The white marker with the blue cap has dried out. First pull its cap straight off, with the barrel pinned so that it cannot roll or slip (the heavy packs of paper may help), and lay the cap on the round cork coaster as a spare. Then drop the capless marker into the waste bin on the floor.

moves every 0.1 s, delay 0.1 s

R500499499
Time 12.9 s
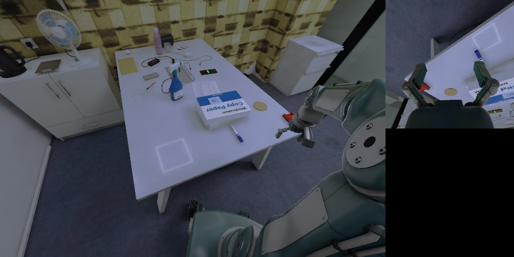C550 R594618334500600499402500520070 E512551

B502497504
B507489515
B514478530
B521467545
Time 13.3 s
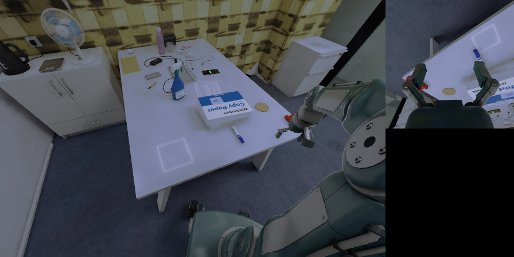C550 R595618334500600499402500520070 E512551

B526458556
B531452565
B534450571
B536449574
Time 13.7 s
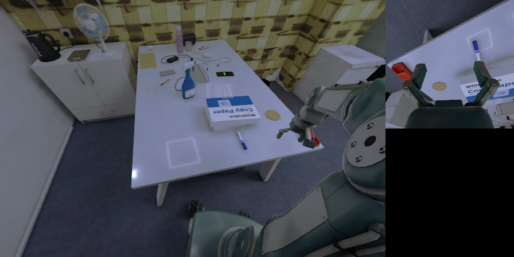C550 R595618334499600499402500520070 E512551

B535451572
B532455566
B527461558
B521468547
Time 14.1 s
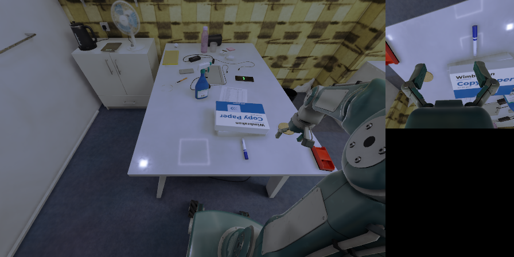C550 R594618334499600499402500520070 E512551

B515477533
B508488518
hold
hold
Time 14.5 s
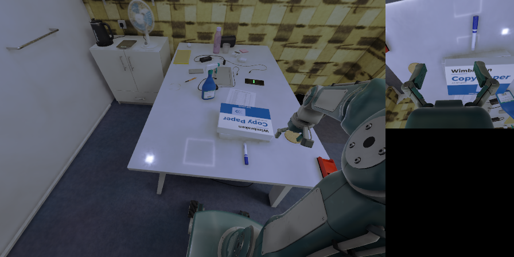C550 R593618334499600499402500520070 E512551

hold
hold
hold
hold
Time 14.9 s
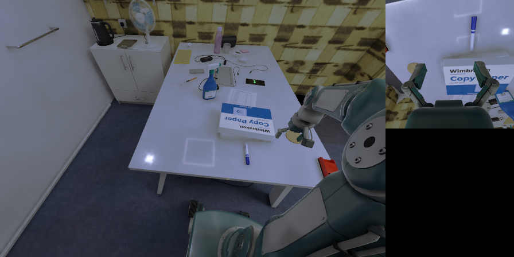C550 R594618334500600499402500520070 E512551

hold
R500498499
hold
hold
R498502511502500500475
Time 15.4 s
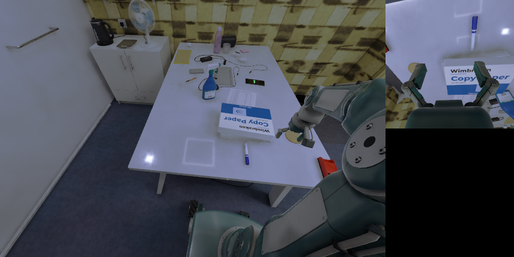C550 R594618334499600499402500520070 E512551

R496506524504499499500
R495510537506499499500
R494511544508498499500
R493512548508498499500
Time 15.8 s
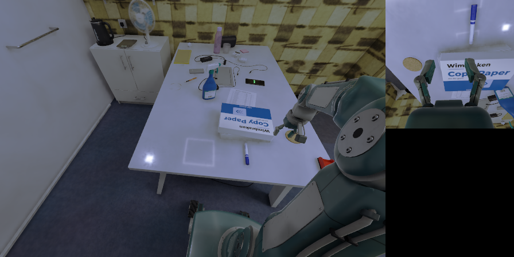C550 R593621343500600504402500520045 E512551

R492512549509498498500
R492512549509499498500
R493512549509499499500
R493512549509498499500
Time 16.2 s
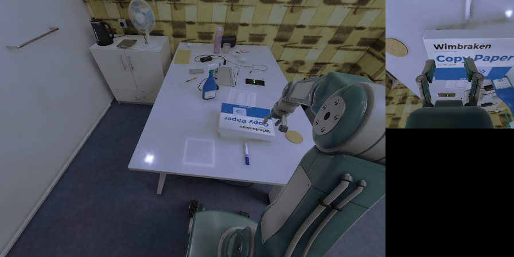C550 R590627364502599515401500517045 E512551

R493512549509498499500
R492512548509498498500
R493512548509498498500
R493512549509498499500
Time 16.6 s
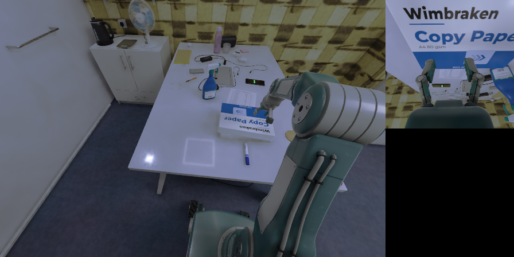C550 R586633385504596527401500515045 E512551

R493512549509499499500
R493513549509499499500
R495513549509498498500
R499516547506499499500
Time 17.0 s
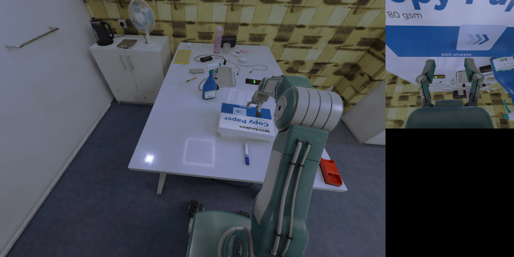C550 R583639407504592539401500512045 E512551

R502517544
R504516536
R503512526
R502506514
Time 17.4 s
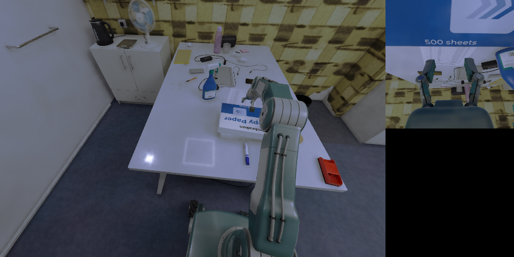C551 R583647425505590543401500512045 E512551

hold
hold
hold
hold
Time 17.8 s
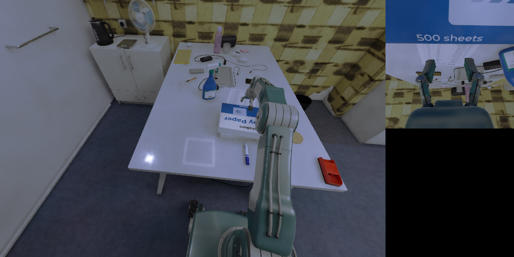C551 R584649429505590543401500512045 E512551

hold
R501496498
R501496497
hold
hold
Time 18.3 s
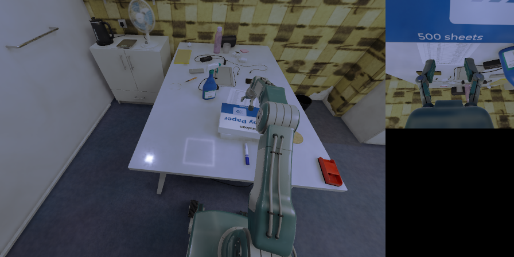C551 R584648429505590543401500512045 E512551

R501509501
R501518502
R500520500
R500514496
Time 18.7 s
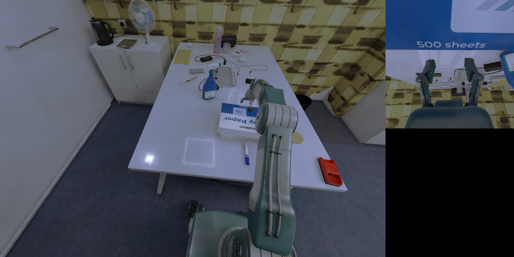C551 R584652429505590543401500512045 E512551

R500508492
R500501490501500500500
R499497490
R499497490
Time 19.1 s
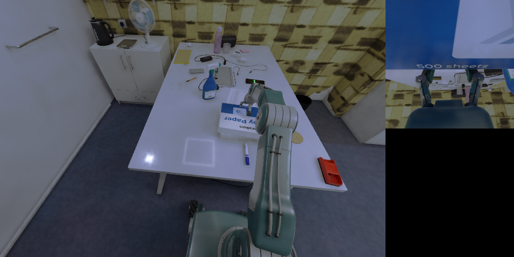C551 R584657427505590544401500512045 E512551

R499497488
R499498488
R499498488
R499499487
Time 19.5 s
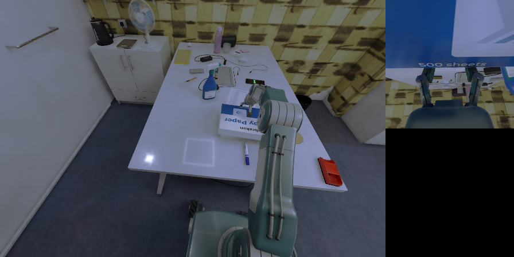C551 R583656424505589544401500512045 E512551

R499499487
R500499488
R500499488
R500499488
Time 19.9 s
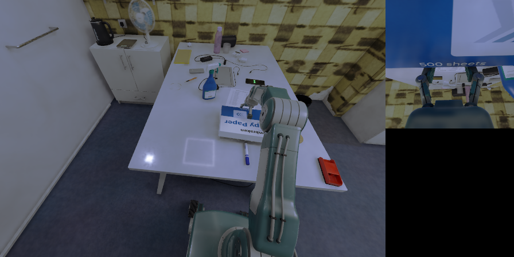C551 R583656420505590544401500512045 E512551

R500499488
R500500488
R500499489
R500499488
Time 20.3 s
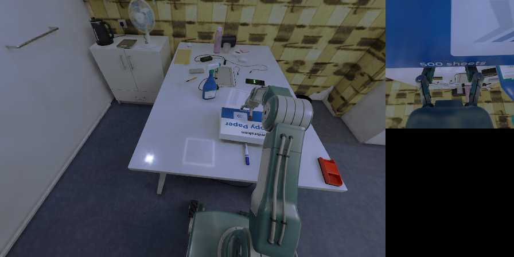C551 R582655416505590544401500512045 E512551

R500499488
R499500487
R499501487
R499502487
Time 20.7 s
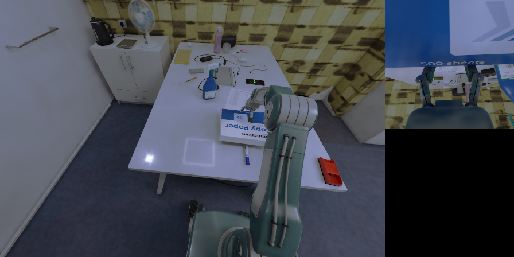C551 R582655413505589545401500513045 E512551

R499502486
R499502486
R499502486
R500502488
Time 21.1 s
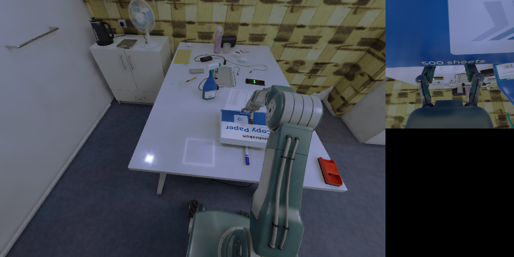C551 R582655409505589545401499513045 E512551

R500502491
hold
hold
R500502493
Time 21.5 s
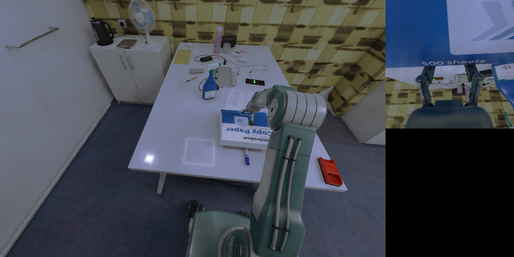C551 R581655407505589545401499512045 E512551

R500502490
R500503489
R500503490
R499503489
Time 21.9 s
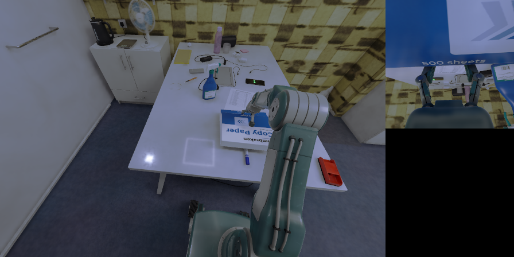C550 R581654405505589545401499512045 E512551

R499503489
R499503491
hold
hold
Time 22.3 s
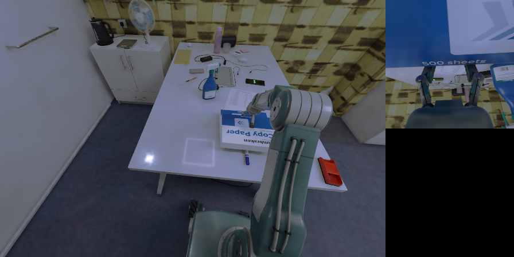C550 R581655403505589545401500512045 E512551

R500491495
R499480492499499500490
R498475478499500500491
R496479463497500500500
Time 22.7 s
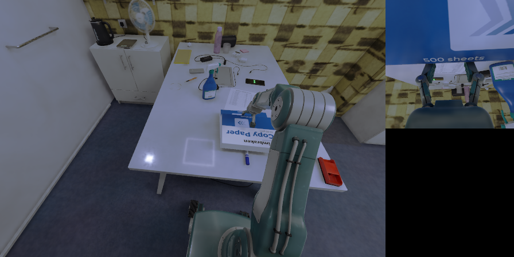C551 R581651402505590544401500512043 E512551

R494487452496501500500
R493495447495501501500
R493499446495501501500
R493499446495501501500
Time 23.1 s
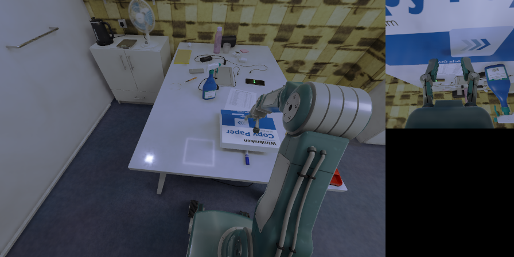C550 R578646383505592539401500513036 E512551

R493499445495501501500
R493500445495501501500
R493500446495501501500
R493501447494502501500
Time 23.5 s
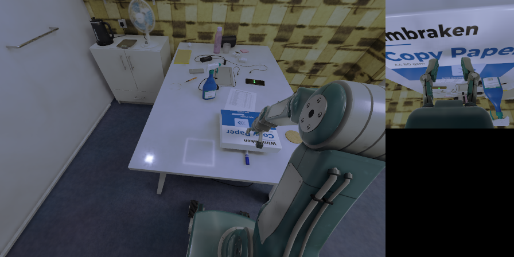C550 R575646361504594533401500514036 E512551

R494511453495502500500
R496523463496501500500
R498534479
R500538494
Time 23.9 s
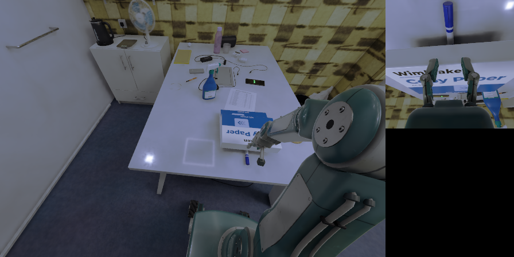C550 R573651341505596527401500516036 E512551

R501534501499500500500
R501525501
R500513500
hold
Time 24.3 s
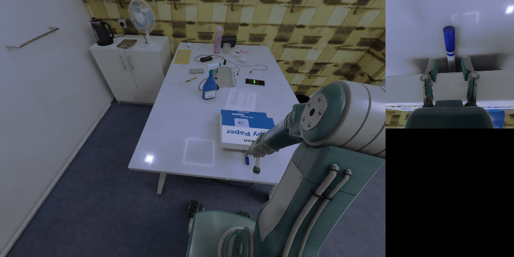C550 R573665340504597525401500516036 E512551

hold
hold
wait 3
R500498500
hold
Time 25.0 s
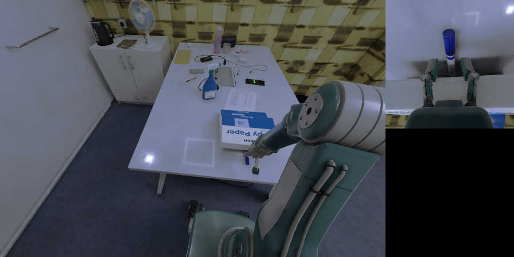C550 R572667340505597526401500516036 E512551

hold
hold
R500502500501500501500
R500505501502500502500
R501507501502500502500
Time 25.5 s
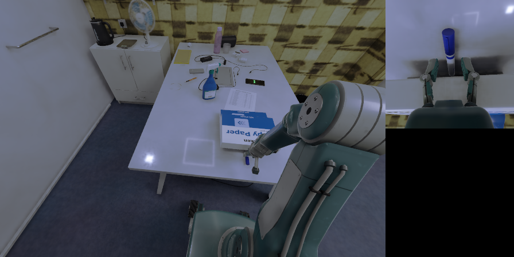C550 R572667341504596526401500516036 E512551

R501506500502500502500
R501506500503500501500
R501507500503500501500
R500510501502500502500
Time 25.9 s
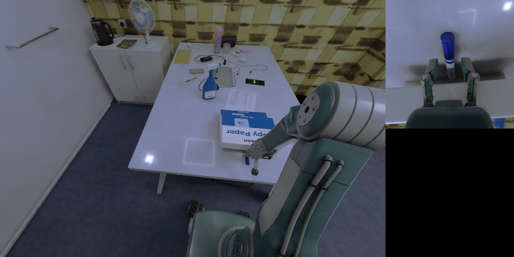C550 R572670341501596529401497516036 E512551

R500510501502500501500
R501509500
R501505499
R500502500
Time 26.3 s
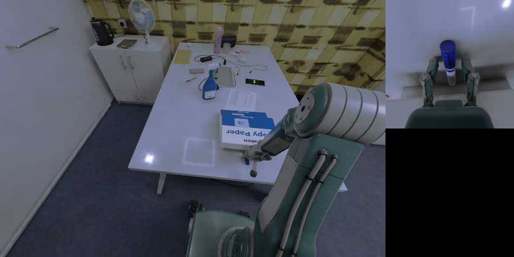C550 R573675342500595531401495516036 E512551

hold
R500501500
R500501500500500501464
hold
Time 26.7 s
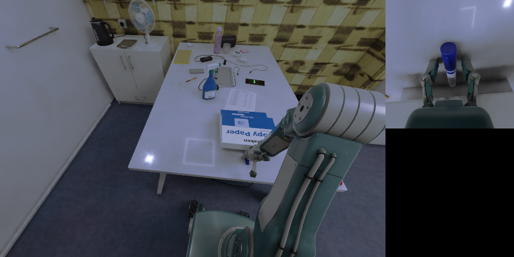C550 R573676342501595531401496516036 E512551

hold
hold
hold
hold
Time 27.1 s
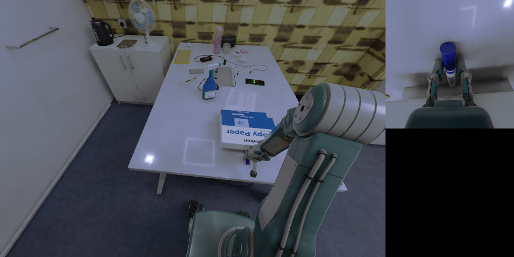C550 R573675342501595531401496517018 E512551

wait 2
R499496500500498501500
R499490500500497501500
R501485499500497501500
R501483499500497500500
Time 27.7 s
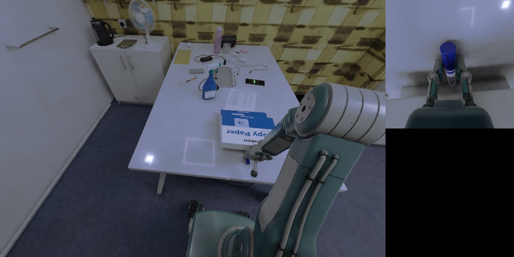C550 R573674342500595531401495514018 E512551

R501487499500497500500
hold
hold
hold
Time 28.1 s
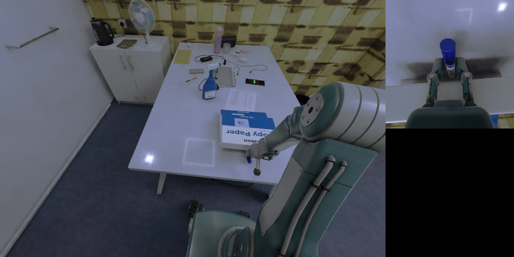C550 R573669342498595531401494511019 E512551

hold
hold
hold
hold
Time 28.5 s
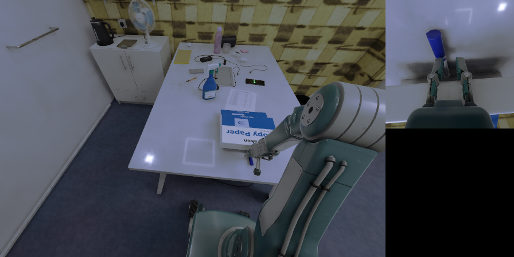C550 R573669342498595531401495511019 E512551

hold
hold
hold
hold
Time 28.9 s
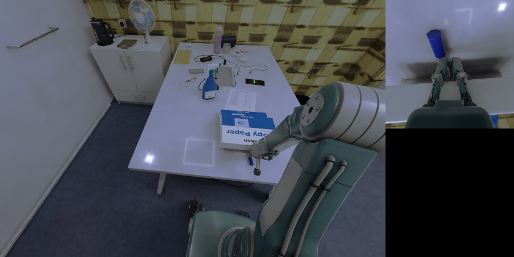C550 R573669342498595531401495511000 E512551

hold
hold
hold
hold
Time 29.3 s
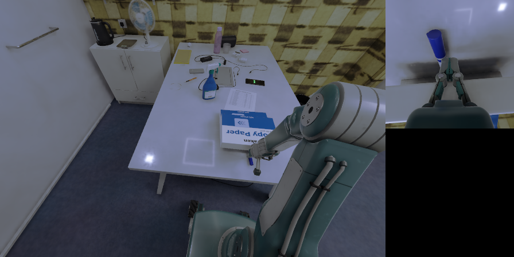C550 R573669342498595531401495511000 E512551

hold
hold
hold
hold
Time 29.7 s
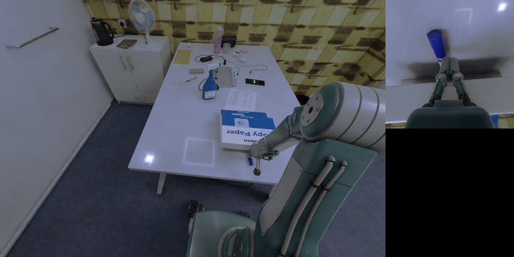C550 R573669342498595531401495511000 E512551

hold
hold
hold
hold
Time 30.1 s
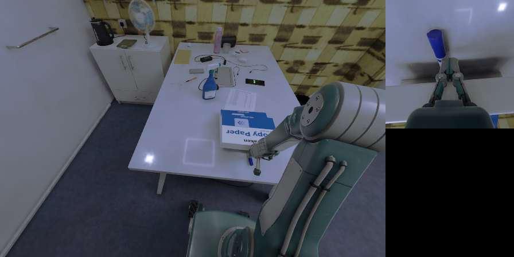C550 R573669342498595531401495511000 E512551

hold
hold
R502499499501500499536
R505499500502499498500
R506499500503499497500
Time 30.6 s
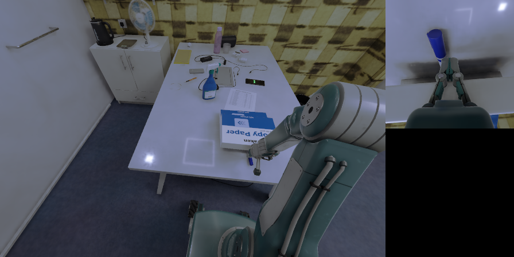C550 R573669342498595531401495510000 E512551

R506499500503499497500
R505500500503498497500
R504502500503498497500
R502508499
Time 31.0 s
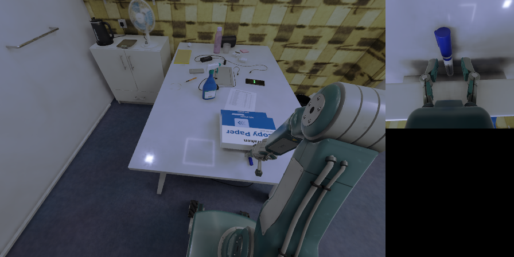C550 R576670342502594535400499508036 E512551

R500514499501500499500
R497512500
R494506500
R493500500
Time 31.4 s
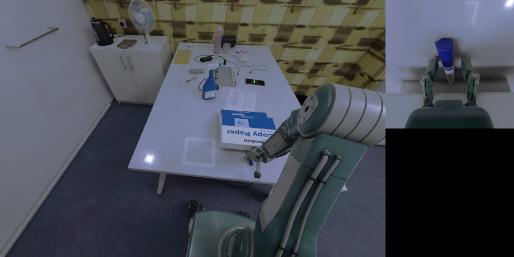C550 R576675343503593537400500508036 E512551

R493496499
R493493499
R493493500
R493493500
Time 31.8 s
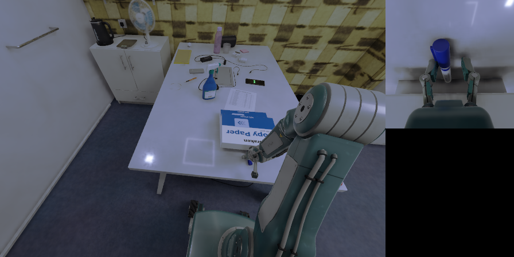C550 R573674343503593537400501508036 E512551

R494493500
hold
R499497499
hold
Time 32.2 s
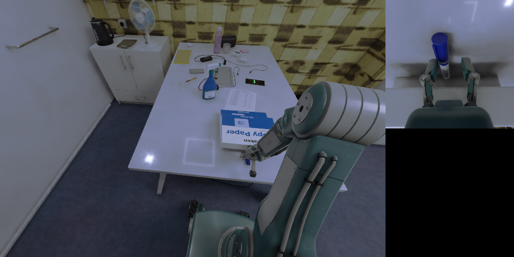C550 R570672343504593537400501508036 E512551

hold
R500499499
hold
R502501498499501501500
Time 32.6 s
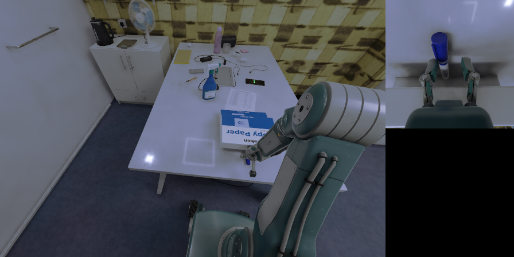C550 R570672343503593537400501508036 E512551

R504504498498502501500
R505505498497502501500
R504505498497502501500
R504504497497503500500
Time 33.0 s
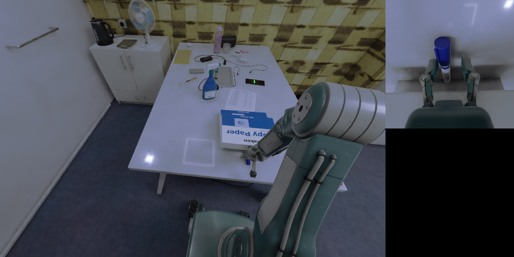C550 R572674343503594534400500510036 E512551

R504503497
R503501498499501500500
hold
hold
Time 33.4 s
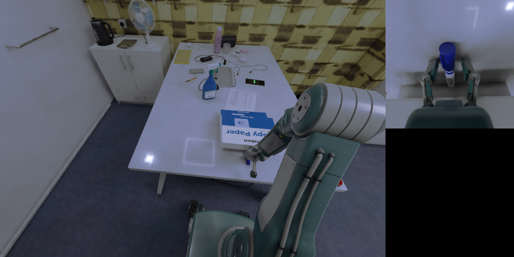C550 R573676342504595531401500513037 E512551

R501499499500500500463
hold
hold
hold
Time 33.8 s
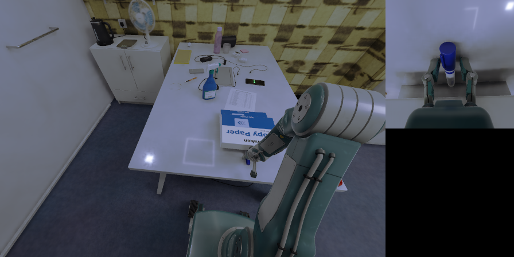C550 R573675342504595531401500513025 E512551

R501501500
hold
hold
hold
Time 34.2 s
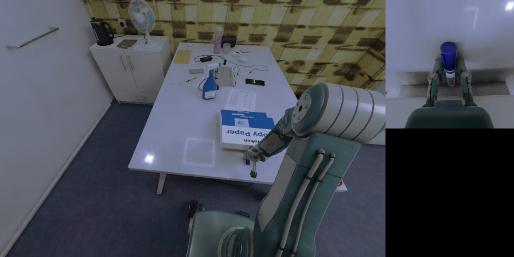C550 R573675342504595531401500513018 E512551

R501497500
R501492500499499500500
R501488500
R500487499499499501500
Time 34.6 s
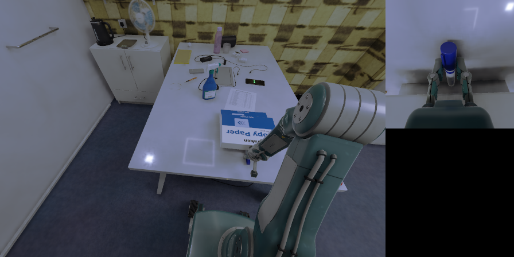C550 R573674342504595531401500512018 E512551

R500487499499499501500
R501489498
R501493499
hold
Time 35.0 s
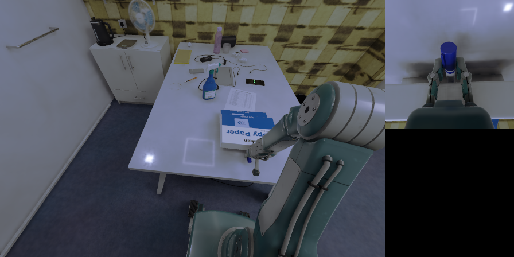C550 R573670342503595531401500511018 E512551

hold
hold
R500498500
R500498502
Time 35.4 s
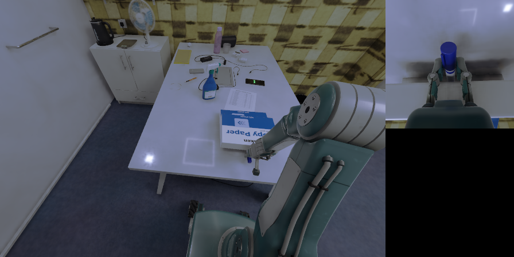C550 R573670342503595530401499511018 E512551

R501498504
R501498505
R501498504
R501499503
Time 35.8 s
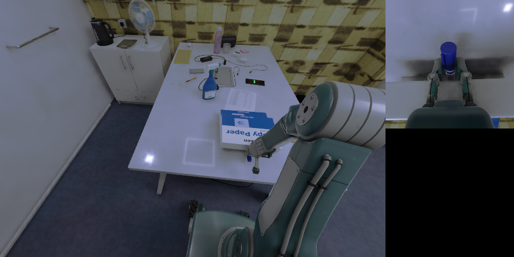C550 R573670344503595530401499511018 E512551

R501498503
R500498503
R500498503
R501498503
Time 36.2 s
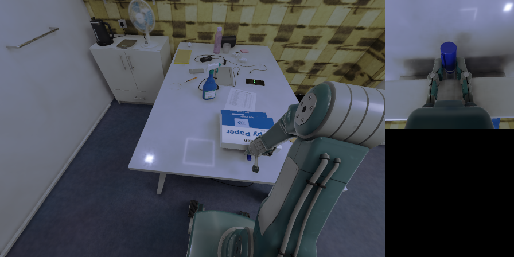C550 R573670345503595530401499511018 E512551

R501498502
R500498502
R500498503
R501499503
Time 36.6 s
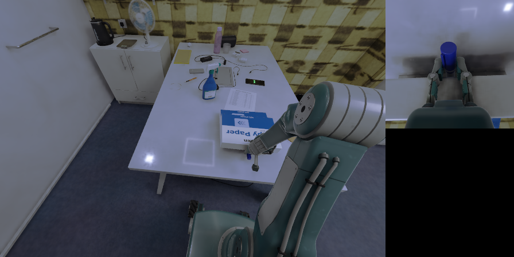C550 R573669347503595530401499511018 E512551

R500499499
R501498499
hold
hold
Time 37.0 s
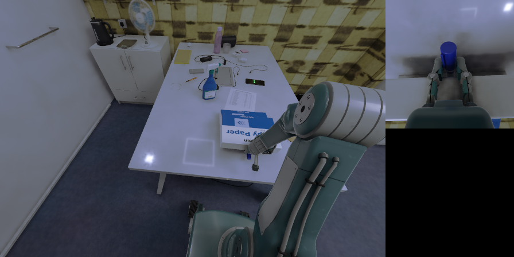C550 R574670347503595530401499511018 E512551

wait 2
R500498499
R500496498
R500494498
R500492498
R500490499
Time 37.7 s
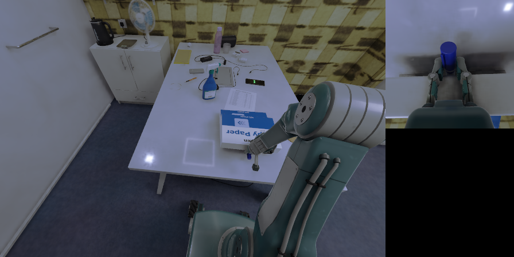C550 R574669347503595530401500511018 E512551

R500490499499500500500
R500489500498500500500
R500483500497500501500
R500478501495500501500
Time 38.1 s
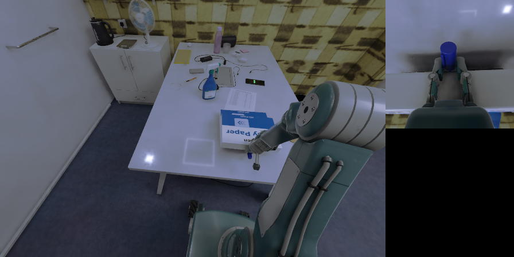C550 R573666346503596527401500511018 E512551

R501475501493500500500
R501474502492500500500
R501475503493500501500
R501477504494500501500
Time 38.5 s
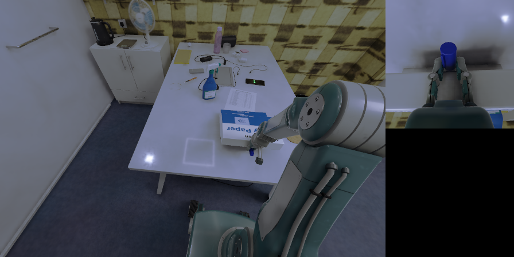C550 R574659347502599517401500511018 E512551

R501484503496500500500
hold
R500494501
hold
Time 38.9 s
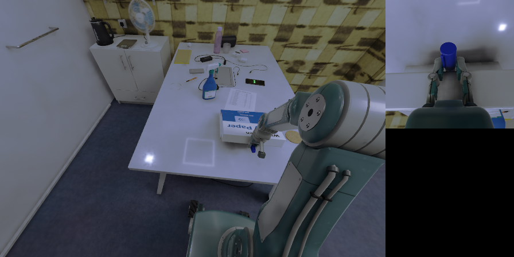C550 R574654347501600509401500511018 E512551

R501494503
R501496512
R502497523502500500500
R503498530503500500500
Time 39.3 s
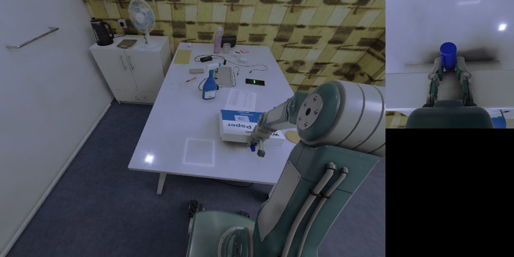C550 R574654351501600509401500511018 E512551

R504497531504500500500
R504499529505500500500
R503503526506500499500
R502505519507500499500
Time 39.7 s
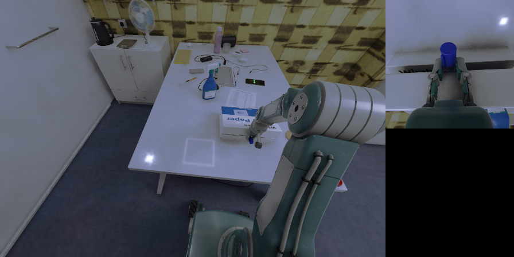C550 R576656363501599514401499511018 E512551

R501504512507500499500
R501503505507500499500
R501503501506500499500
R500504498505499500500
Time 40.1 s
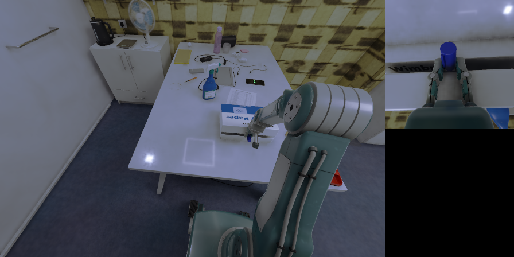C550 R576660368502597524401500511018 E512551

R500507498505500500500
R500508498504500499500
R500509498502500499500
R500510498501500500500
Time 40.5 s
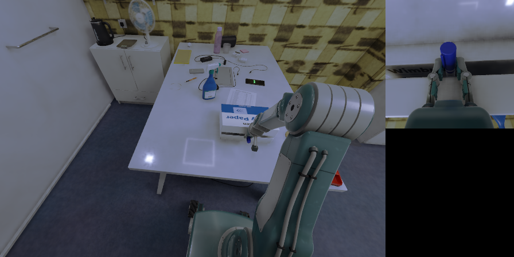C550 R576662368503595531401500511018 E512551

R500510498
R500511497
R499509496
R499507494
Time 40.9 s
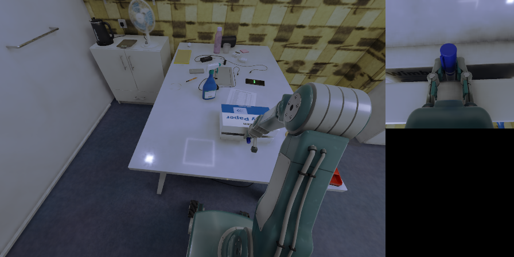C550 R576664368503595532401500511018 E512551

R499507493
R498507491
hold
R498506492
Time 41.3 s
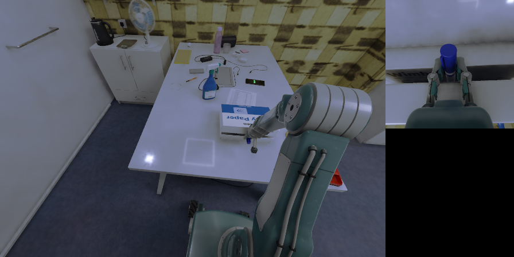C550 R576664367504594533401500511018 E512551

hold
hold
hold
R498502491
R498499486
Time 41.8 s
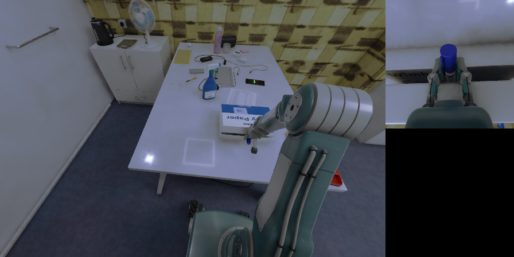C550 R576664367504594533401500511018 E512551

R497498479
R497498475
R498502472
R502502471
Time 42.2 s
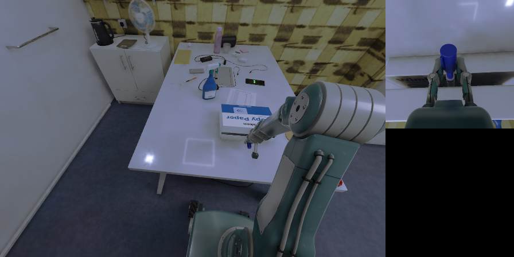C550 R575664358503595531401500511018 E512551

R518500477499503500500
R536498486500506500500
R548498491500507500500
R552498493500507500500
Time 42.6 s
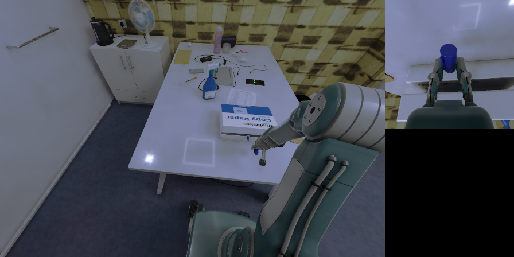C550 R585664350505595531401499516018 E512551

R553497494500508500500
R553497494500508500500
R553497494500508499500
R553498495500508499500
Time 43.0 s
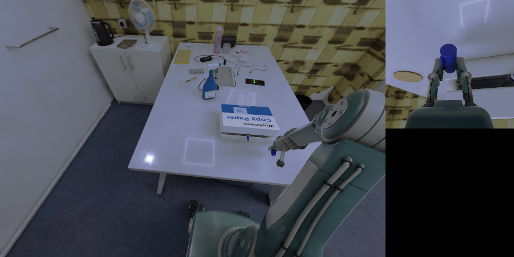C550 R607664348508595530404499527018 E512551

R552498500500508500500
R552498506500508500500
R548499516500506500500
R544499525500503499500
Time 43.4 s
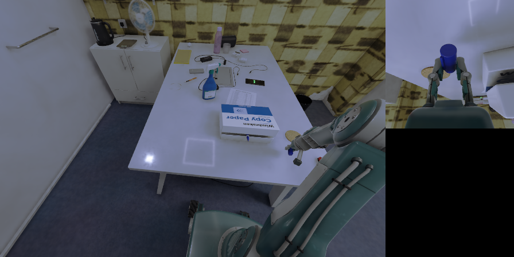C550 R630664350511595529408499538018 E512551

R538500533500501499500
R533500539
R529501542
R528501543
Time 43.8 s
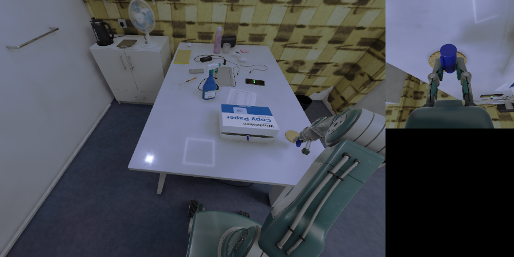C550 R646664365512595528408499540018 E512551

R526502541
R522505536
R514511522
R505515509
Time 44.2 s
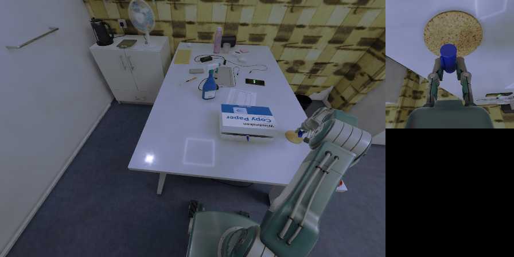C550 R656667381512595528408500540018 E512551

R500510502
hold
hold
R499498499
hold
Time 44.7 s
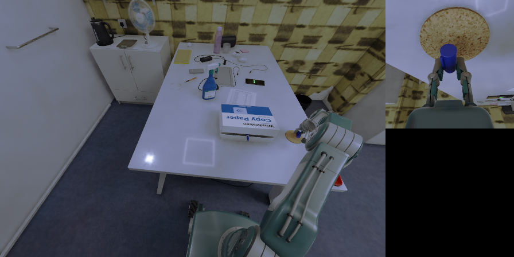C550 R657671382512595529408500540018 E512551

hold
hold
R498498499
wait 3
R499500499
R498501500
R497503500
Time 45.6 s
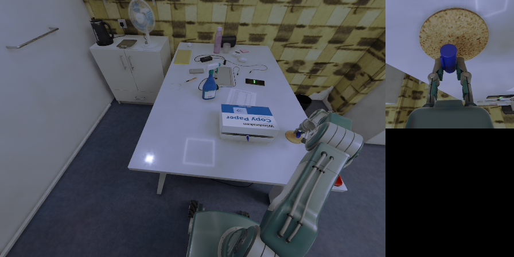C550 R657671382512595529408500540018 E512551

R497503500
R498503500
R498503501
R498502501
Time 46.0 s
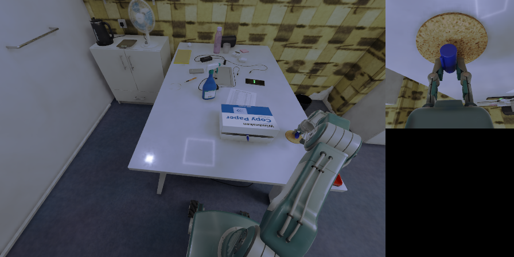C550 R656673383512595529408500540018 E512551

R498502500
R499501499
R499498499
hold
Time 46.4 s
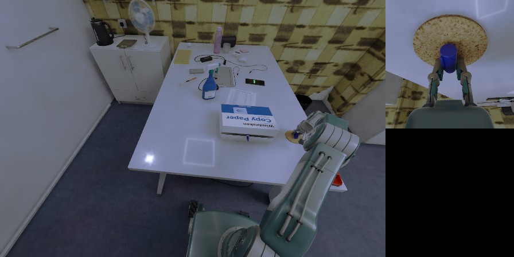C550 R656674383512595529408500540018 E512551

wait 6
R499497499500500500516
hold
hold
hold
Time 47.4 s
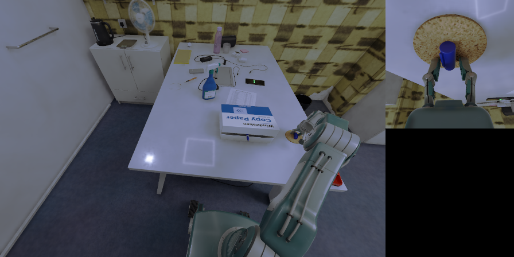C550 R655674383512595529408500540033 E512551

hold
hold
hold
hold
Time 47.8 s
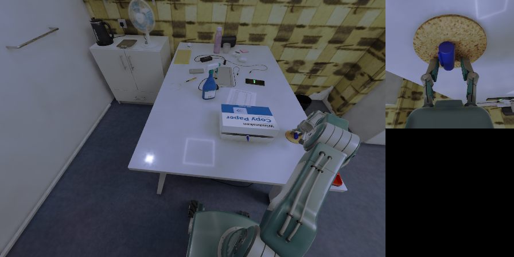C550 R655674383512595529408500540034 E512551

hold
hold
R499486500
R498474497
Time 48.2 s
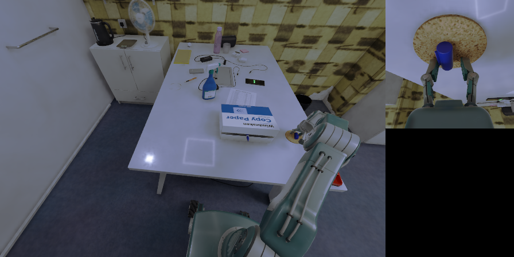C550 R655674383512595528408500540034 E512551

R491471487500497500500
R482476475499493500500
R474481465498490500500
R470486459498489500500
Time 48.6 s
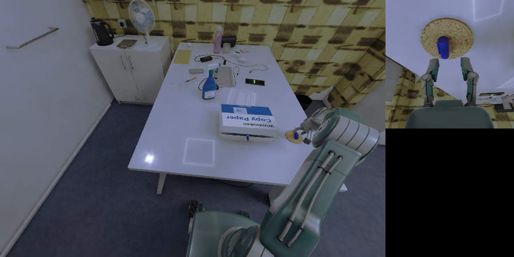C550 R650663376510595529406500533034 E512551

R466489458498488501500
R463489460497487501500
R457490467497489501500
R451492475498492501500
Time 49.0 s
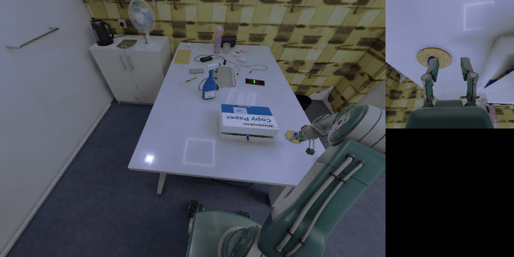C550 R636659359505596527401500516034 E512551

R447494486
R445496495499498500500
R444497502
R444498504
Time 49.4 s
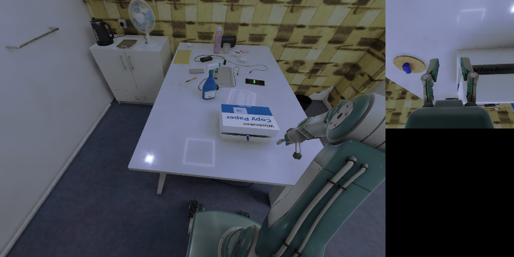C550 R613657354503597526401500511034 E512551

R444498505
R444498505
R445497506501500501500
R448498506
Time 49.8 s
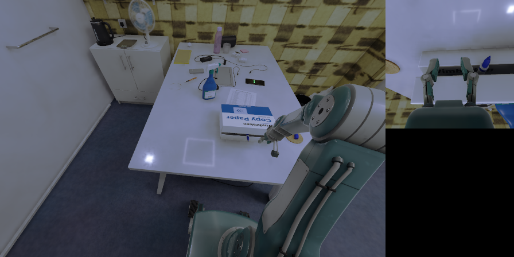C550 R590657356503597525401500511034 E512551

R461500509
R476501512
R490501509
hold
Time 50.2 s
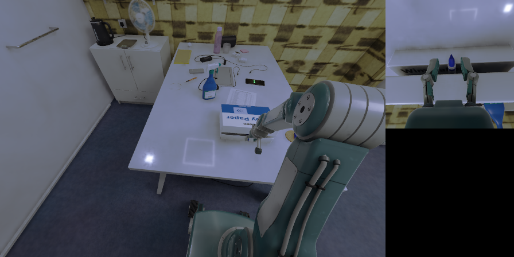C550 R575657361503596526401500511034 E512551

R500499499
hold
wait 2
R501498499
R502499499
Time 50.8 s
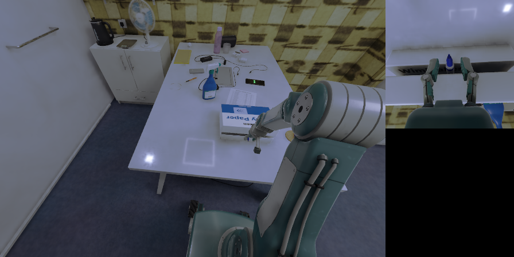C550 R575657361503597526401500511034 E512551

hold
hold
hold
R502506507
R502513514
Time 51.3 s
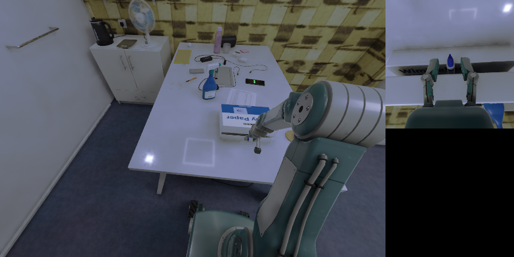C550 R576658361502597526401500511034 E512551

R502514514
R501509509
R501504505
hold
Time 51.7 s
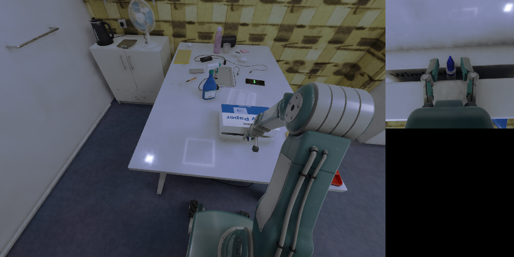C550 R576663366502597526401500511034 E512551

hold
R500498498500500500466
hold
hold
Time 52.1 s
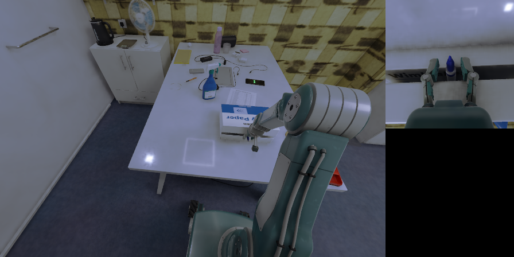C550 R576663367503597526401500511034 E512551

hold
hold
hold
hold
hold
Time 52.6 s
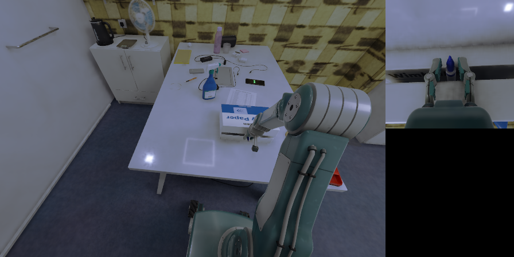C550 R576663367503597526401500511018 E512551

hold
hold
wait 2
R500494500496500500500
R500488500492500501500
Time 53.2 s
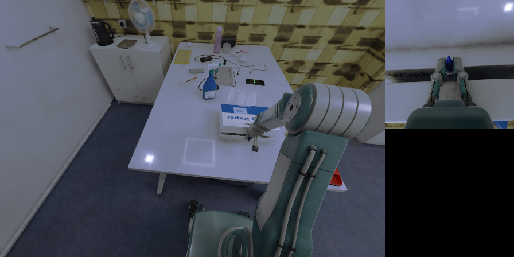C550 R576663367502597525401500511010 E512551

R500484499489500501500
R501483498488500501500
R501483498488500501500
R501479498488500502500
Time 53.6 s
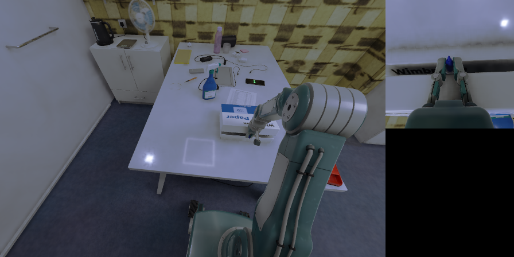C551 R576658367501600508401500510010 E512551

R500478498488500501500
R500479498488500501500
R500482494490500501500
R499486489492500501500
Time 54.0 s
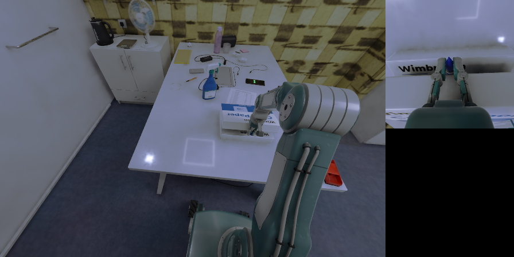C551 R576651366499600490401500511010 E512551

R498493481
R497499474
R497501472
R498501474502500500500
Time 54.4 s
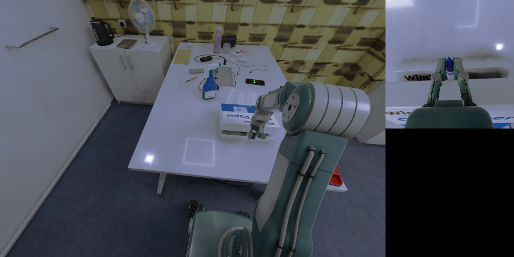C551 R575650358498599485401500511011 E512551

R498502476503500500500
R498501477503500500500
R498500479
R498498479500500500500
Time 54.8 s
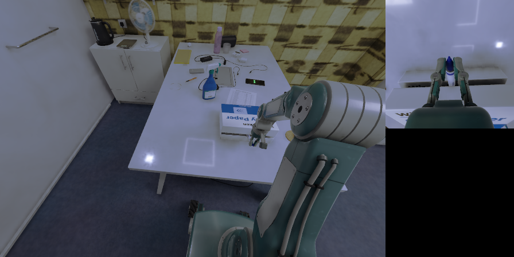C550 R574652348499599490401500511011 E512551

R498497480501500500500
R498494481
R495484483503501500500
R490472487504503499500
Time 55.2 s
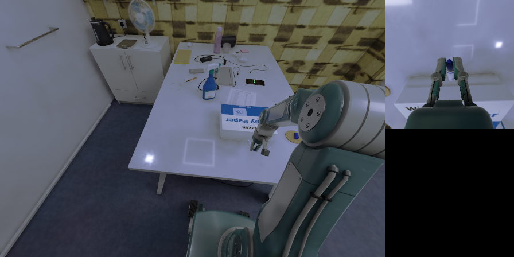C550 R573650340499600491401500511010 E512551

R482462495505505499500
R477458503505506499500
R479464506504505500500
R485474504503504500500
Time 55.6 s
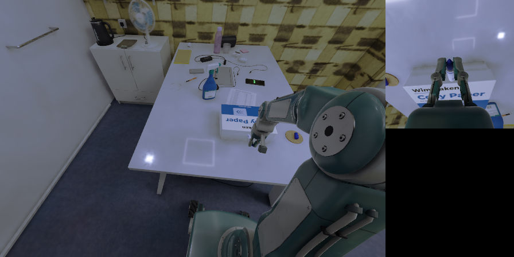C550 R566635340500600499402501518010 E512551

R492486501
hold
hold
hold
hold
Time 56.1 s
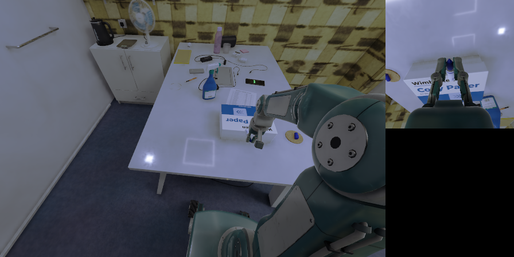C550 R563630341500600500402500520010 E512551

E498500
E485500
E461499
E429498
E397497
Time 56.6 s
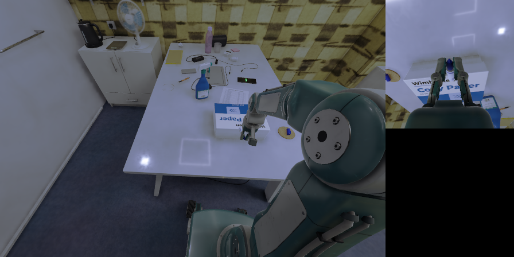C550 R553630346500600500401500512010 E507551

E371497
E353496
E345496
E347496
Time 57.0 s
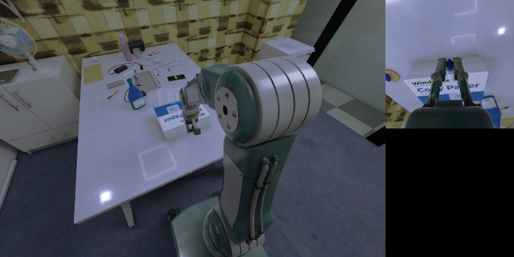C550 R486630357500600500409500458010 E476550

E360496
R501498500 E381497
E411498
E446499
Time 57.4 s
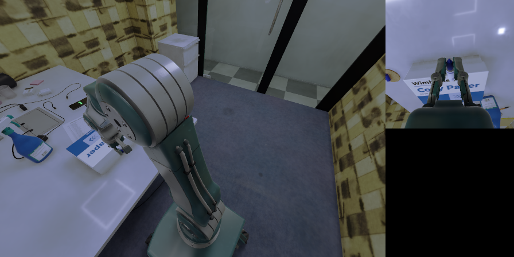C549 R419631329500600500447500415010 E442549

hold
hold
hold
hold
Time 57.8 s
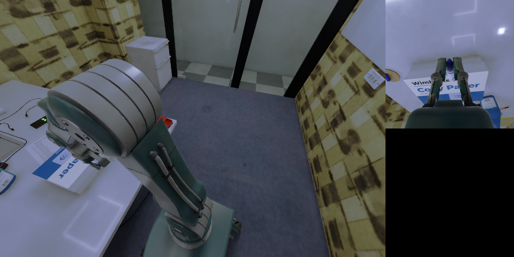C548 R406631317500600500459500409010 E434549

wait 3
B500497499
B500492497
B500485494
B500478492
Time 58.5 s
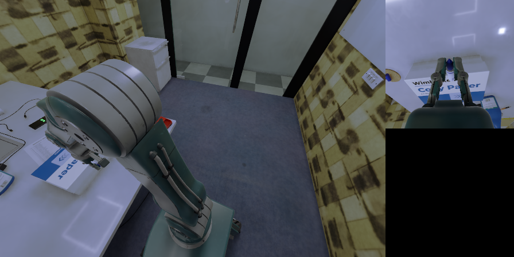C548 R406631317500600500459500409010 E434549

B499471489
B499465487
B499460485
B499455483
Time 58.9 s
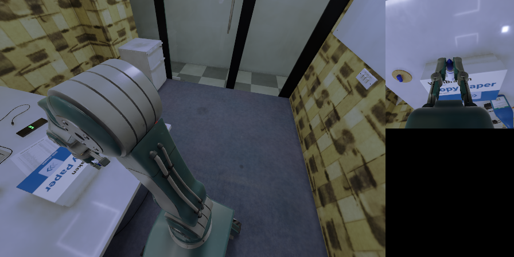C548 R407631318500600500459500409010 E434549

B499450481
B499446479
B498441477
B498438476
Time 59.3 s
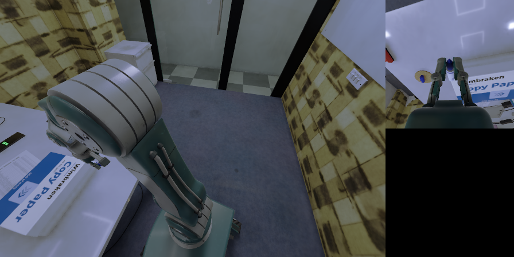C548 R407631318500600500459500409010 E434549

B498434475
B498431474
B497429472
B497427472
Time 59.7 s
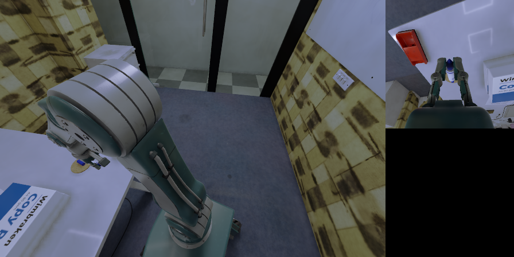C548 R407631318500600500459500409010 E434549

B498426472
B498425471
B497426471
B497427472
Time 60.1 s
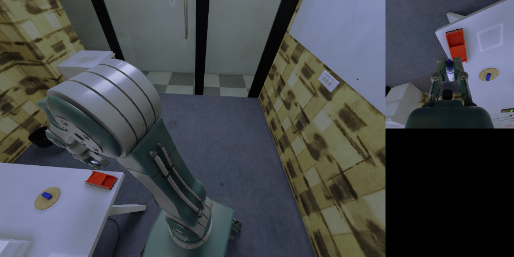C548 R406631317500600500459500409010 E434549

B498428472
B498429473
B498432474
B498435475
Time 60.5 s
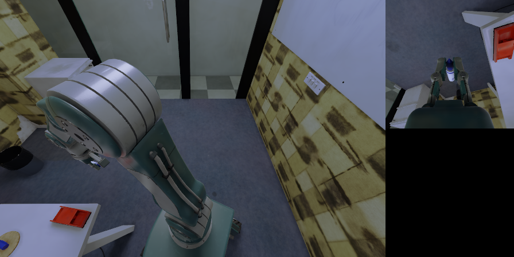C548 R406631317500600500459500409010 E434549

B498438476
B498442478
B498447479
B499451481
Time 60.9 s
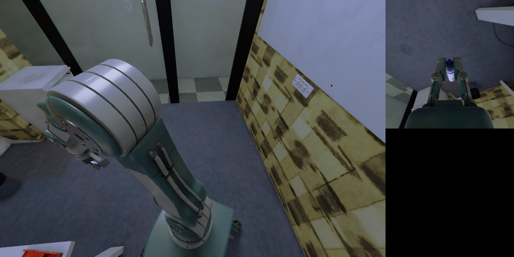C549 R406631317500600500459500409010 E434549

B499457483
B499462486
B499468488
B500474490
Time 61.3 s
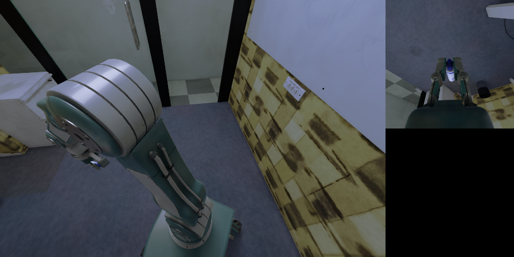C549 R406631317500600500459500409010 E434549

B500481492
B500487495
B500493498
hold
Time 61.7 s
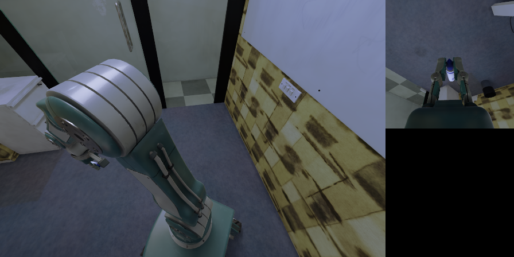C549 R406631316500600500459500409010 E434549

hold
hold
hold
hold
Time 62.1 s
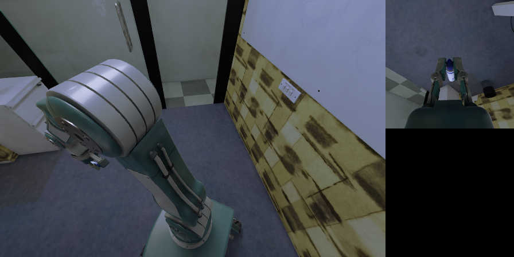C548 R406631317500600500459500409010 E434549

E502500
E516499
E542498
E574497
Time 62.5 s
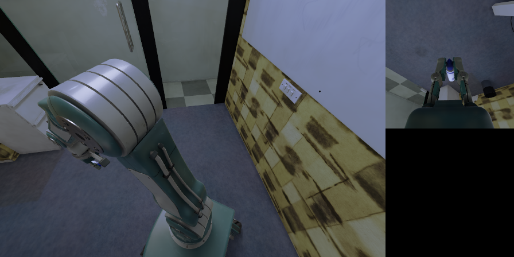C548 R408631318500600500458500409010 E435549

E606496
E632495
E650495
E658494
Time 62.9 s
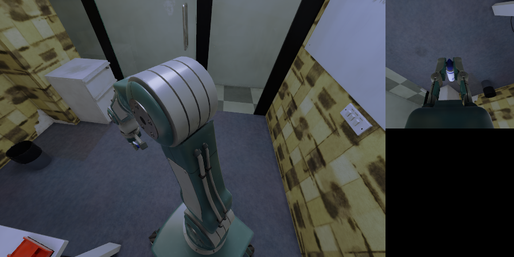C548 R447631346500600500427500432010 E457548

E656495
E643495
E622496
E592496
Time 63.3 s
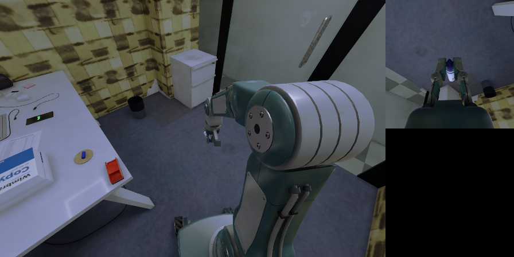C546 R529631353500600500400500491010 E495547

E558498
hold
hold
hold
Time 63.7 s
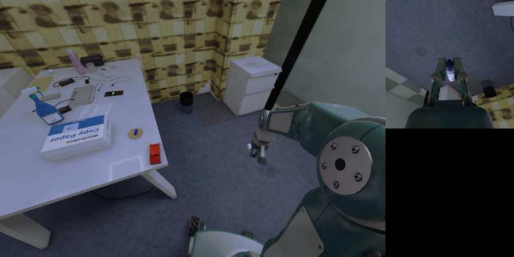C546 R566632338500600500403500523010 E514546

hold
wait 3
B501500500
B504500501
B508500502
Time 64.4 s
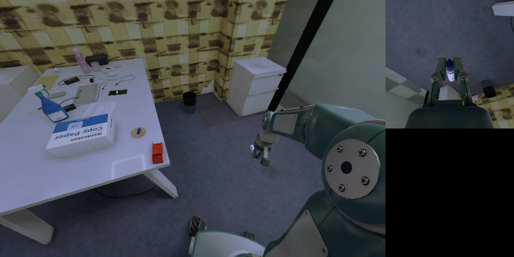C546 R567632337500600500403500525010 E514546

B512499504
B515498505
B519497506
B522497506
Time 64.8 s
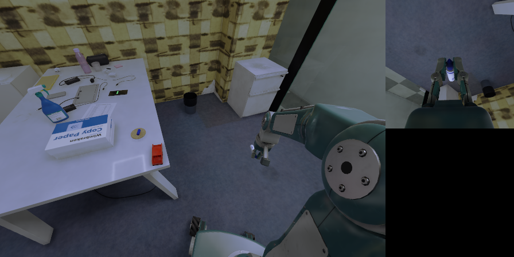C546 R567632337500600500403500525010 E514546

B526497507
B529497508
B532497510
B535496511
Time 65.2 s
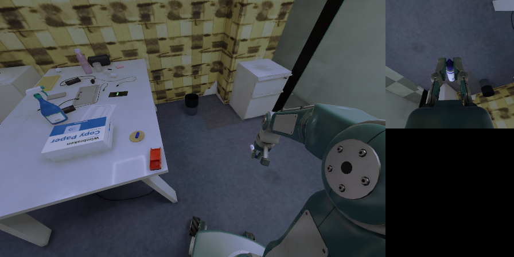C546 R567632337500600500403500525010 E514546

B539496511
B542496512
B545495513
B548495514
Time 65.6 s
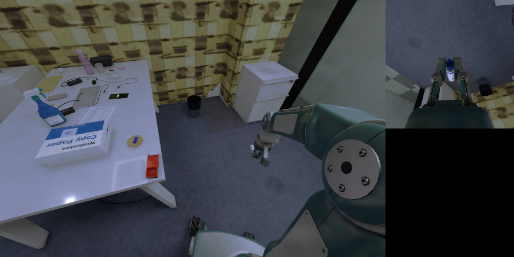C546 R567632337500600500403500525010 E514546

B550495515
B553494516
B555494517
B558494517
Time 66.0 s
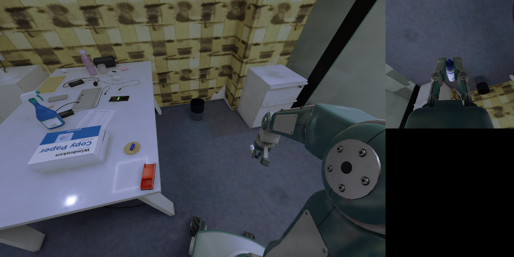C546 R567632337500600500403500525010 E514546

B561494518
B563494518
B565493519
B566493520
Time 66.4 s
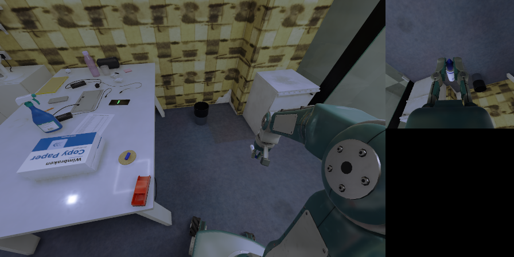C546 R567632337500600500403500525010 E514546

B568493520
B570493520
B572493521
B573493522
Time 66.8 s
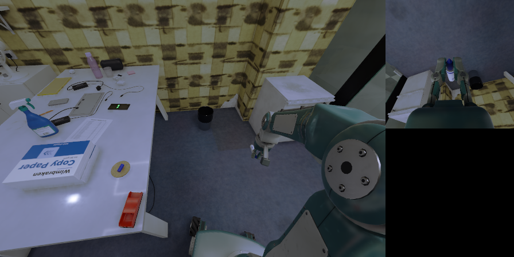C546 R567632337500600500403500525010 E514546

B574493522
B575492522
B576492522
B576492523
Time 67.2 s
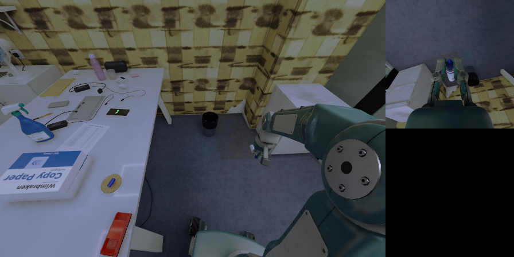C546 R567632337500600500403500525010 E514546

B577493523
B577493523
B578493523
B577492523
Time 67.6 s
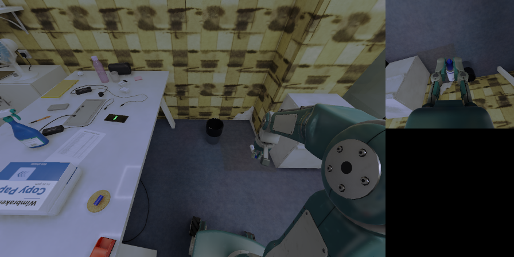C546 R567632337500600500403500525010 E514546

B577492522
B577492522
B577492523
B576493523
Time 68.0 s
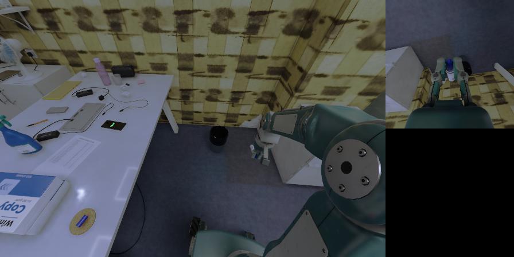C546 R567632337500600500403500525010 E514546

B574493522
B574493522
B573492521
B572492521
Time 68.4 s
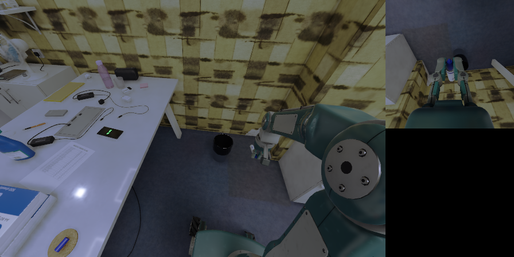C546 R567632337500600500403500525010 E514546

B570493521
B568494520
B566494519
B564493519
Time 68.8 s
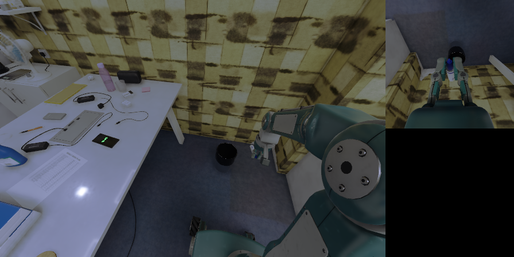C546 R567632337500600500403500525010 E514546

B562493519
B560494518
B558494517
B556494516
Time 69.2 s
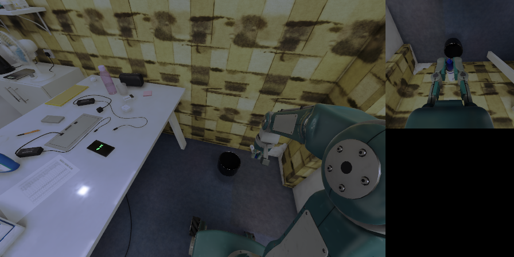C546 R567632337500600500403500525010 E514546

B553494515
B550495515
B547495514
B544495513
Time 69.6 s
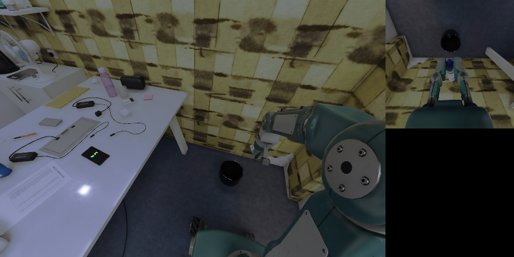C546 R567632337500600500403500525010 E514546

B541496512
B539496512
B536496511
B532496509
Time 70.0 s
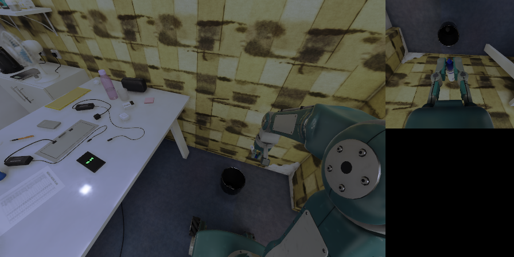C546 R567632337500600500403500525010 E514546

B528497508
B525497508
B522498507
B518498505
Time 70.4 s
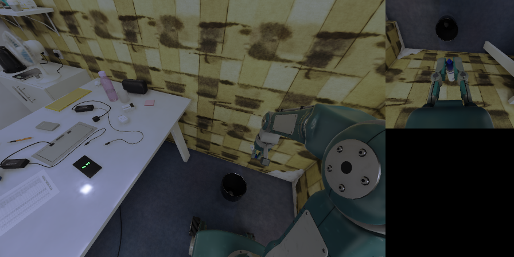C546 R567632337500600500403500525010 E514546

B515498504
B511498503
B507499502
B504500501
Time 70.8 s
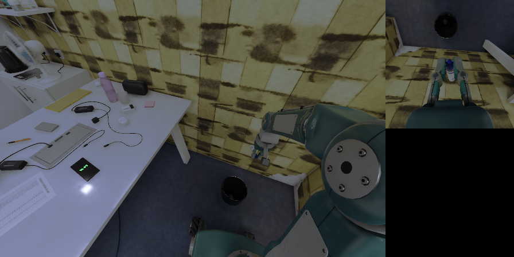C546 R567632337500600500403500525010 E514546

hold
hold
hold
hold
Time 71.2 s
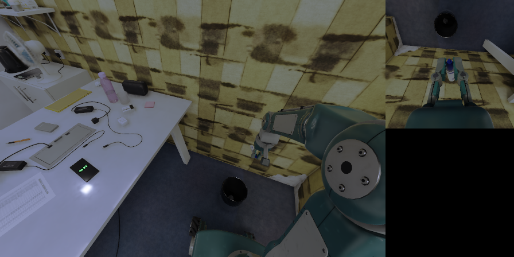C546 R567632337500600500403500525010 E514546

R503512501
R505526504500501500500
R507540506
R508547507500501500500
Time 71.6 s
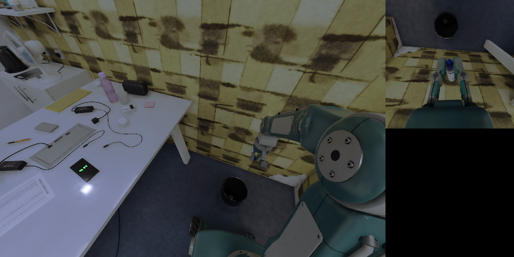C546 R569639338500600500403500525010 E514546

R509551508500502500500
R509551509501502500500
R509551509
R509551508501501500500
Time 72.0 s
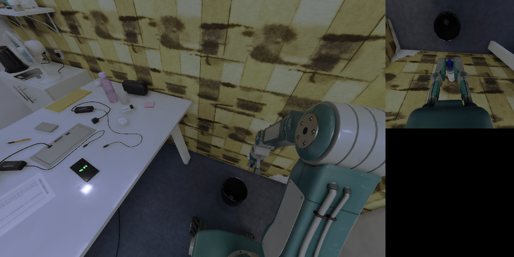C546 R572662342500600500404500528010 E514546

R509551508500502500500
R508551508
R508551508501501500500
R508551508501502500500
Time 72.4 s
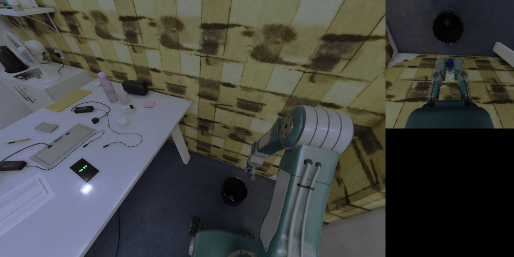C546 R576685346500600499404500529010 E514546

R508551508
R508551508501501499500
R507552507501501499500
R506552506500502500500
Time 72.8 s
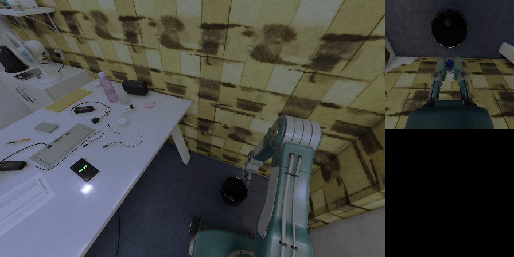C546 R579707349500600500405500531010 E514546

R505551506
R504551506
R504552505
R503552504
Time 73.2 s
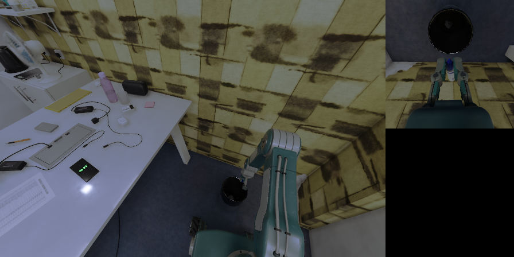C546 R581731352500600499406500533010 E514546

R502552504
R502552504
R502552504
R502552504
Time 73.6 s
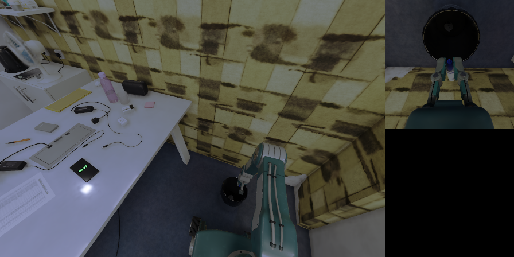C546 R582754354500600499406500533010 E514546

R501551504
R501549503
R501541503
R501529502
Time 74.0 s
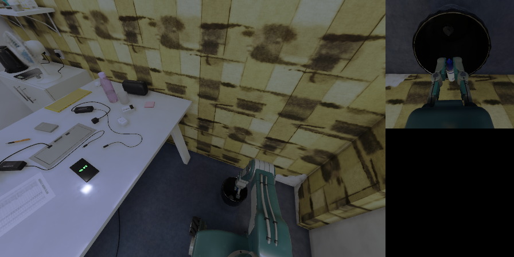C546 R582776355500600499406500533010 E514546

R500514501
R500503500
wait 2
R500498500
hold
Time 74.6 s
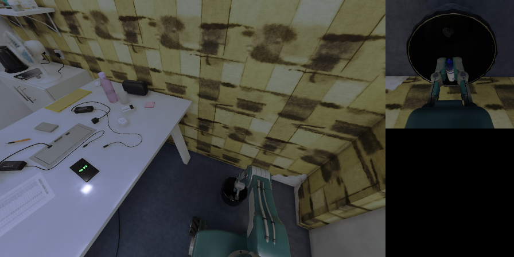C546 R582782356500600500406500533010 E514546

R500498501
hold
hold
hold
R500499500501500500535
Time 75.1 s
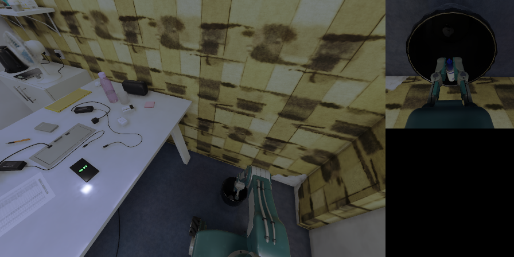C546 R582782356500600500406500533010 E514546

hold
R500498500500500500500
hold
hold
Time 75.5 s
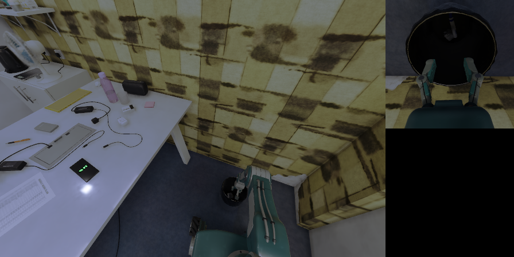C546 R582782356500600500406500533045 E514546

R500499499
R500492499499500500500
R500480498497500501500
R500465498494500502500
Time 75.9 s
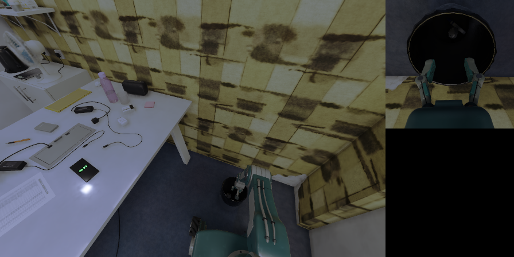C546 R582780356500600499406500533045 E514546

R500454497491500503500
R500448497490500504500
R500446496490500504500
R500451496491500503500
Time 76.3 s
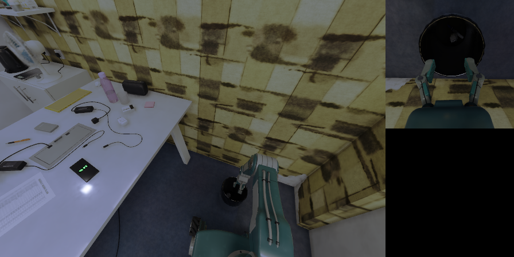C546 R582761355495599487406500533045 E514546

R500461497492500503500
R499475497
R500488498498500501500
R500496499
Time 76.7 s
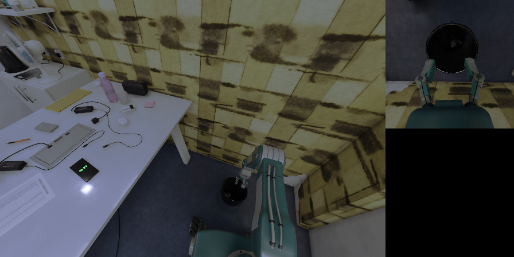C546 R582747354492597478406500533045 E514546

hold
hold
hold
hold
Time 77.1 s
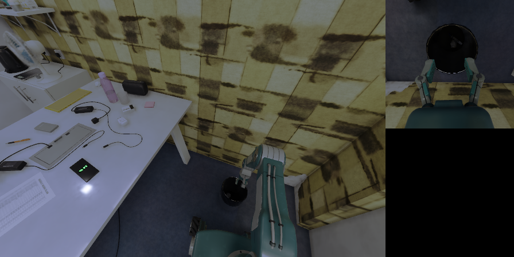C546 R582747354492597478406500533045 E514546

hold
hold
hold
hold
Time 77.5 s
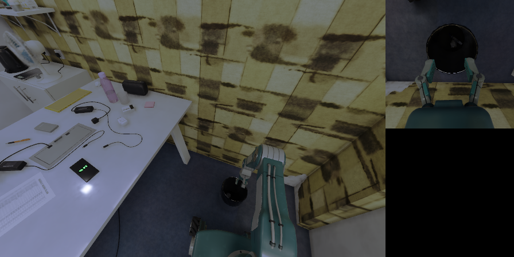C546 R582747354492597478406500533045 E514546

done
